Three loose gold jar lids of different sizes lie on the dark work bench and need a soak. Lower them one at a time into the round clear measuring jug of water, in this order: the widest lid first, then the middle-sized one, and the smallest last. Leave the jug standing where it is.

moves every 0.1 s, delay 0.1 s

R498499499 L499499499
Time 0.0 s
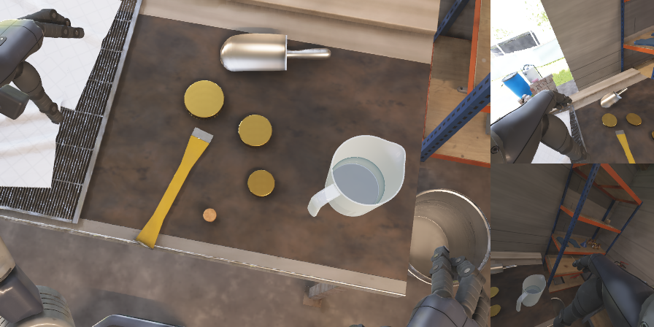C574 R544642257502592540575472560096t515488623i521606624m504606625r487607622l472604602e548662176 L445668330531595507484513402096t515512623i521394624m504394625r487393622l472396602e441673247

R498502499 L498502499
R499508499e500510500 L498508499e500509500
R499516499e500517500 L499516499e500517500
R499522499e500523500 L499522499e500522499
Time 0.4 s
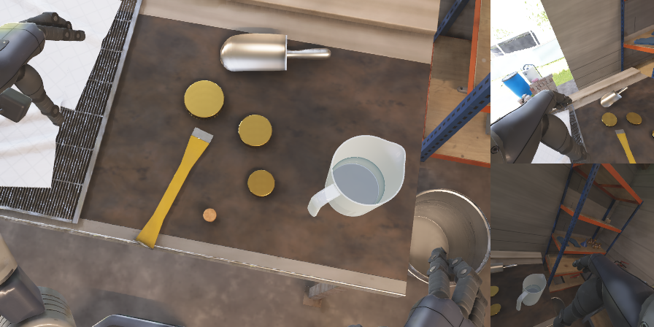C574 R544646256502592539575473560096t515488623i521606624m504606625r487607622l472604602e548666176 L445672330531595507484513402096t515512623i521394624m504394625r487393622l472396602e441677247

R498524499e499525500 L499524499e499524499
R498522499e499523500 L498522499e499522499
R498517499e500519500 L498518499e500518500
R498516499e501518501 L498517499e500518500
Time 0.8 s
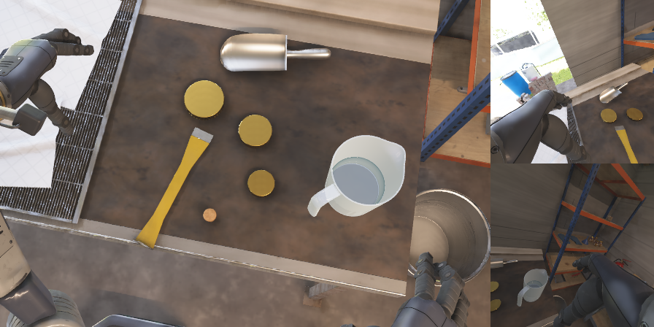C574 R544657257502592539575472560096t515488623i521606624m504606625r487607622l472604602e548676176 L445683330531595507484513402096t515512623i521394624m504394625r487393622l472396602e441687246

R499516499e500518501 L499517499e500518501
R499513499e501515501 L499513499e501515501
R499506499e501507501 L499506499e501508502
hold
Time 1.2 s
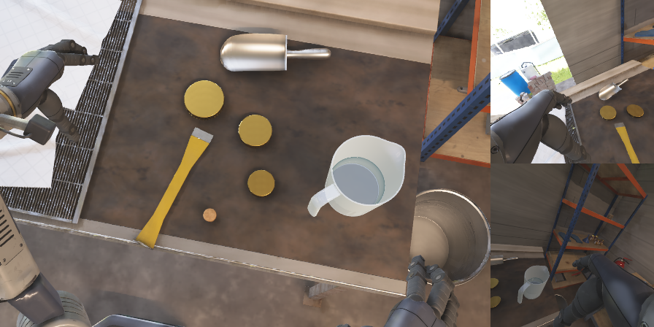C574 R544662257502592539575473560096t515488623i521606624m504606625r487607622l472604602e548682176 L445688330531595507484513402096t515512623i521394624m504394625r487393622l472396602e441693247

L498499499
hold
hold
hold
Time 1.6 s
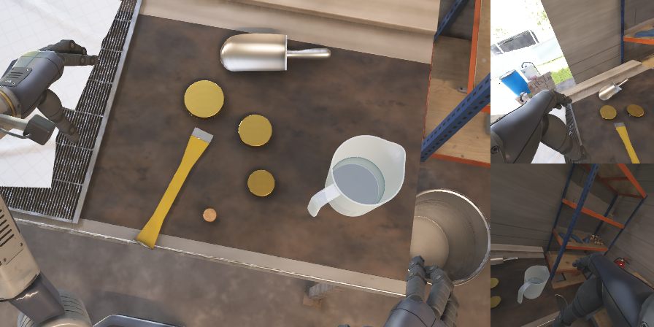C574 R544662256502592539575473560096t515488623i521606624m504606625r487607622l472604602e548681176 L445688330531595507484513402096t515512623i521394624m504394625r487393622l472396602e441693247

Li499500500m500505500r500501500
Li497500500m500529496r500518501l500505503
Li495500500m501553477r501547490l503533506
R498499499 Li495500500m502552460r502562461l507560489
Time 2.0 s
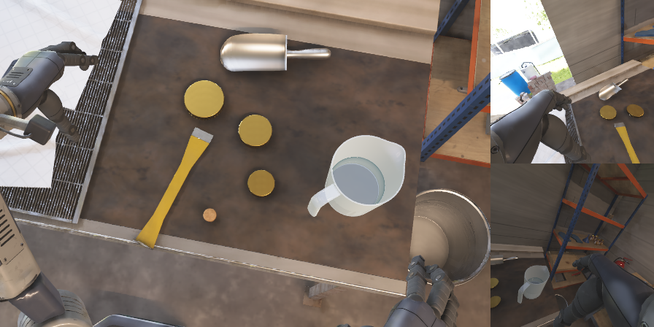C574 R544662257502592539575473560096t515488623i521606624m504606625r487607622l472604602e548681176 L445688330531595507484513402081t515512623i517395624m505437612r488429618l474418609e441693247

Lm502531456r502544450l507557460
Lm501511472r502517458l502529455
Lr501502480
Lm500500496l500499489
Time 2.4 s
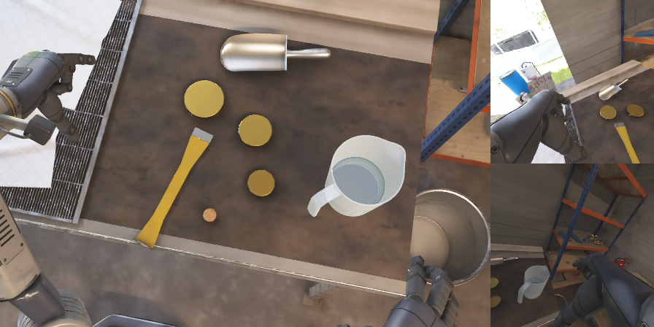C574 R544662257502592539575473560096t515488623i521606624m504606625r487607622l472604602e548681176 L445688330531595507484513402071t515512623i515395624m506457576r490459569l478461564e441693247

Ll501500495
Rm500497500 Lm500500499r500500499l501500497
Ri498500500m500480498r500487501l500497502
Ri496500500m501453483r500460494l502476507
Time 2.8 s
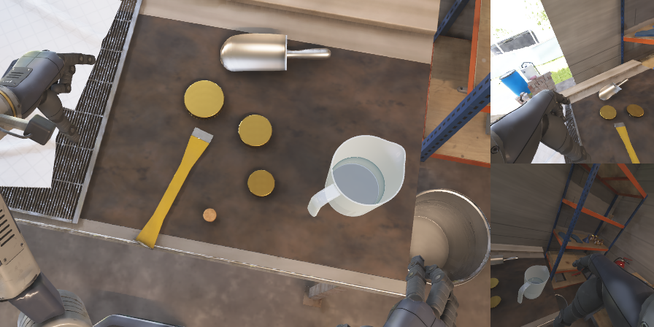C574 R544662257502592539575473560096t515488623i521606624m504600625r487604622l472604603e548681176 L445688330531595507484513402072t515512623i515395624m506456574r490460566l479461560e441693247

Ri495500500m502444459r502439468l506444494
Rm502461454r503450451l507439465
Ri498500500m501485468r502476453l504463454
Rr501496474l501491465
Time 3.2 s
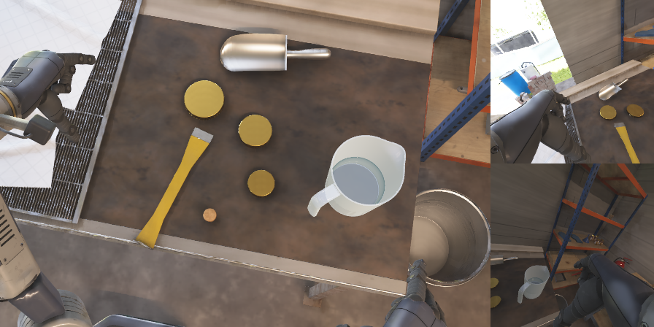C574 R544662257502592539575473560071t515488623i516604624m506544578r490540576l479537575e548681176 L445688330531595507484513402072t515512623i515395624m506457574r490460566l479461560e441693247

Rm500500496r500500491l500500488
Rl501500498
R498500500501499499500t500506501i500494501l501501497 L501502501500499499500t500497501i500503501
R496500504502495499500t500512501i500489501 L507508505499497499500
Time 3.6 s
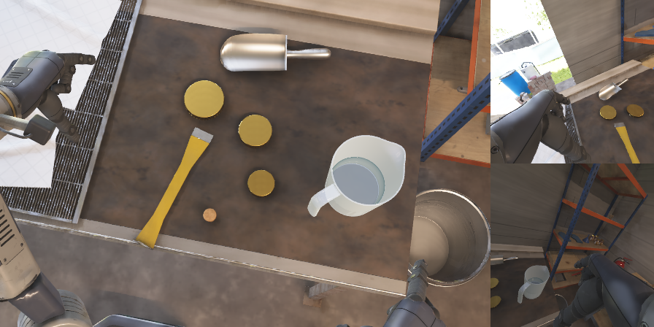C574 R544662257502592540575472560070t515489623i515604624m506544574r490540567l479538562e548682176 L446688330531595507485513402071t515512623i515395624m506457574r490460566l479461560e441694247

R494501508503491499500t500513501i500488501l500501498 L515516509499496498500i500502501
R493503512505488498500t500513500i500487500 L522523514498493497500
R491503515506486497500t500512500i500486500 L527528517497491496500
R490503517506484497500t500513500i500487500 L530530518498491495500
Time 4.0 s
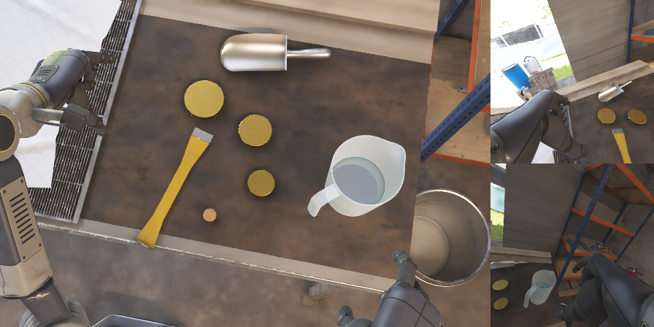C574 R540663264496588547560464572041t515508624i516584625m506544574r490540567l478539560e548690180 L457700337535593507497509400067t515509624i515397625m506457574r490460566l479461560e441698245

R490504517507484497500t500513500i500487500 L530531518498491495500
R490504517507484497500t500511500i500493500 L530531518498490495500
R490504517506484497500t500508500i500495500 L530531519498490496500
R490504517506484498500t500501500i500497500e494521511 L530530519497490496500e499498507
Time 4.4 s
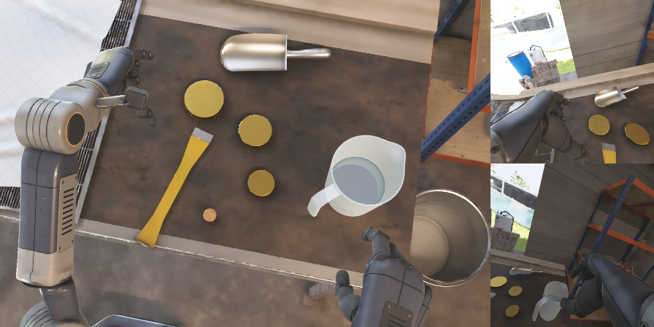C574 R537665271489585552541456580024t515520624i516575625m506544574r490540567l478539560e545700186 L470712345539592509510505401067t515509624i515397625m506457574r490460566l479461560e439701245

R490504517507484498500t500502500i499497500e493520511 L529531518498490495500e498497510
R490504517507484497500t500503499i500496499m500500499r500500499l500500499 L527532516499492495500e495501512
R490504517507484497500t500501500i500499500m500499500l501500500 L522535514499494497500e493502513
R491504517507484497500t500504500i500496500m500500499 L515536510499496498500
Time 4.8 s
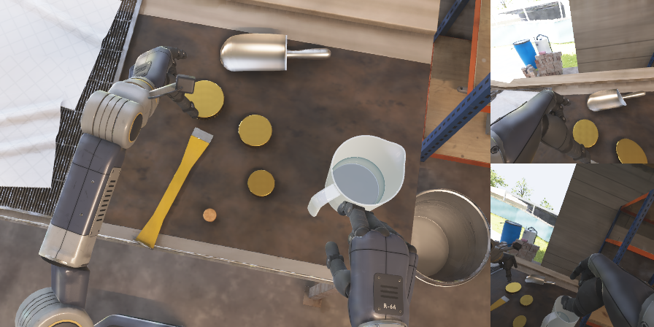C574 R532667279478580556519447582020t515522624i516571625m506543574r490540566l479539559e543708192 L482727353543590510522501402067t515509624i515397625m506457574r490460566l479461560e437700250

R491503516506485497500t500499501i500501501m500500501 L508533506500497498500
R492502512505488498500 L504526503
R495501507503492499500 L501517501
R497500503 L499506499
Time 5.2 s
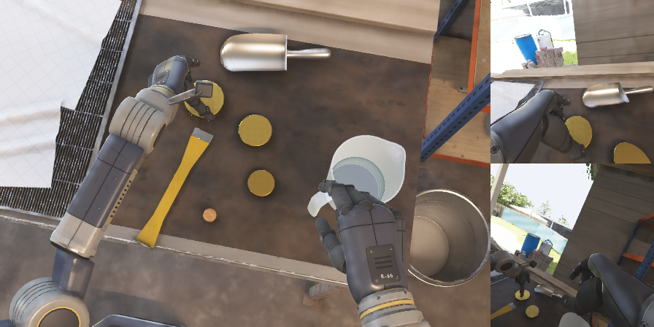C574 R529668285470576557501440580021t515522625i516572626m506543574r490540566l479539560e541712197 L485739355544589511524500403067t515509624i515397625m506457574r490460566l479461560e435703252

hold
L499499499
hold
hold
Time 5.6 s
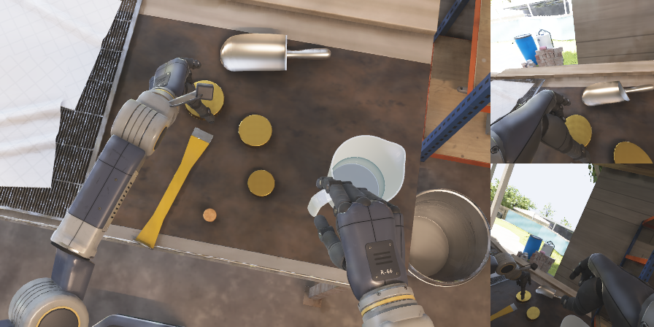C574 R529668286470576557501440580021t515522625i516572626m506543574r490540566l479539560e541712198 L485740355544589511524500403067t515509624i515397625m506457574r490460566l479461560e434704252

hold
hold
R498498498 L498498498
R497498497 L497498498
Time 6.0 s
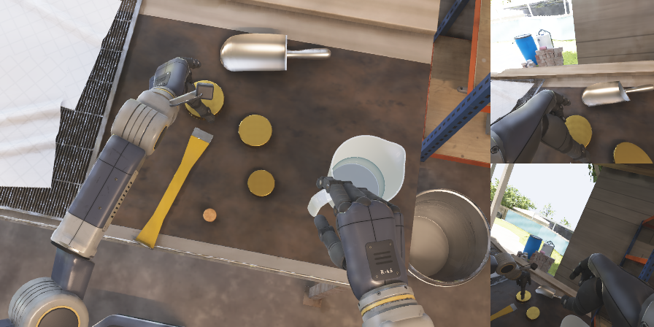C574 R529668286470576557501440580021t515522625i516572626m506543574r490540566l479539560e541712198 L485739355544589511524500403067t515509624i515397625m506457574r490460566l479461560e434704252

hold
hold
hold
L499509499
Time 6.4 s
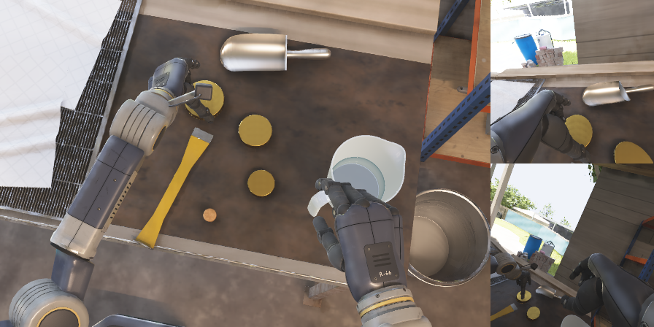C574 R529668285470576557501440580021t515522625i516572626m506543574r490540566l479539560e541712198 L485739355544589511524500403067t515509624i515397625m506457574r490460566l479461560e434704252

L499518499499500501500
L499521499
L499517499t500495501i500504501
L499512498t500494501i500505501
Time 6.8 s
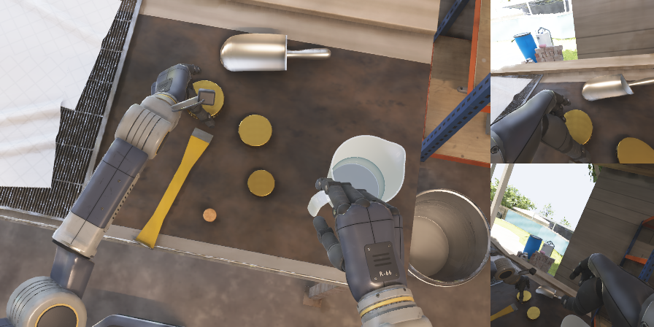C574 R529668285470576557501440580021t515522625i516572626m506543574r490540566l479539560e541712198 L485748355543589510524499403066t515508624i515398625m506457574r490460566l479461560e433706253

R499499499 L499505499t500495500i500505500
Lt500497500i500504500
L498499499t500497500i500504500
Lt500496500i500505500
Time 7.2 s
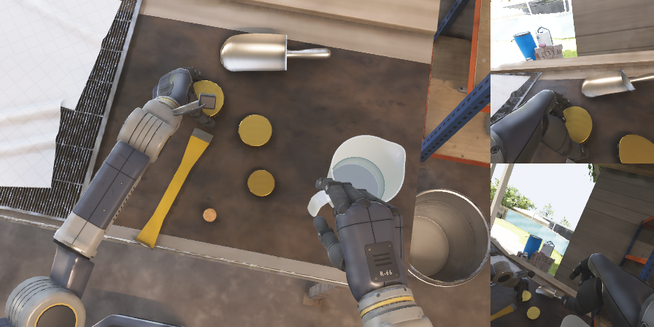C574 R529668285470576557501440580021t515522625i516572626m506543574r490540566l479539560e541712198 L485750355543589511524500403056t515502625i515405626m506457574r490460566l479461560e432707253

hold
Lt500497500i500504500
Lt500497500i500505500
L499497499t500501500i500501500
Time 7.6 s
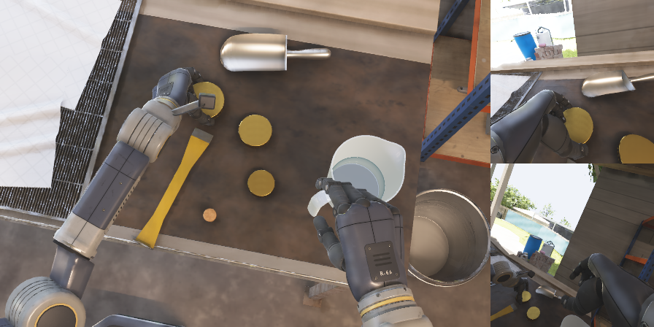C574 R529668285470576557501440580021t515522625i516572626m506543574r490540566l479539560e541712198 L485750355543589510524500403051t515499625i515409625m506457574r490460566l479461560e432707253

L499488499t500494500i500506500m500500499r500500499
R498499500501499500500 L499477498500501499500t500487501i501512501m500500497r500500497l500500497
R497500503502496499500 L500464496500503497500t500481500i501517500l501500497e509488495
R496502508503493498500 L500457493499505495500m500500497r500500497e511485494
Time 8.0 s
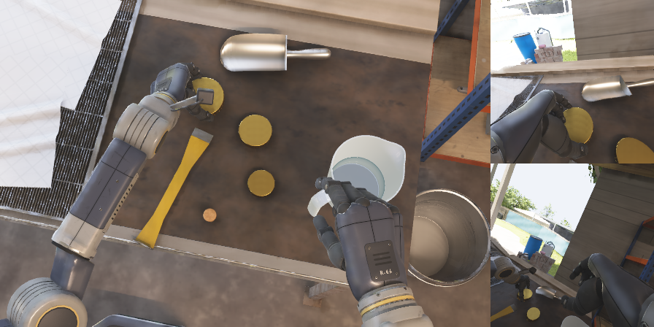C574 R529668286469576557499439579021t515522625i516572626m506543574r490540566l479539560e541712198 L485740354546589510522499402049t515498625i515411626m506456572r490460564l479461557e435704251

R494503513505488498500 L502459489498508491500t501482500i501518500m500500497r500500497l501499498
R491504517506485498500 L503468486498511488500m500500497l501500498
R490504519506484497500 L503476486497512487500m500500497r500500497l500500498
R490504519506484497500 L503481486497512487500m500500497r500500497l500500498
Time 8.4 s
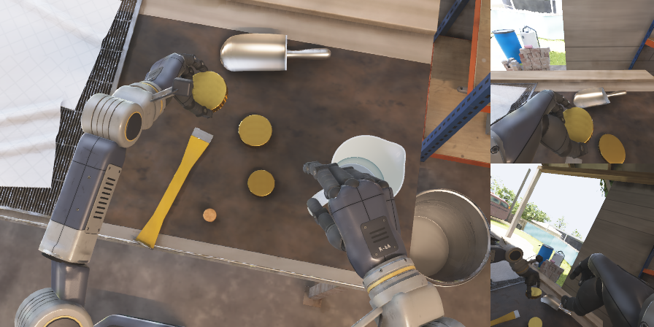C574 R525670293459572556480434572021t515522625i516572626m506543574r490540566l479539560e539714206 L487725348560580499507493400048t515497625i516411626m506456568r490460561l479461555e438701248

R490503518507484497500 L504483486498512487500
R490503517507484497500 L504484485498512487500m501500497r500499497l500499498
R490504518506484497500e501493521 L504484485497512486500
R490504518506484497500e501491522 L504485486497512486500
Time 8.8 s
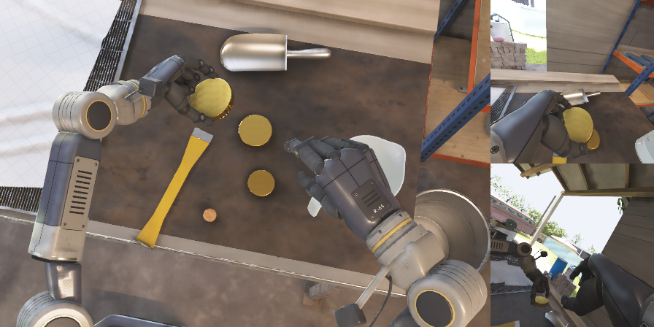C574 R521672302449569551461428558021t515522625i516572626m506543574r490540566l479539560e539712216 L490718341573566484487491401048t515497625i516411626m507456565r490459557l479460552e438700248

R491503518506485497500e499490524 L505485486497512487500i500518499m500499498r499499499l500499499
R491503516506486498500e498489523 L504485486497512487500
R493502512505489498500 L504486486498512487500
R494503508503493498500 L505486485498512487500r500499499l500499499
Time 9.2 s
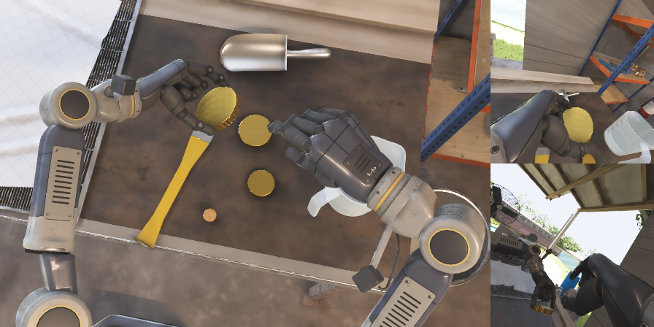C574 R518674309441567545447426540021t515522625i516572626m506543574r490540566l479539560e538708225 L494710334581548465465492407049t515497625i514411626m507455563r490458557l478459551e438698251

R492507507501496499500 L505485485497513487500
R488514507 L505485485497512487500
R483522510 L505486486497511487500
R481525512 L504487487498511488500
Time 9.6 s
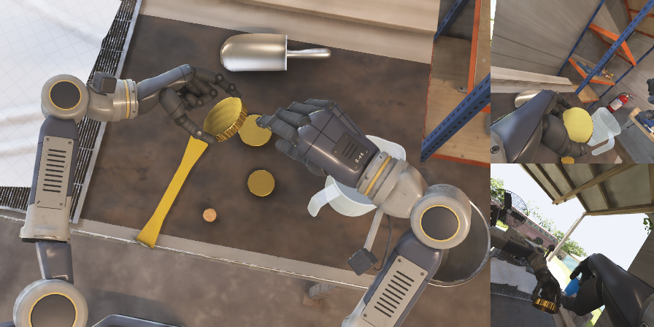C574 R513680313440567543445426539021t515522625i516572626m506543574r490540566l479539560e535711228 L496704328581532451449496414049t516497625i514411626m507455563r490458556l478458551e437696254

R484521510 L503489490499508491500e499492509
R488515507 L502493493499505494500
R494507502 L500496495499503496500
R497501499 L499498498
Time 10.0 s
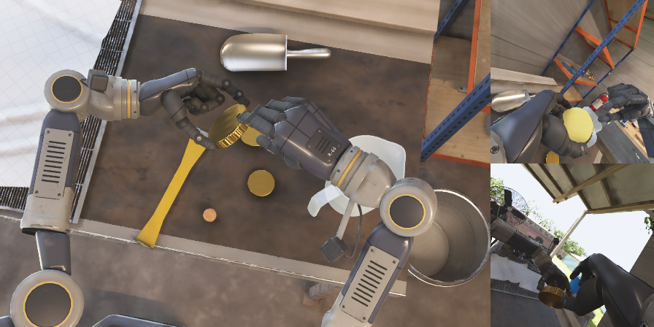C574 R508687317440567543446426539021t515522625i516572626m506543574r490540566l479539560e532715228 L498700325579522443441501419049t516497625i514411626m507455563r490458556l478458551e437694256

hold
hold
hold
hold
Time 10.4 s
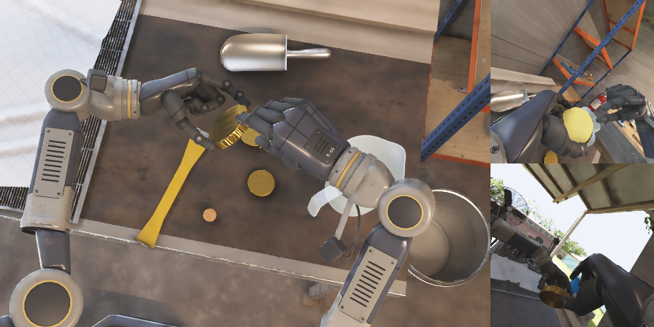C574 R508687317440567543446426539021t515522625i516572626m506543574r490540566l479539560e532715228 L498700325579522443441501419049t516497625i514411626m507455563r490458556l478458551e437694256

hold
L499500499
Lt499482500i502517500r500499500
hold
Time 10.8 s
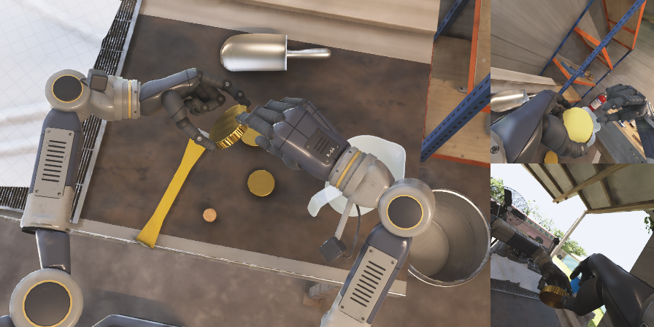C574 R508687316440567543446426539021t515522625i516572626m506543574r490540566l479539560e532715228 L498700325579522443441501419049t515497625i514411626m507455563r490457556l478458551e437694256

hold
R494506503
R490513506500501500500
R488516508
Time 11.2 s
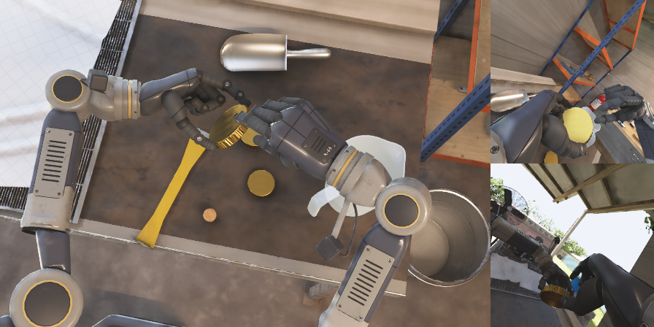C574 R506690318440567544446426540021t515522625i516572626m506543574r490540566l479539560e530717228 L498700325579522443441501419049t514497625i515411626m507455563r490457556l478458551e437694256

R488515507t500506500i500495500e495506500 Lt502482500i501518499
R492510504t500507500i500489500
R496504501t500507500i500494500
Rt500506499i500493499
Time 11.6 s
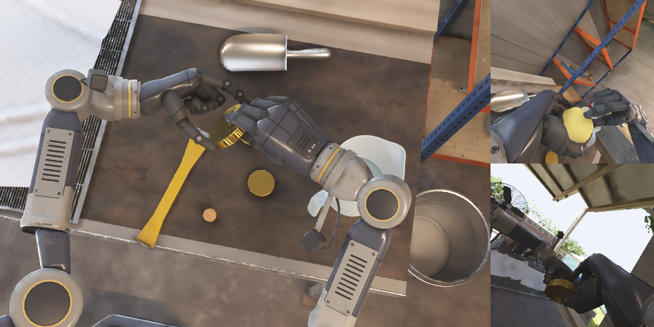C574 R503695321440567544446426540011t515528625i516564626m506543574r490540566l479539560e529719228 L498701325579522443441501419049t515497625i515411625m507455563r490457556l478458551e437694256

Rt500502499
R498499499t500506498i500492498m500500498r500500499l500500499
Rt500503500i500496500m500500499r500501500l500499500
Ri500497501m500500501l500499500
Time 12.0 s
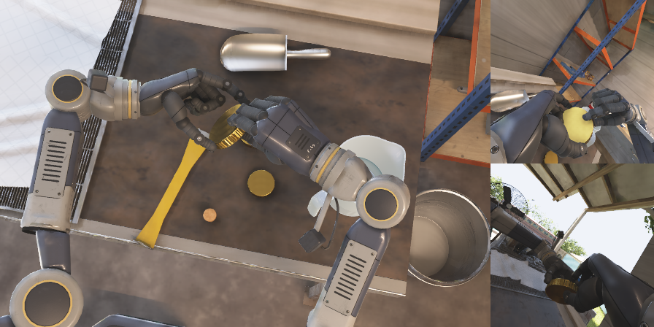C574 R503695321440567544446426540002t515533623i516558625m506543573r490540565l479539559e529719228 L498700325579522443441501419049t515497625i515411625m507455563r490457556l478458551e437694256

Rt499501501i500498501m500500501r500500501l500500501
Rt500503500i501495500
Rt500504500i501494500
Rt500505500i500499500
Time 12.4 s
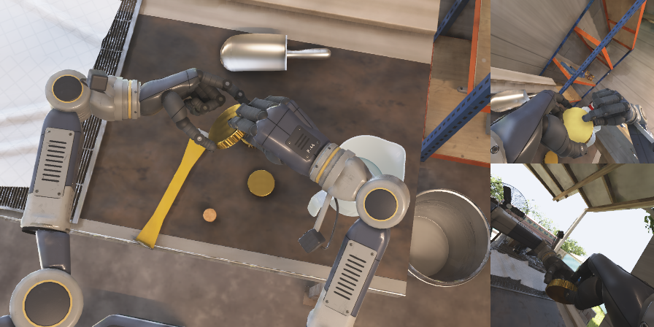C574 R503695321440567544446426540000t515535624i516556626m506543574r490540566l479539560e529719228 L498701325579522443441501419049t515497625i515411625m507455563r490457556l478458551e437694256

Rt500504499i501494498r500500499l500500499
Rt501509496i502487494m500500497r500500497l500500497
Rt502516494i503482492l501500497
Rt502517494m500500497r500500497 Lt502487500i501513500
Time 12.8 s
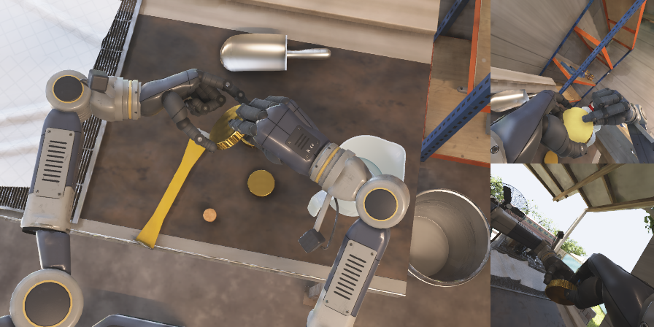C574 R503695321440567544446426539000t515540623i516554626m506544572r490540564l479539557e529719228 L498701324579522442441501419049t515497625i515411625m507455563r490457556l478458551e437694256

Ri503482492m500500497r500500497l501501497 Lt500495500i500504500
Rt501511496m500500497r500500497 Lt500501500i500499500
Rm500500497r500500497l500500498 Lt500502500i500498500
Rt500512496m500500497r500500497l500500498 L498499499t500506500i500494500
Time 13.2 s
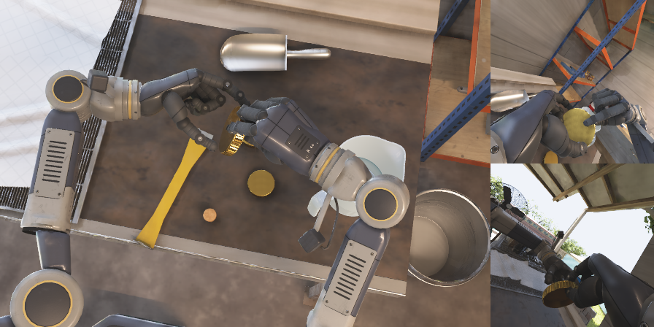C574 R503695321440567544446426540000t514541623i525550625m506544569r490540561l479540555e529719228 L498700325579522443441501419049t515498625i515411626m507455563r490457556l478458551e437694256

Rt503512496i495485493m500500497l500500498 Lt500504500i500494500m500500502r500501501l500501501
Rt506511496m500500497r500501497l500501498 Li500495500m500501506r500500503l501503503
Lr500501504l501503504
R500498499t510512496i500485493m500501498l500501499 L498500499t500505500i500495500m500500506r500503504l501501505
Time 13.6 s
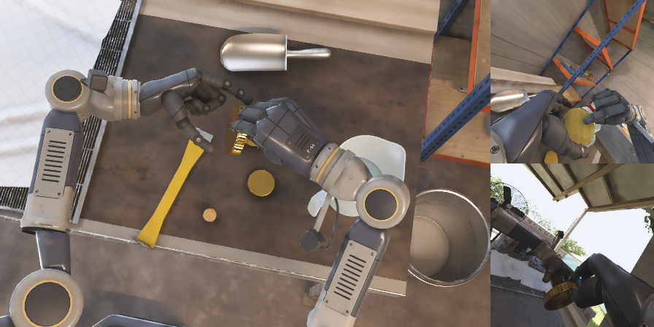C574 R503695321440567544446426540000t511540623i518551625m506544565r490541557l479540552e529719228 L498700325579522443441501419056t515502625i515404625m507456568r490458559l479460553e437694256

R506493496499501499500 L494507504501499502500t500508499i500493499m499500506r500502506l500500503
R513489492498502497500t511513495m500501498r499501499l500501499 L490514508501498504500t500500499i500501500m499500505r500501506l500500505
R520491491495504493500 L494516509503495508500t500495501i500506501r500500504
R524495492493507490500 L501516507505493512500t500497500i500504500r500500502
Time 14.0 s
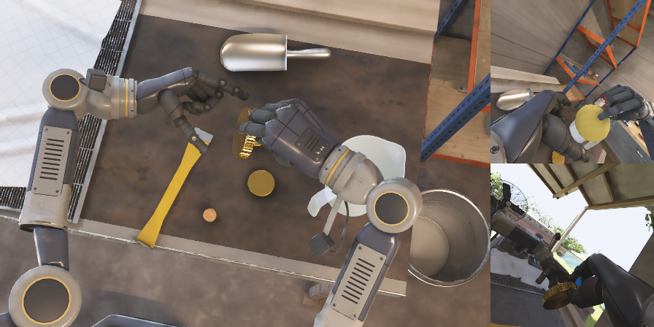C574 R509692318445572543444430545000t513541623i521551625m506545563r490542556l478542551e532716227 L495706328579529447445499417059t515504625i515403626m506456574r490460565l478461559e435696257

R526499493491508489500i499484492r500502499 L505515505506492514500t500496501i500504501
R527501494491508489500e517480493 L508514504506491515500t500490501i500509501m500500498r500500498l501500498
R527501494491508488500t511513495i500485493 L508513504506491515500t500499500i500502500m501500500r499500500l501500500
R526501494491508488500i502487495 L508513504506491515500t500495500i500506500m500500499r500500499l500500499
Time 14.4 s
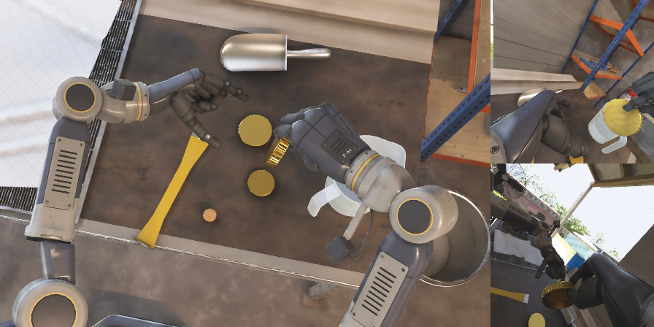C574 R522693316464585538440448560000t512539623i517551625m506545563r490543556l478542551e539708224 L499714331576551460456495410048t515497626i515411627m506456573r490460565l479461559e437698252

R525501495491508488500 L509514505506491515500t500506499i500493499m500500502r500500501l500500501
R526501495490508488500 L509514504506491514500
R526502495490509488500 L509514504506491514500t500505499m500500501
R526502495491509488500t503513495i503485493 L510515504506491515500
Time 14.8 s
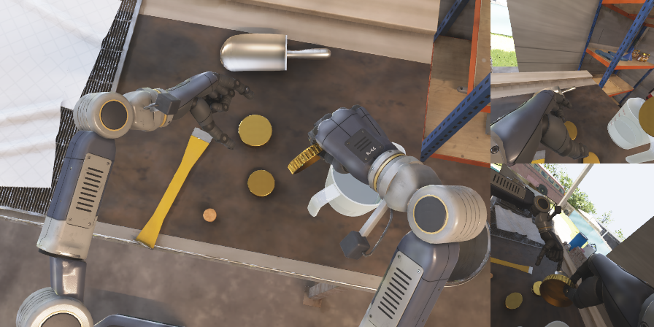C574 R535695313485595528441469574000t521540623i516552625m506545563r490543556l478542551e544699222 L503721334567570475470495405057t515502625i515404626m506456574r490460566l479461559e438700248

R526502495491508488500 L510515504506491515500
R526502495491508488500t500513495e508478498 L510517504506491515500
R525501495492508489500 L510522504505491514500
R522501495492507490500 L509526504505492512500
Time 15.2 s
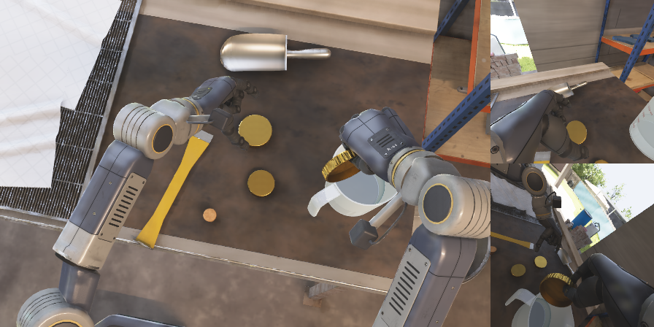C574 R549696311504599515447489584000t521540623i517552625m506545563r490543556l478542551e547690221 L508730337551585490484498401057t515503624i515404626m506456574r490460566l479461560e438699249

R516501497494505492500 L505525503504495508500
R510500498496504494500t499513495i502484493 L502521501
R504500498 L500512500500499501500
hold
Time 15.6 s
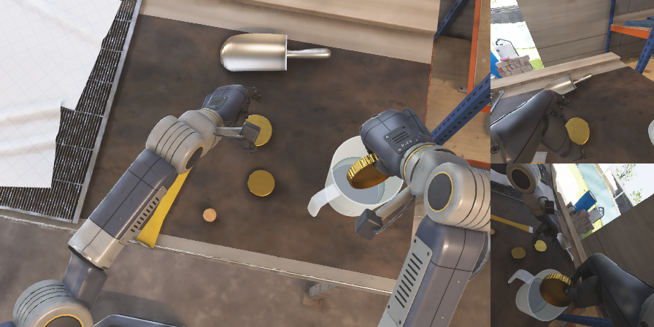C574 R555697310514599508452500588000t520540623i519552625m506545563r490543556l478542551e548686221 L509740339545589495489499401057t515503624i515404626m506456574r490460566l479461560e437700251

hold
R499499499
Rt498512496
L498499499
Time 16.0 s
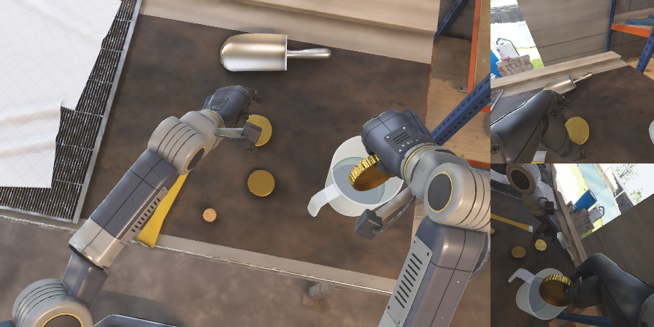C574 R555697310514599508452500588000t520540623i519552625m506545563r490543556l478542551e548687221 L510740338545589495489500401057t515503624i515404626m506456574r490460566l479461560e437700251

hold
R498499500
hold
hold
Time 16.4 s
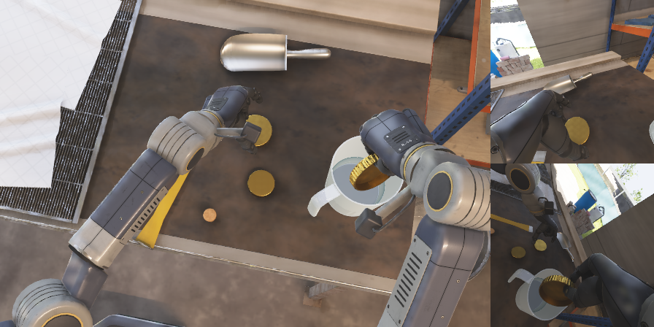C574 R555697310514599508452500588000t520540623i519552625m506545563r490543556l478542551e548687222 L509740339545589495489500401057t515503624i515404626m506456574r490460566l479461560e437700251

hold
R498508499 L498508500
R498518499 L498518500501500499500
R499528499 L498521500e497504502
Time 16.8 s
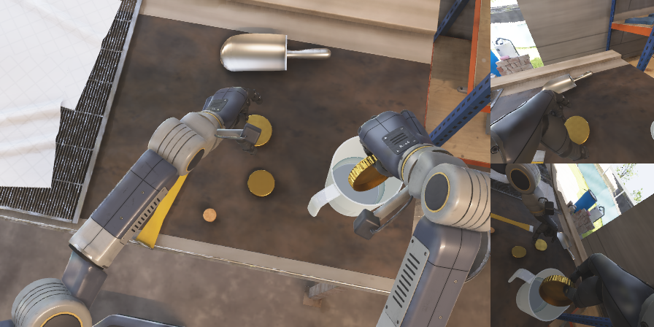C574 R554701310514599508452500588000t520540623i519552625m506545563r490543556l478542551e548689221 L509744339545589495489500401057t515503624i515404626m506456574r490460566l479461560e436702251

R499534499 L498518500t500495500i500503500
R499537499e496519493 L499511499i500504500
R498536498 L498505498t500495500i500504500
R498532498t497512495i501483492 L498500499t500495500i500504500
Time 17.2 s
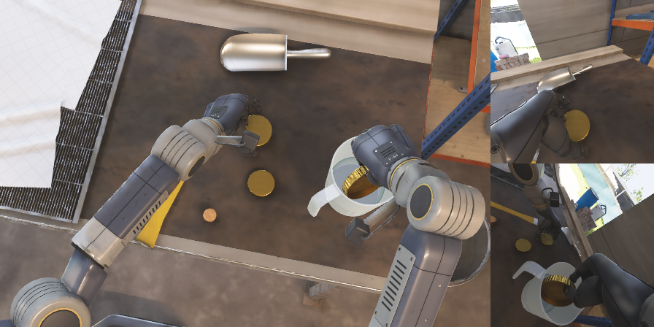C574 R555717310514599508452500588000t520540623i519552625m506545563r490543556l478542551e546699217 L509750339545589495489500401050t515498624i515408626m506456574r490460566l479461560e435703252

R498528499 Lt500495500i500504500
R499524499 Lt500495500i500504500
R499519499499500500500t499509497i502488495 Lt500495500i500504500
R499512499t500503499i501496498 Lt500496500i500504500
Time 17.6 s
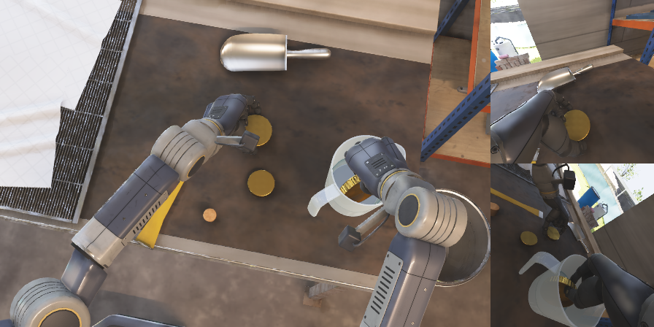C574 R555729310514599507452500588000t518539623i517552625m506545563r490543556l478542551e543705216 L509750339545589495489500401042t515492624i516413626m506456574r490460566l479461560e435703252

R498505499t501499500i500501500 Lt500496500i500504500
R498501499t501498500i500502500 Lt500501500i500499500
Rt500496500i499503500 Lt500494500i500505500m500500499l500500499
Rt500496500i499504500 Lt501487499i501512499m500500497r500500497l500500497
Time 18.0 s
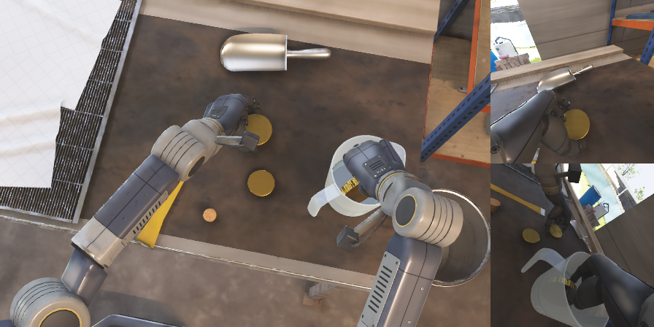C574 R554731310514599507452501588000t518536623i516555625m506545563r490543556l478542551e543706216 L509750339545589495489500401039t515490624i515414626m506456574r490460566l479461559e435703252

Rt498487501i498514500m500499505r500498504l501498502 Lt501482499i501518499l501500497
Rt498490501i499513500m500499504l501497503 Lm500500497r500500497
Rt498492501m500499507r500498507l500498505 Lt501481498i501518498m500500497r500500497l501499498
Rt498497500r500500504 Lm500500497l501500498
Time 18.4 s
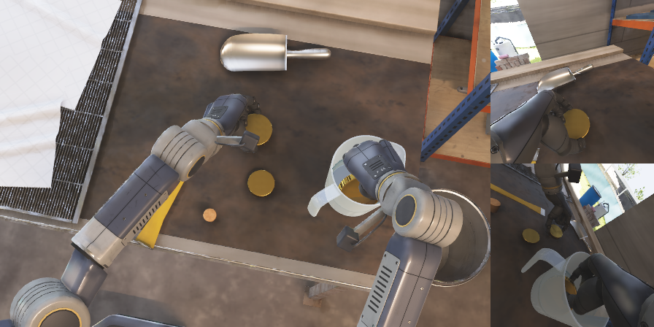C574 R554731310514599507452501588015t516526624i515569625m506543569r490541561l478539555e543706216 L509750339545589495489500401037t515489625i515416625m506456570r490460562l479460556e435703252

Rm500501504r500500502l500500502 Lm500500497r500500497l500500498
Rt499499500m500501503r500500502l501500502 Lm500500497r500500497l500500498
R499498498m500500502 L498499498
Rm500500502r500500502l501500502 Lm500500497r500499498l500499498
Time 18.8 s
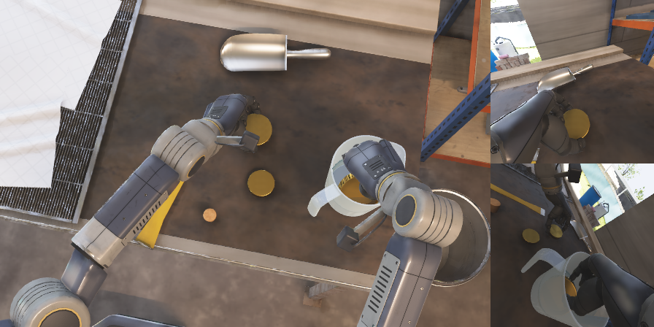C574 R554730310514599507452501588017t515524624i515569625m506544572r490541564l479539557e543706216 L509750339545589495489500401037t515489625i515416625m506456566r490460559l479460553e435703252

Rm500500502r500500502l500500502
hold
Rr500499501 Lm500499498r500499499l500499499
R499495500 L498493499
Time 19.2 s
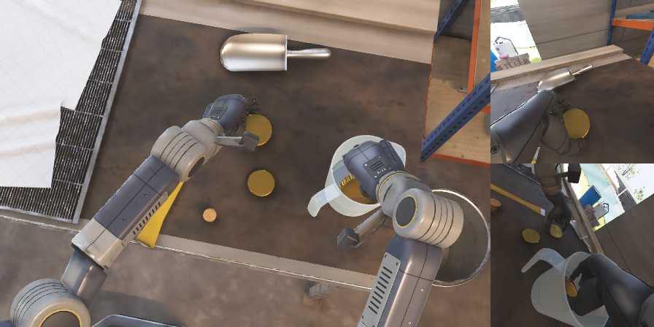C574 R554730310514599507452500588017t515524624i515569625m506544574r490541566l478539559e543706216 L509750339545589495489500401038t515489625i515416625m506456564r490459558l478459552e435703252

R499486499 L498483499
R499476499 L498472498500500499500r499499499
R499469499e507482505 L496462497499502497500
R497462499501499500500e508478506 L494458495497504493500
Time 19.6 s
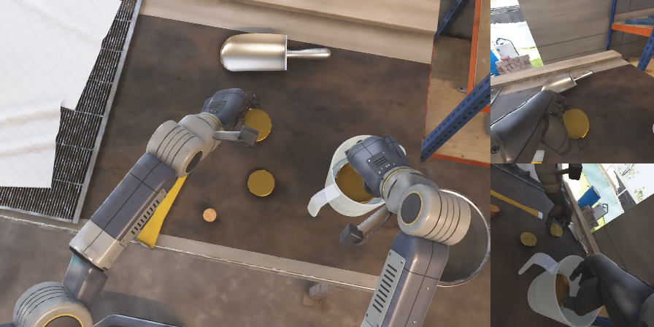C574 R555721310514599507452500588017t515524624i515569625m506544574r490540566l478539559e545701217 L509739338547588494488500401038t515489625i515416625m506455563r490458557l478459551e437701249

R495454499501499501500e507476508 L492460494496507489500
R489456500503497504500t500498500i500503500e504482508 L491467492495508487500
R481466501507494508500e501493505 L490474492494508486500
R476476501509492511500t500498500i500502500 L490479492494509486500
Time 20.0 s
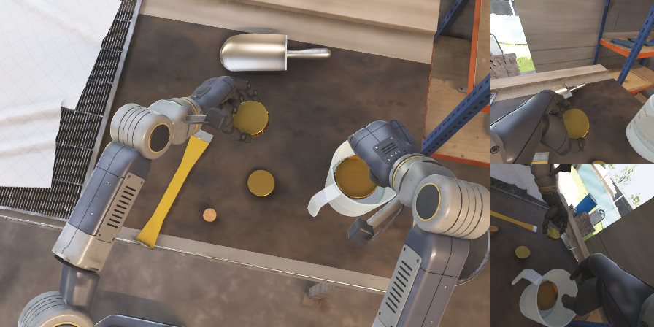C574 R550703310507599513447492585020t515523624i515571625m506544574r490540566l478539559e547694219 L506723335561577482477496403038t515489625i515416625m506455563r490458556l478459551e440698247

R474483500510491512500 L491482493494509486500
R473486501510491513500 L491483493494508486500
R473487501509492513500 L490483492495508486500
R473487501509492512500 L491483492495508486500
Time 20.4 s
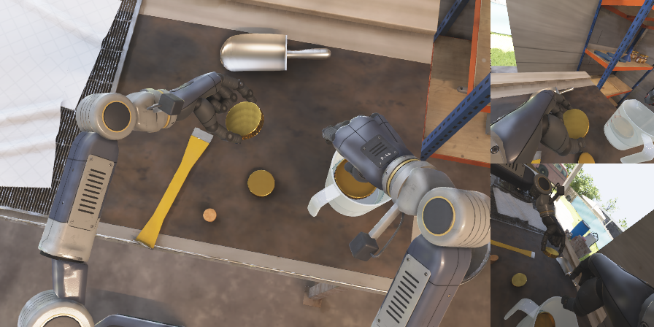C574 R538697312485595527441469574021t515522624i515572625m506544574r490540566l478539559e544699220 L503715331573560468464495407038t515489625i515416625m506455563r490458556l478459551e439698249

R473487501510491512500 L491483492494509486500
R474488501510491512500 L491483492494509486500
R474488502510491512500 L492483492495508486500
R474487502510492512500e491512506 L492484492495508486500
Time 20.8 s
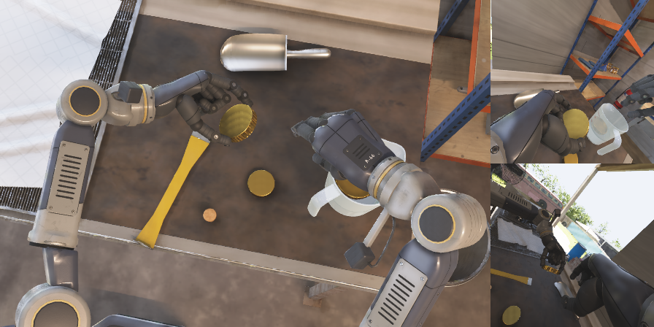C574 R525691313464585538439448560021t515522624i515572625m506544574r490540566l478539559e540706223 L500707327579541454451496413038t515489625i515416625m506455563r490458556l478459551e438696252

R473487502509492512500 L492484493495508487500
R472490502509491512500 L493486493496507489500
R472494504509492511500 L494491495497505492500
R475500506507494509500 L497495497498503495500
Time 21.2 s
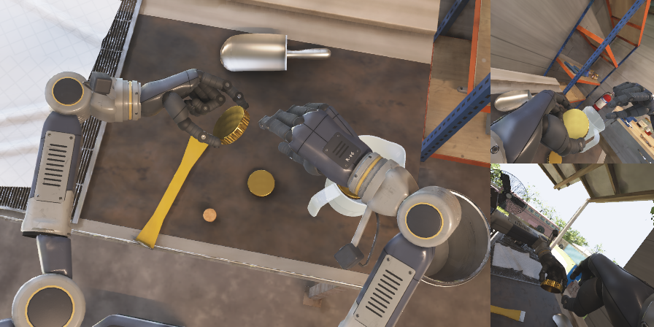C574 R513686315445571543444430544021t515522624i515572625m506544574r490540566l478539559e535712226 L497701325579524444442500418038t515489625i515416625m506455563r490458556l478459551e437695255

R481507506504496505500 L498497498
R488508504
R494503501
hold
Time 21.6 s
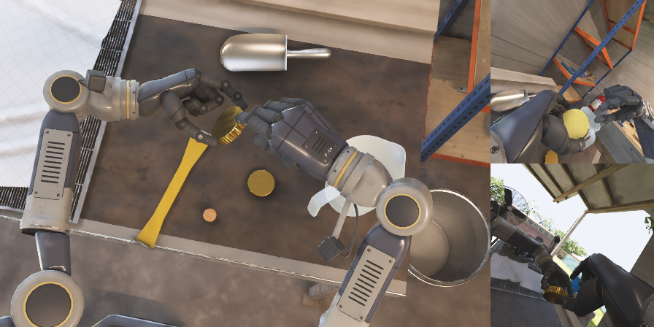C574 R507689317440567543445426539021t515522624i515572625m506544574r490540566l478539559e531716228 L497700324579522443441501419038t515489625i515416625m506455563r490458556l478459551e437695256

L499499499
hold
hold
R494506503
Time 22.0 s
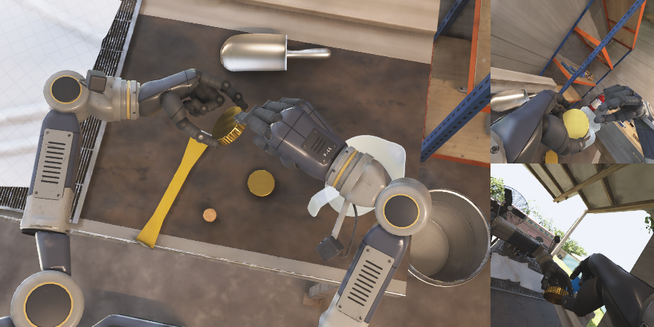C574 R507689317440567544445426539021t515522624i515572625m506544574r490540566l478539559e531716228 L497700324579523443441501419038t515489625i515416625m506455563r490458556l478459551e437695256

R489513507501501501500
R486516509
R487516508500500500500t500504500i500496500e495506500
R491511504t500511500i500489500 Le501496502
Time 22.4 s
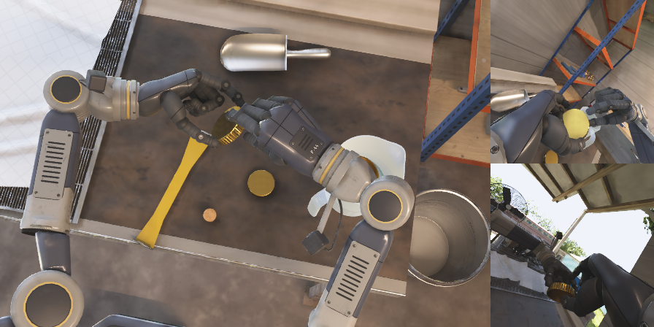C574 R502695321440566544446425539020t515523624i515571625m506544574r490540566l478539559e528719228 L497700324579523443441501419038t515489625i515416625m506455563r490458556l478459551e437695256

R496504501t500505499i500496499
Rt500501500i500498500
R498499499t500503500i500496500
Rt500502501i500498501
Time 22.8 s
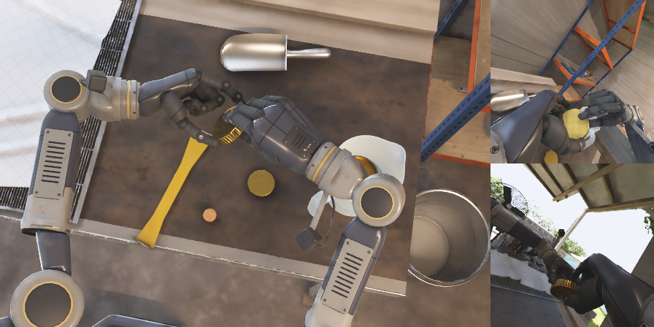C574 R502696321440566544446425539011t515528624i515565625m506544574r490540566l478539559e528720228 L497700324579523443441501419038t515489625i515416625m506455563r490458556l478459551e437694256

Rt500504500i500496500
Rt500504500i501495500
Rt500505500
Rt500504500i500495500
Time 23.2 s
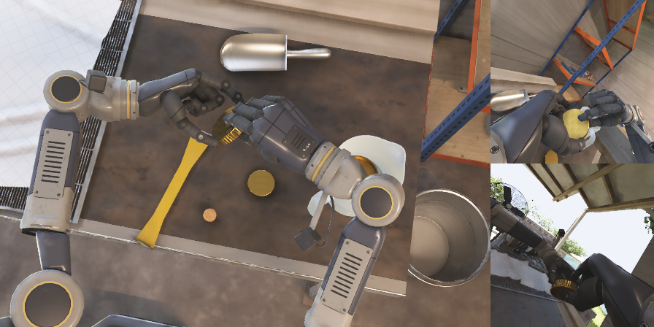C574 R502697321440567544446425539003t515534624i516559626m506544574r490540566l478539559e528720228 L497700324579523443441501419038t515489625i515416625m506455563r490458556l478459551e437694256

Rt500505500i500495500
Rt500505500i500495500
Rt500505500i500499500
Rt500504498i501493497
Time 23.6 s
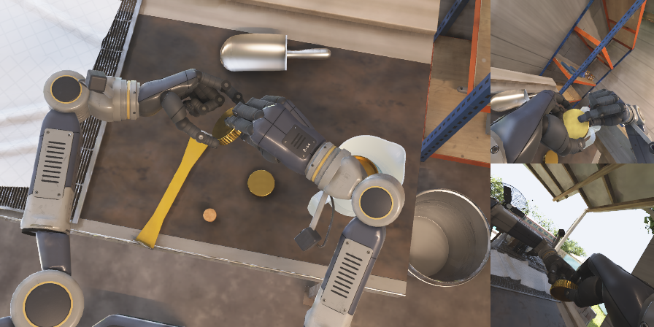C574 R502696321440566544446425539000t515539625i516557626m506544574r490540566l478539559e528720228 L497700324579523443441501419038t515489625i515416625m506455563r490458556l478459551e437694256

Rt501509496i503486495m500500497r500501498l501501498
Rt502514494i504480492r500500497
Rm500500497r500500497l501500497
Rm500500497r500500497l500500498 Lt502486498i501513499r500499499
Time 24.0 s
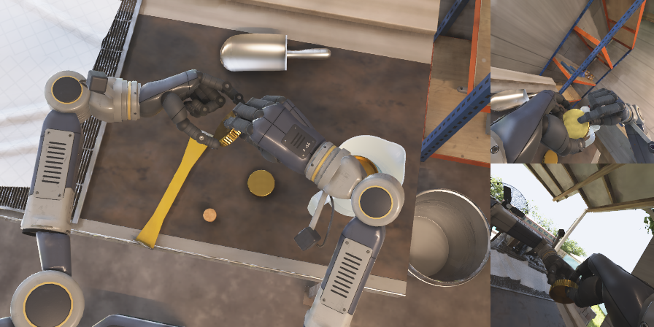C574 R502696322440566544446425539000t517542623i523554626m506544571r490540563l479540557e528720228 L498700324579523443441501419038t515489625i516417625m506455563r490458556l478459551e437694255

Rm500500497r500500497l500500498 Lt501495500i500504500r500499500
Rm500500497r500500497l500500498 Lt500506500i500495500r500501500
Rt502512495m500500497r500500497l501501498 Lt499513501i500492500r500501500
Lt499510500i500493500
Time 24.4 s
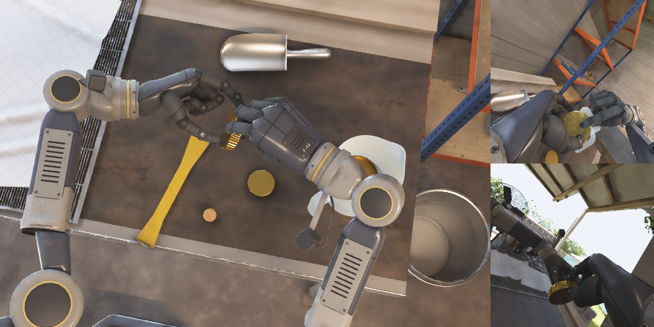C574 R502697321440567544446425539000t515542623i524552625m506544567r490540559l479540554e528720228 L497700324579523443441501419039t515489625i516415625m506455563r490458556l478459551e437694256

Rt504512495i496484492m500500497r500501497l500501498 Lt500507500i500495500
Lt500504500m500500501r500500501
Rt506512496m500500497l500500498 Lt500503500m500501505r500501504l500501504
Rt509513495i503487494m500501498r499501499l500501498 Lm500500506l500501503
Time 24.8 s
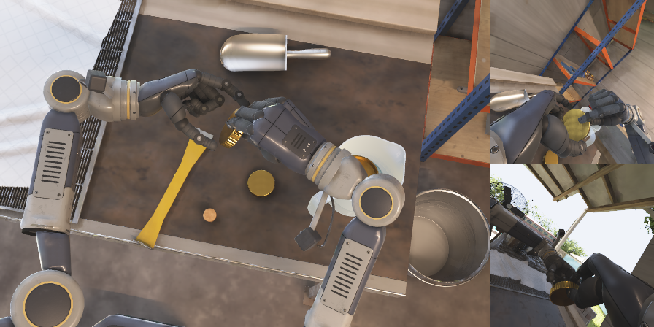C574 R502697321440567544446425539000t513541623i517552625m506544564r490541557l479541552e528720228 L497700324579523443441501419046t515494624i516411625m506456564r490459558l478459552e437694256

Li499500500m500500506r500501506l501502505
R500498499 L498500500t500504500i499496500m500500506l501501504
R506494496499501499500i501485494r500502499 L494507503501500502500t500507500i499493500m500501505r500500504l501501504
R513489492498502497500 L490514505502499504500t500499500i500501500r500500502l500500502
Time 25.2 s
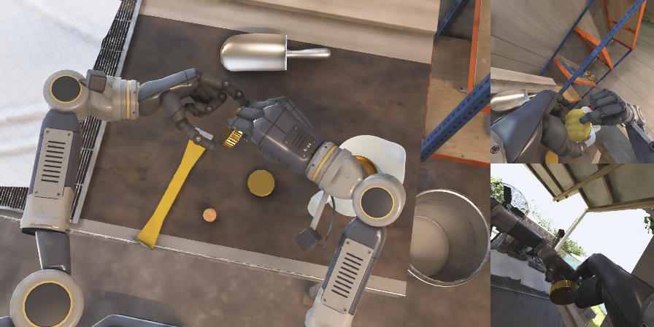C574 R503696321440567544446426540000t515541623i517553625m506545563r490542556l478542551e529719228 L496702325579524443441500419052t515499625i515407625m506456572r490460564l479461558e437694256

R520491491495505494500 L495516500504498508500t500497500r500500502l500500502
R525497491492507490500 L503516495507498512500m500500501l500500501
R527500492491508489500 L509515491509498514500i500501500
R528502493491508489500 L510514490509497515500
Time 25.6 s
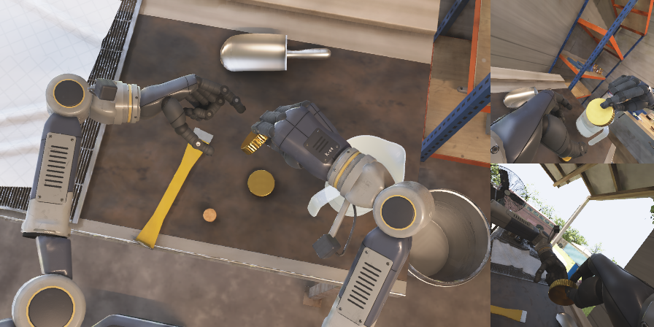C574 R514694318454578542442438552000t516541623i516553625m506545563r490543556l478542551e535713225 L497710324575542448444498417047t515496625i515411625m506457574r490460566l478461560e437697253

R527503494491508488500e516480493 L511513490509497515500
R527502495491508488500 L511513490509497515500
R527502494491508488500 L510513490509497515500
R526503494490508488500 L511514489510497515500
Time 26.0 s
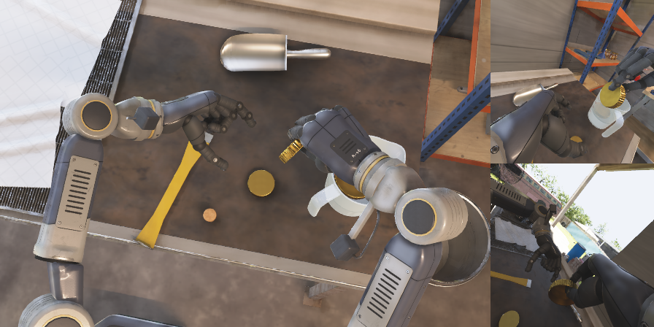C574 R528696315474590534440457567000t516541623i516553625m506545563r490543556l478542551e541705222 L502717321564565459448497414047t515496625i515411625m506457574r490460566l478461560e439700246

R527503494490509488500 L512514489510497515500
R527503494491509488500 L511514489509497515500
R526503495491508488500 L511516489509497515500e503502487
R526503495491508488500 L512518489509497515500
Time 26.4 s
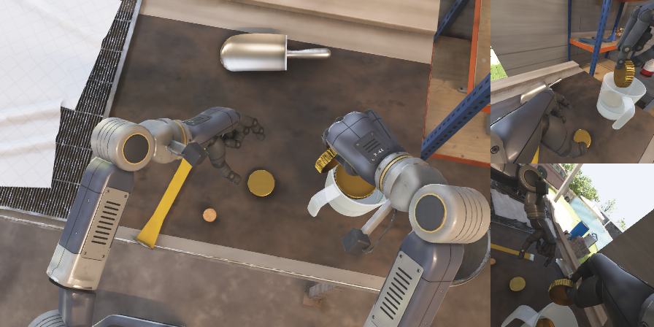C574 R542699312494597522444479580000t516541623i516553625m506545563r490543556l478542551e545697221 L507725317548583472453498412047t515496625i515411625m506457574r490460566l478461560e440703239

R526503495492508489500e507481498 L512523489509497514500
R523503495492507490500e506482498 L511529490508498512500
R517502496494505492500 L507527493505499507500
R511501497496504494500 L503520496502499503500
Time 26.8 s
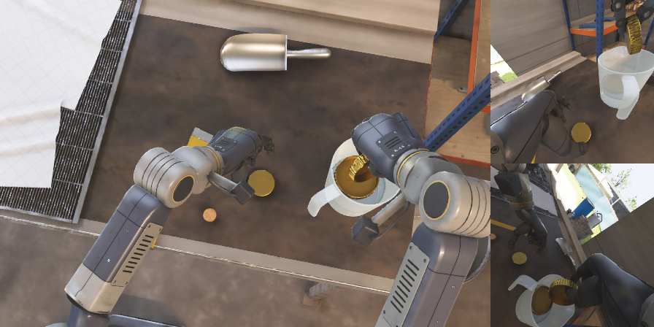C574 R553700310510599510450496587000t516541623i516553625m506545563r490543556l478542551e548690220 L512737314533593483456500410047t515496625i515411625m506457574r490460566l478461560e440706235

L500511498
R500499499t506512496
hold
hold
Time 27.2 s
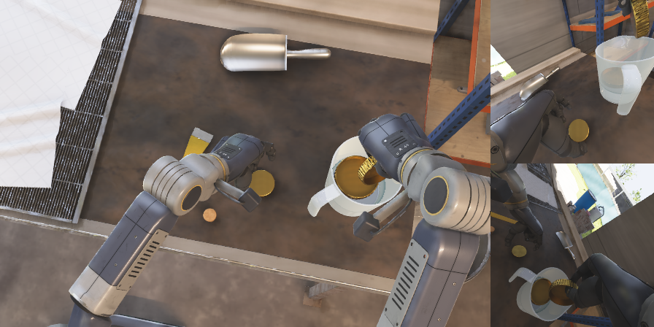C574 R555701310513599508452499588000t516540623i516553625m506545563r490543556l478542551e548689220 L512740313533593484456500410047t515496625i515411625m506457574r490460566l478461560e439707235

R498510499499499499500 L500508499500500499500
R498523500 L500517499
R498533500 L499520499
R499538499 L499518499t500497500i500505500
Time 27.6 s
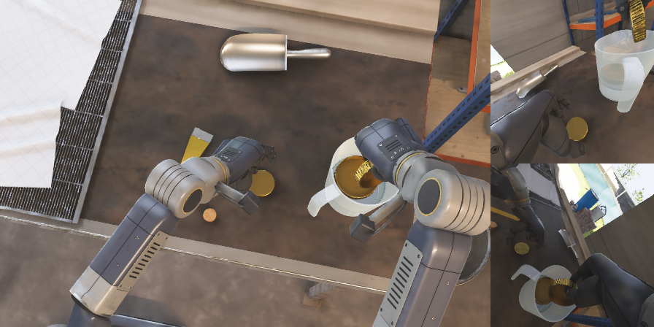C574 R555710310514599507451500587000t517540623i516553625m506545563r490543556l478542551e547695219 L512746313533593484456500410047t515496625i515411625m506457574r490460566l478461560e438710235

R499537498e494520493 L499512499t500496500i500506500
R499533498e495516494 L499505499t500496500
R499528499t504512495i503485493e495514496 L498501499t500496500i500505500
R498523500t502509497i502488495 Lt500496500i500505500
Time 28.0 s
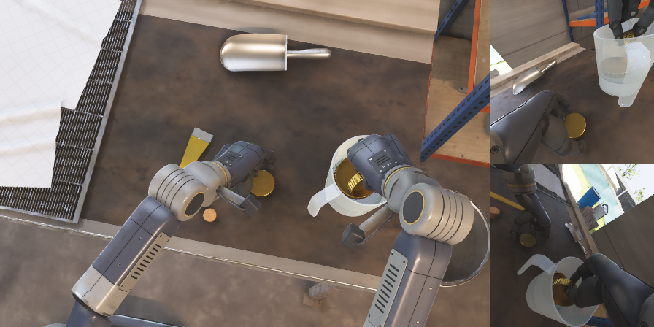C574 R555726310514599507451500587000t517540623i516553625m506545563r490543556l478542551e544703216 L512750313533593484456500410040t515492625i515417625m506457574r490460566l478461560e437711235

R499514499t501503499i501496499 Li500505500
R499506499t500499500i499501500 Lt500497500i500505500
Rt501498500i500502500 Lt500497500i500505500
Rt500497500i499503500 Lt500496500i500505500
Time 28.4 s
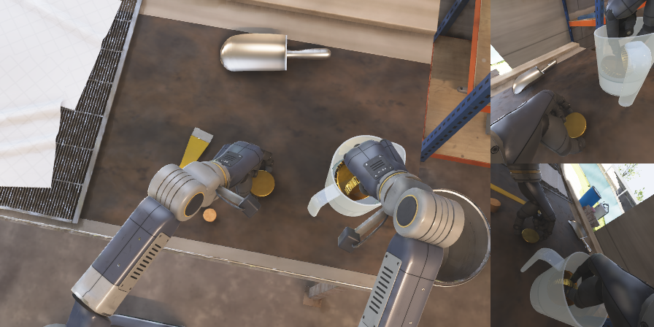C574 R555730310514599507451500587000t517538623i516555625m506545563r490543556l478542551e543705216 L512750313533593484456500410032t515488625i515424625m506457574r490460566l478461560e437711235

Rt500496500i499504500 Lt500496500i500505500
Rt499487501i499513500m500498503r500498504l500498504
Ri499512500m500499504r500499503l500499503 Lt501490499i501510498m500500497r500500498l500500498
Rt499491501m500499507r500498507l501498506 Lt502483498i502516497r500500497l501500497
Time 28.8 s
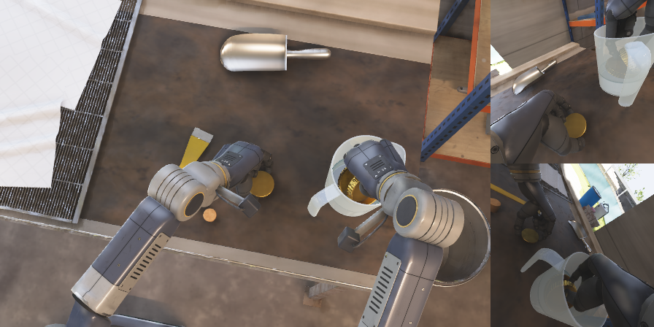C574 R555730310514599507451500587011t516528624i515566625m507544565r490542559l478540553e543705216 L512750313533593484456500410031t515487625i515425625m506457574r490460565l478461559e437711235

Rr500499504l501499503 Lt501482497m500500497
Ri500501500r500500504l500500502 Lt501481497i502517496m500500497r500500497l501499497
R499495499t499499500m500500502r500500502l500500502 L499495499i502518496m500500497r500500497
R499487499m500500502r500500502 L499487499m500500497l500500498
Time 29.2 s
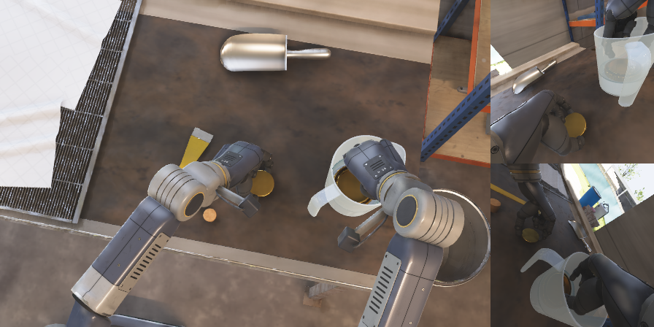C574 R555729310514599507451500587017t516525625i515569625m507543570r490541564l478540557e543705216 L512749313533593484456500410029t515485624i515426625m506456569r490460561l479460555e437711235

R498478499m500500502r500500502 L498476499500500499500m500500497r500500497l500500498
R498470499m500500502r500500502l500500502 L497467500499501498500
R498462499500500501500m500500502r500499501 L495461502497502495500m500500497r500499497l500499498e508484504
R496456500501499502500m500500502r500499501 L492460505495502491500
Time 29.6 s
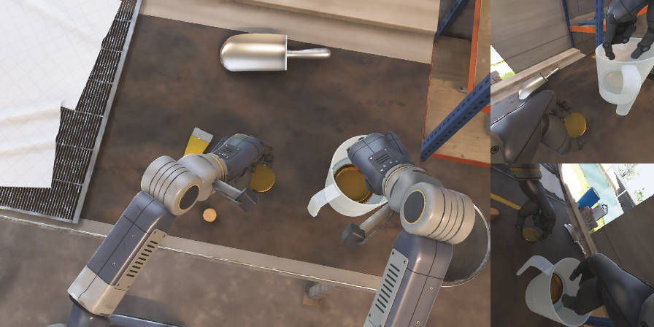C574 R555717310513599508451500587017t515524625i515569625m507543573r490541566l478539559e545699218 L512736314537591481455500411029t515485624i516426625m506456566r490460558l479460553e439706235

R490457500503497504500t500497500i500502500l501500500e505481506 L490464507493502489500m500500497l500499498
R481466500506494508500e502492503 L488470508492503488500
R475476501509492511500t500498500i500502500e498504502 L488476508492503487500m500499498r500499499l500499499
R473483502510492512500 L489480507492503487500
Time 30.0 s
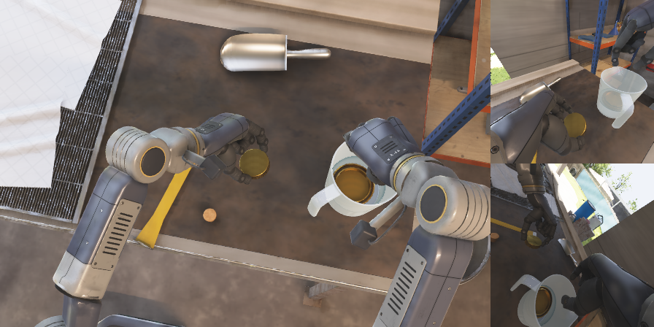C574 R547701311501599517445487582020t515522625i515571626m507543574r490540566l479539559e546695220 L508722317552580470452499412029t515485624i516426625m506456563r490459557l478459551e441702240

R473487502510492512500 L489481507492503487500
R473488501509491512500 L488482508492503487500t502482497r499498499
R473488501509491512500 L489482508492503487500
R473488502510492512500 L489482507492503487500
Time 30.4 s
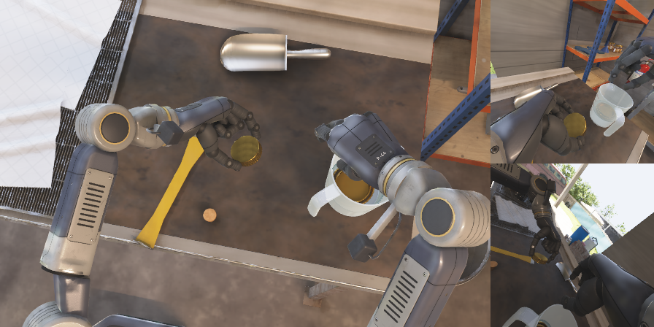C574 R535696312480593530439465571021t515522625i515572626m507543574r490540566l479539559e543701221 L504713320565564459447498415029t515485624i516426625m506455562r490457556l478458551e440698246

R473488502510492512500 L489483507492503486500
R473488502509492512500 L489482507492503486500
R473488502509492512500e491512506 L489483507492503487500
R472488502510491512500e490512506 L490484506493503488500
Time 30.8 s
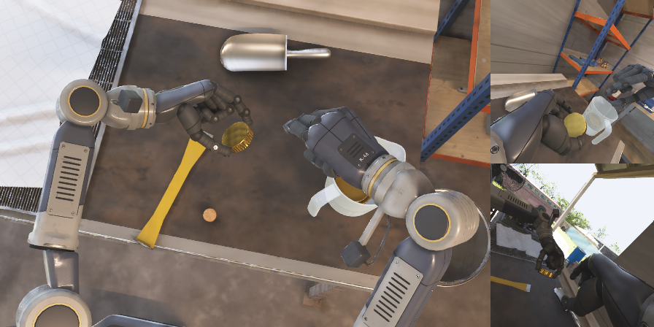C574 R522690314460583539440444557021t515522625i515572626m507543574r490540566l479539559e539708224 L500705323574544449443499418029t515485624i516426625m506455562r490457556l478458551e438695252

R472490503510491512500 L492486505494502490500
R472494504509492512500 L494490503495502493500
R475500505507494510500 L495494501497501496500
R480506506504496505500 L497497500499500498500
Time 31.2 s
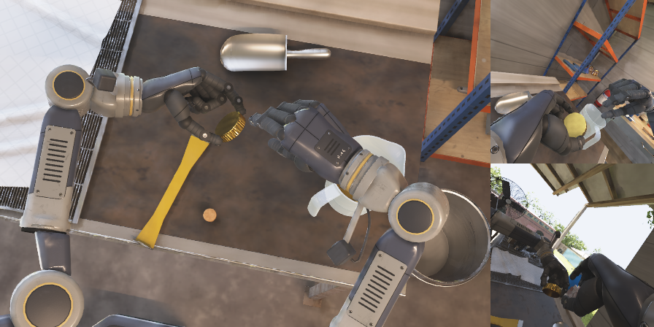C574 R510687316442569543445427541021t515522625i515572626m507543574r490540566l479539559e533714227 L498700325577531444441500419029t515485624i516426625m506455562r490457556l478458551e437693256

R486508505
R494505502500500501500
hold
hold
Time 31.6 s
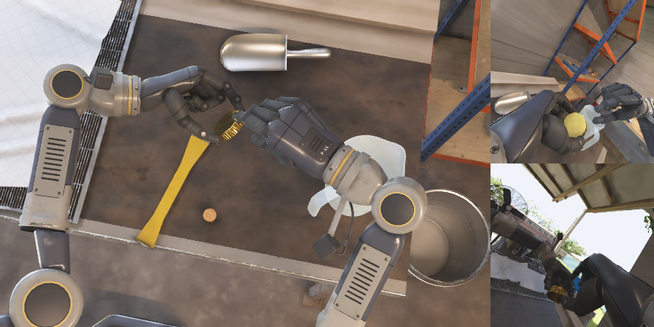C574 R507690318440567543446426540021t515522625i515572626m507543574r490540566l479539559e531717228 L498700325577531444441500419029t515485624i516426625m506455562r490457556l478458551e437693256

R498499499
hold
hold
hold
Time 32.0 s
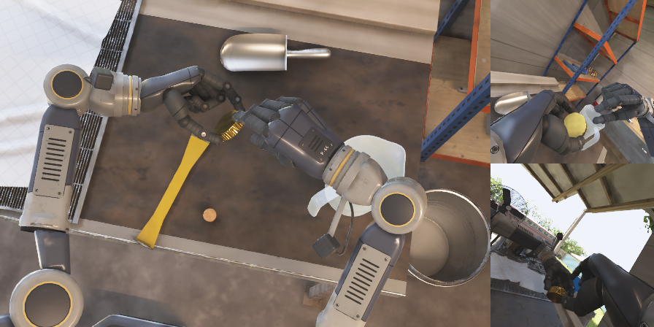C574 R506690318440567543446426540021t515522625i515572626m507543574r490540566l479539559e531717228 L498700325577531444441500419029t515485624i516426625m506455562r490457556l478458551e437693256

hold
R493506502501500499500
R488513506
R486516508
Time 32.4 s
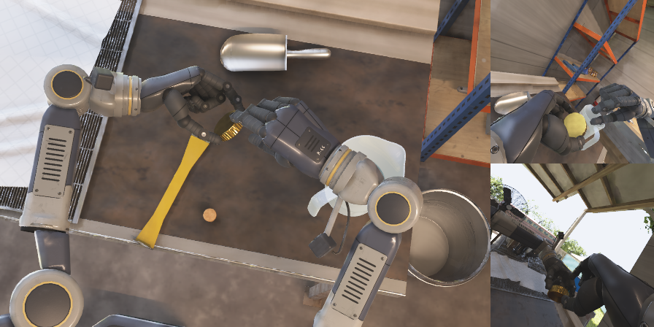C574 R503694320440567544446426539021t515522625i515572626m507543574r490540566l479539559e529718228 L498700325577531444441500419029t515485624i516426625m506455562r490457556l478458551e437693256

R487516508t500505500i500495500
R491511504t500506500i500489500
R496504501t500506500i500494500 L499499499
Rt500505500i500494500
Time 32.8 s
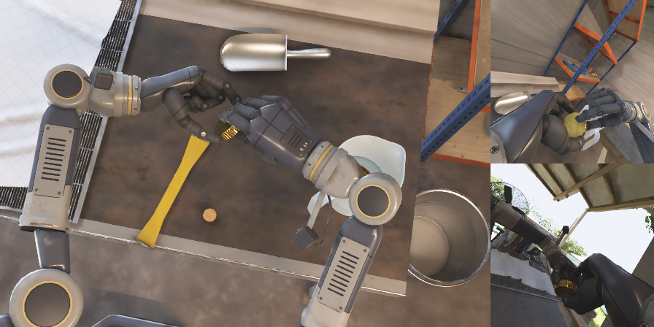C574 R501698322440567544446426539011t515528625i515564626m507543574r490540566l479539559e527721229 L498700325577531444441500419029t515485624i516426625m506455562r490457556l478458551e437693256

Rt500505500
Rt500504500i501494500
Rt500505500i501494500
Rt500505500i501494500
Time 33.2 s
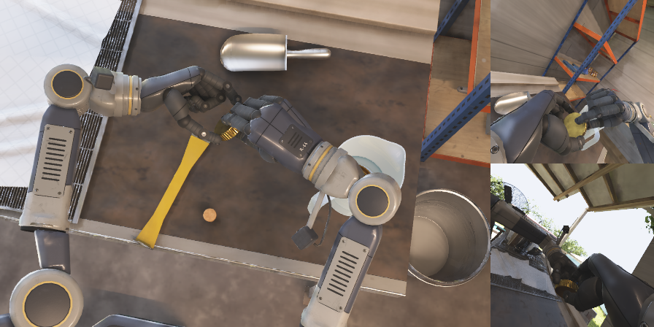C574 R501698322440567544446426539004t515532625i516559626m507543574r490540566l479539559e527721229 L498700325577531444441500419029t515485624i516426625m506455562r490457556l478458551e437693256

Rt500505500i500497500
Rt500505500i500499499
R498500499t500505500
Rt500501499i501496499
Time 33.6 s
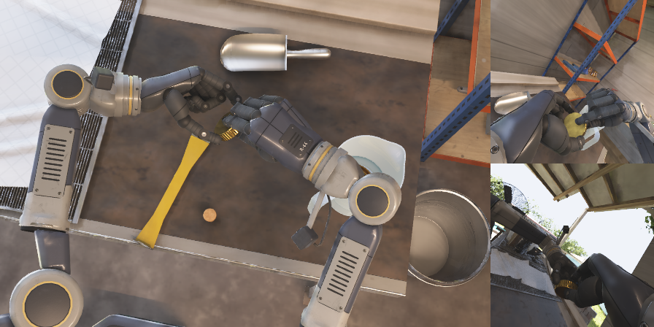C574 R501698322440567544446426539000t515538625i516558626m507543574r490540566l479539559e527721229 L498700325577531444441500419029t515485624i516426625m506455562r490457556l478458551e437693256

Rt500506497i501489497m500500499r500500499l500500499
Rt501511495i503483494m500500497r500500497l500500497
R499499499t501515494i503480492
Rm500500497r500500497e504498499 Lt501486498i501514497
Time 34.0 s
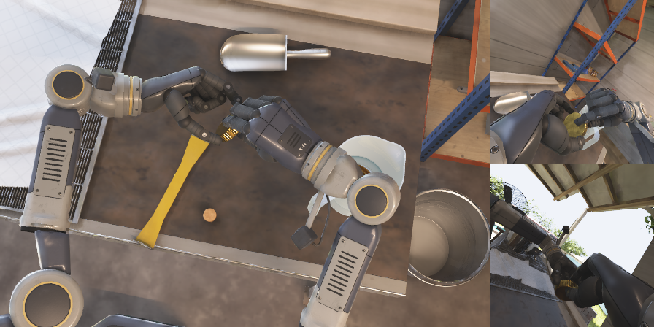C574 R500698322440567544446426539000t515542623i516555625m507543572r490540564l479539557e526721229 L498700325577531444441500419029t515485624i516426625m506455562r490457556l478458551e437693256

Rt501511496m500500497r500500497l501501498 Lt500495500i500505500
Rm500500497l501501498 Lt500501500i500499500
Rm500500497r500500497l501501498 Lt500502500i500498500
Rm500500497r500500497l500500498 Lt500503500i500497500
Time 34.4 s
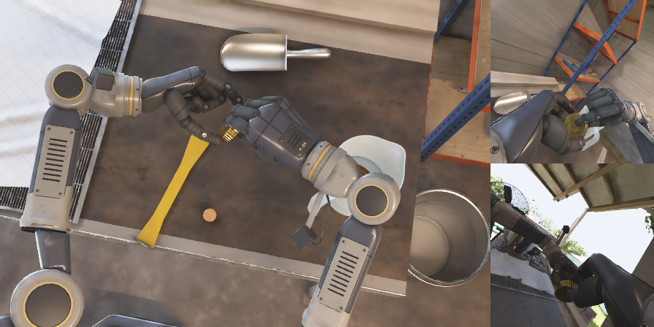C574 R501698322440567544446426539000t515541623i516554625m507543568r490540561l479540555e527720228 L498700325577531444441500419033t515487625i515424626m506455562r490457556l478458551e437693256

Lt500504500i500496500
Rt502512496m500500497r500501497l500500498 Lt500503500
Lt500500499i500496500m500501505r500502504l501502502
R500498498 L498500499t500501500i500495500m500502507r500501503l500501503
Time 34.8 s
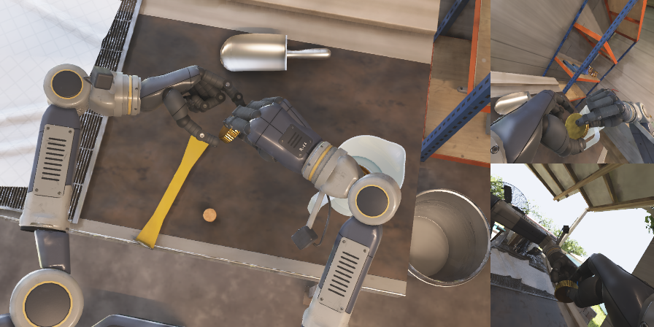C574 R501698322440567544446426539000t515541623i516554625m507544565r490541557l479540552e527720228 L498700325577531444441500419037t515490624i515420626m506456563r490457557l478459551e437693256

R505493495499501499500m500501498r499501499l500501499 L492504503501500501500t500506500i500491500m500502508r500502507l501502506e497499505
R513489492498502497500 L485508507502500502500m500500506r500500504e495499509
R520492492495504493500 L480505508505500506500m500499505l500500502
R526498492493506490500r500502499 L477501508508500511500r500500502l500500502
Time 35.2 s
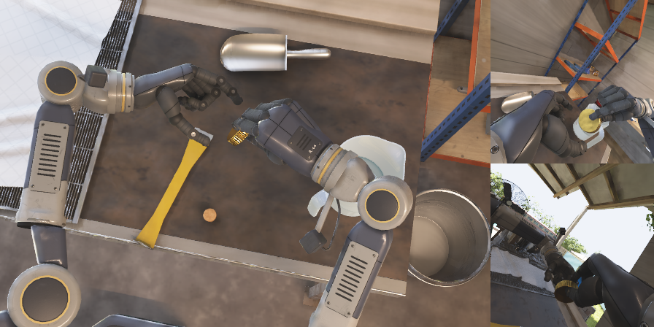C574 R507695320445572543443430544000t515541623i516554625m507545563r490541557l478541551e531717227 L492703328575537445441500419046t515496624i515411626m506457573r490459563l478461557e435693259

R528501492492508489500 L477496507509500513500r500500502
R528503493491509489500 L479493505510500513500l501501502
R527503493490508488500 L480492504510500513500r500500502
R527503494490508488500e515480494 L480493504510500513500
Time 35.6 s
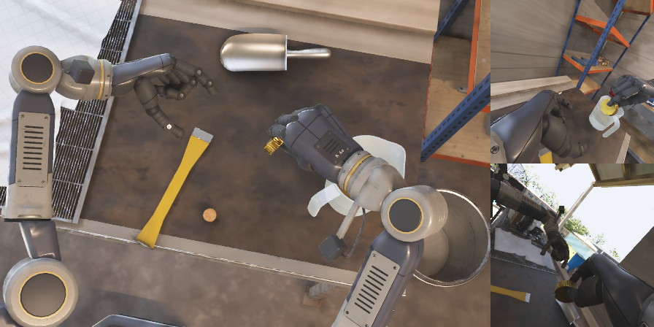C574 R521697317464585538439448560000t515541623i516554625m507545563r490543556l478541551e537710224 L483702331566559453441500419047t515496624i515411626m506457574r490459565l479461559e434693261

R528504494491508488500e514480493 L481493504509500512500r500501501l500500501
R528504494491508488500 L483494503508500511500
R527504494491509488500 L486495502506501509500
R527504494491509488500 L490497502504501506500
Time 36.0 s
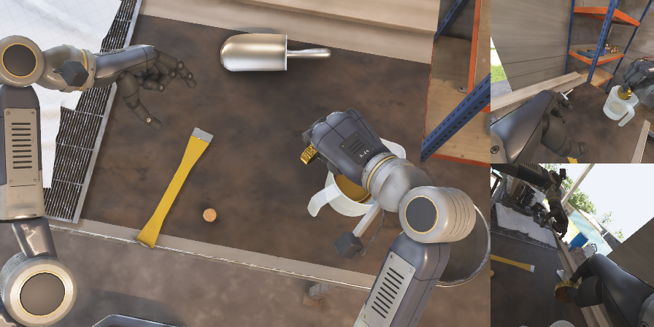C574 R535700314485595528440468574000t515541623i516554625m507545563r490543556l478541551e543702221 L475700333554574461441500419047t515496624i515411626m506457574r490460566l478461560e433692262

R527504494491508488500 L495498501503500503500
R528504494491508488500 L498499499
R527504494491508489500 L499499498500500500500
R523503495492507490500e506483499
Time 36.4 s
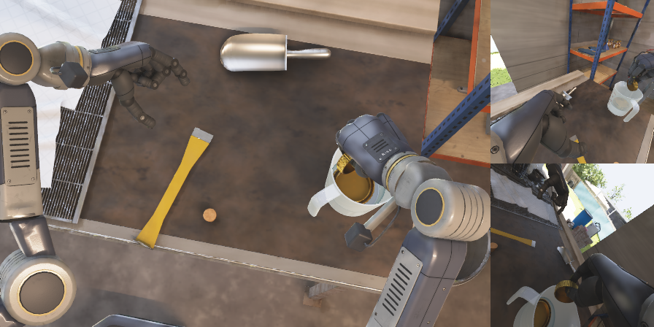C574 R548702311505599515447490584000t515541623i516554625m507545563r490543556l478541551e546695221 L474700334552577462441500419047t515496624i515411626m506457574r490460566l478461560e433692262

R517502496494505492500
R511501497496504494500
R505500498
hold
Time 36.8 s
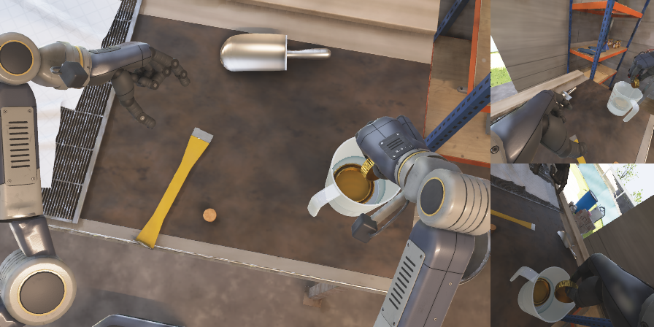C574 R555703310514599508452500587000t515541623i516554625m507545563r490543556l478541551e547691220 L474700334552577462441500419047t515496624i515411626m506457574r490460566l478461560e433692263

hold
hold
R498510500
R499522500
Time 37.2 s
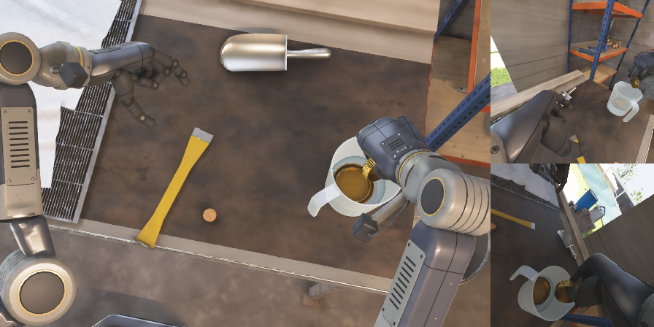C574 R555705310514599508451500587000t515541623i516554625m507545563r490543556l478541551e547692220 L474700334552577462441500419047t515496624i515411626m506457574r490460566l478461560e433692263

R500532500
R499538499
R499537499e494519493
R498533499
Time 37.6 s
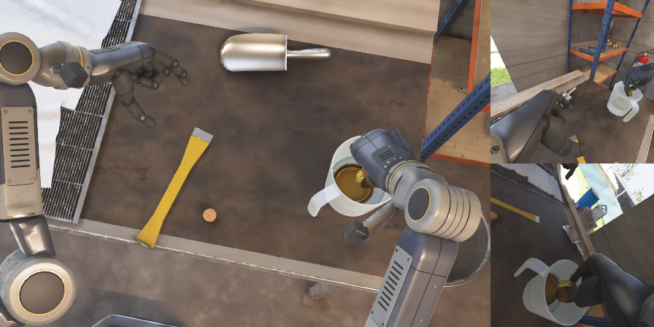C574 R555721310514599508451500587000t515541623i516554625m507545563r490543556l478541551e545701217 L474700334552577462441500419047t515496624i515411626m506457574r490460566l478461560e433692263

R498527499
R498522499t502509497i502487495
R499514499t501503499i501496499
R499506499t500499500i500501500
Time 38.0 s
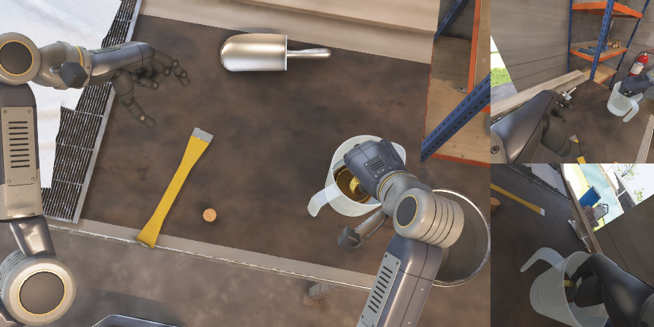C574 R555732310514599508451500587000t516541623i516555625m507545563r490543556l478541551e542707216 L474700334552577462441500419047t515496624i515411626m506457574r490460566l478461560e433692263

Rt500498500i500502500
Rt500497500i500503499
Rt500496500i500504500
Rt500486501i499512500m500500502r500498504l500499502
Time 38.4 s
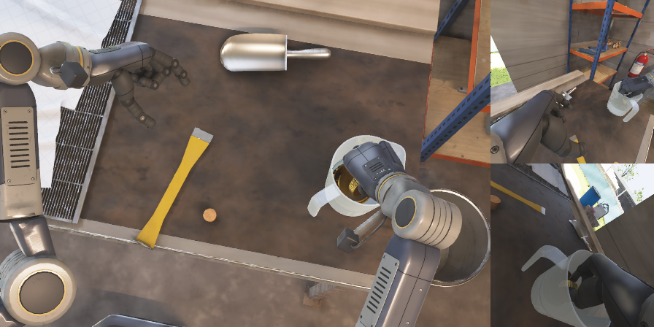C574 R555732310514599508451500587000t515538623i516558625m507545563r490543556l478541551e542707216 L474700334552577462441500419047t515496624i515411626m506457574r490460566l478461560e433692263

Rm500499507r500499503l500498505
Ri499508500m500499505r500498507l500499504
R499499499r500500504
Rm500499504r500500504l501500502
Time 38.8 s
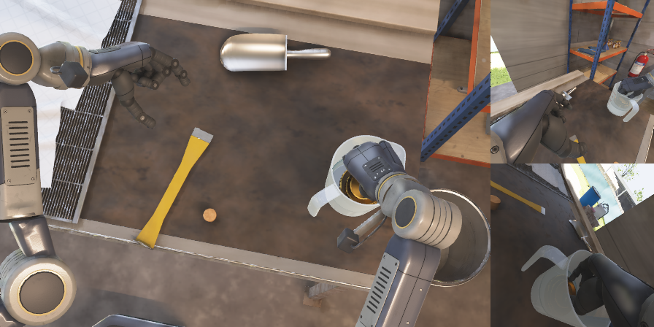C574 R555732310514599508451500587016t515525624i515569625m507544569r490541563l478540556e542707216 L474700334552577462441500419047t515496624i515411626m506457574r490460566l478461560e433692263

Rt500499500r500500502
R500499499r500500502l500500502
Rm499500502r500500502l500500502
Rm499501502
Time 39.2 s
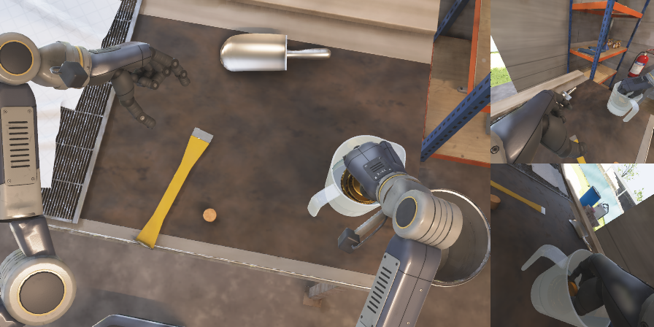C574 R555732310514599508451500587016t515525624i515569625m507542572r490541565l478540558e542707216 L474700334552577462441500419047t515496624i515411626m506457574r490460566l478461560e433692263

Rr500499501
hold
R498496499l501499501
R498488499
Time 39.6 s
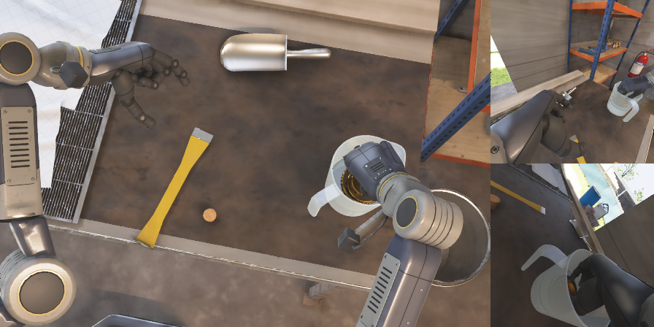C574 R555732310514599508451500587017t515525624i515569625m506543574r490540566l479539559e542707216 L474700334552577462441500419047t515496624i515411626m506457574r490460566l478461560e433692263

R499479499
R499473499
R499466499e508480506
R498459499e509475507
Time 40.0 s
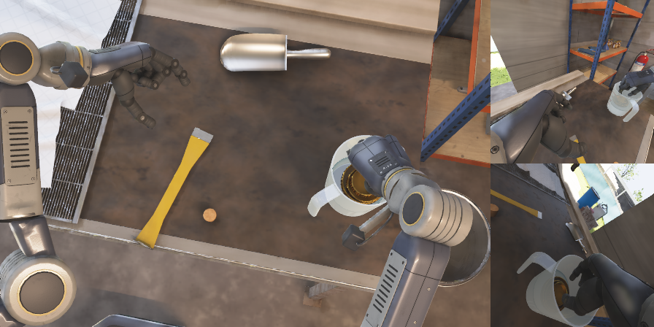C574 R555720310514599508451500587017t515525624i515569625m506543574r490540566l479539560e545701217 L474700334552577462441500419047t515496624i515411626m506457574r490460566l478461560e433692263

R501456494501500501500t500493500i500507500e508476505
R507459484504500504500t500485500i500515500
R515466472506500507500
R520475463508499509500
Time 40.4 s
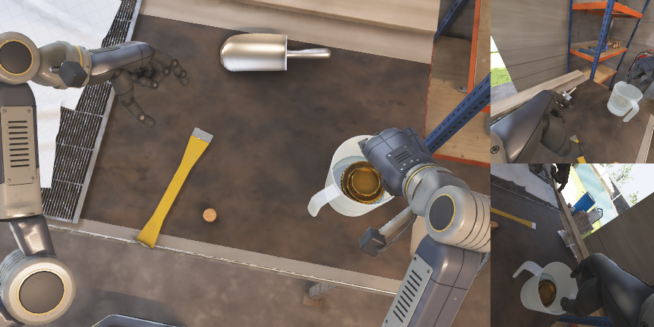C574 R559703304508599513452492587035t515513624i515582626m506543574r490540566l479539560e548694215 L474700334552577462441500419047t515496624i515411626m506457574r490460566l478461560e433692263

R522482460509499511500
R521486461509499511500
R517488466508500509500t500499500
R512491474505500506500e501501486
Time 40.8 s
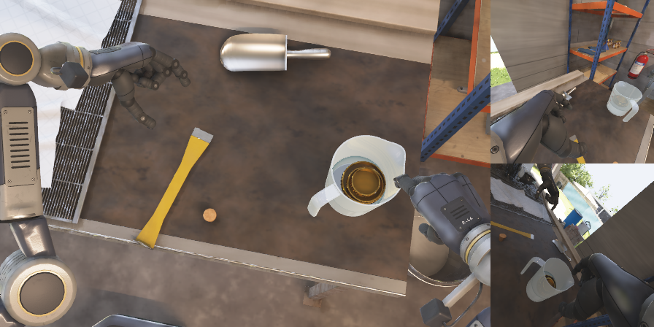C574 R568696288493596527454473584039t515509624i515584625m506543574r490540566l479539560e548698205 L474700334552577462441500419047t515496624i515411626m506457574r490460566l478461560e433692263

R507494484503499504500e501498491
R503497493
hold
hold
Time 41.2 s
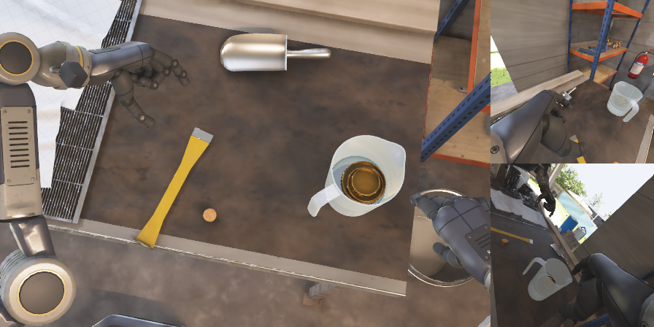C574 R570695284489595530454469583040t515509624i515584625m506543574r490540566l479539560e548697202 L474700334552577462441500419047t515496624i515411626m506457574r490460566l478461560e433692263

R498499499
hold
hold
hold
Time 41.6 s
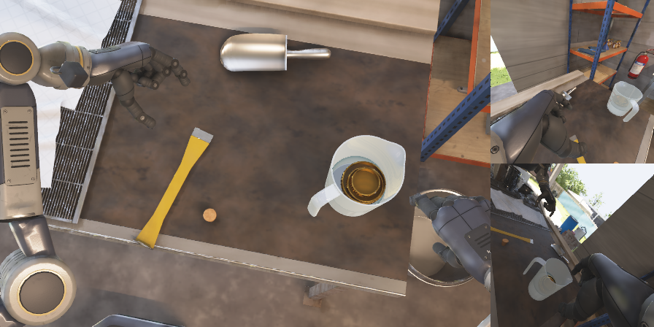C574 R570695284489595529454469583040t515509624i515584625m506543574r490540566l479539560e548697202 L474700334552577462441500419047t515496624i515411626m506457574r490460566l478461560e433692263

hold
hold
hold
hold
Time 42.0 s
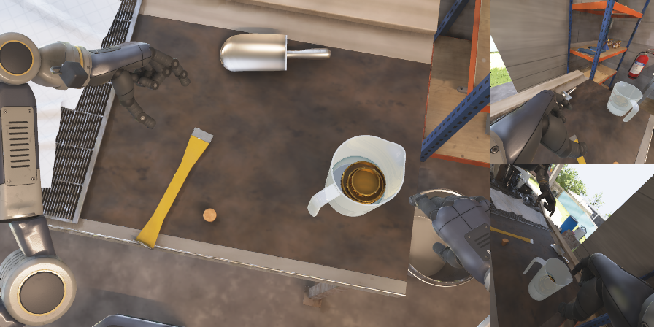C574 R570695284489595529454469583040t515509624i515584625m506543574r490540566l479539560e548697202 L474700334552577462441500419047t515496624i515411626m506457574r490460566l478461560e433692263

hold
hold
hold
hold
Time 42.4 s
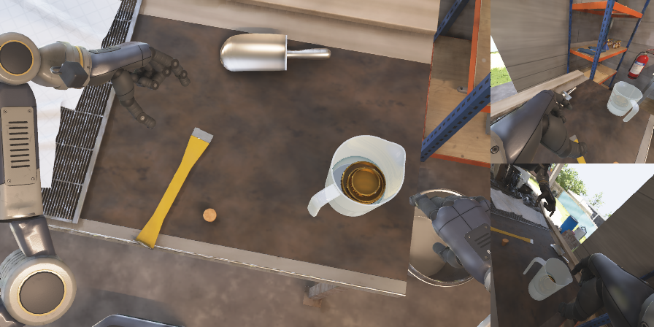C574 R570695284489595529454469583040t515509624i515584625m506543574r490540566l479539560e548697202 L474700334552577462441500419047t515496624i515411626m506457574r490460566l478461560e433692263

hold
hold
hold
hold
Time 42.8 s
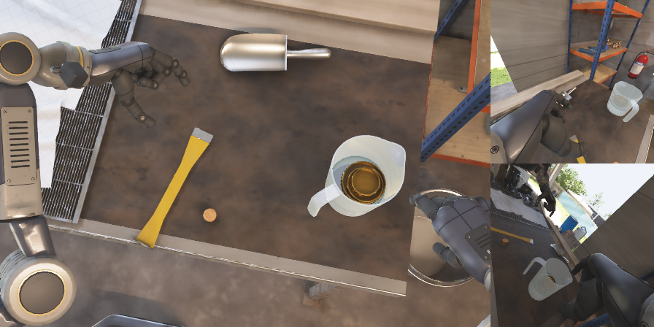C574 R570695284489595529454469583040t515509624i515584625m506543574r490540566l479539560e548697202 L474700334552577462441500419047t515496624i515411626m506457574r490460566l478461560e433692263

done
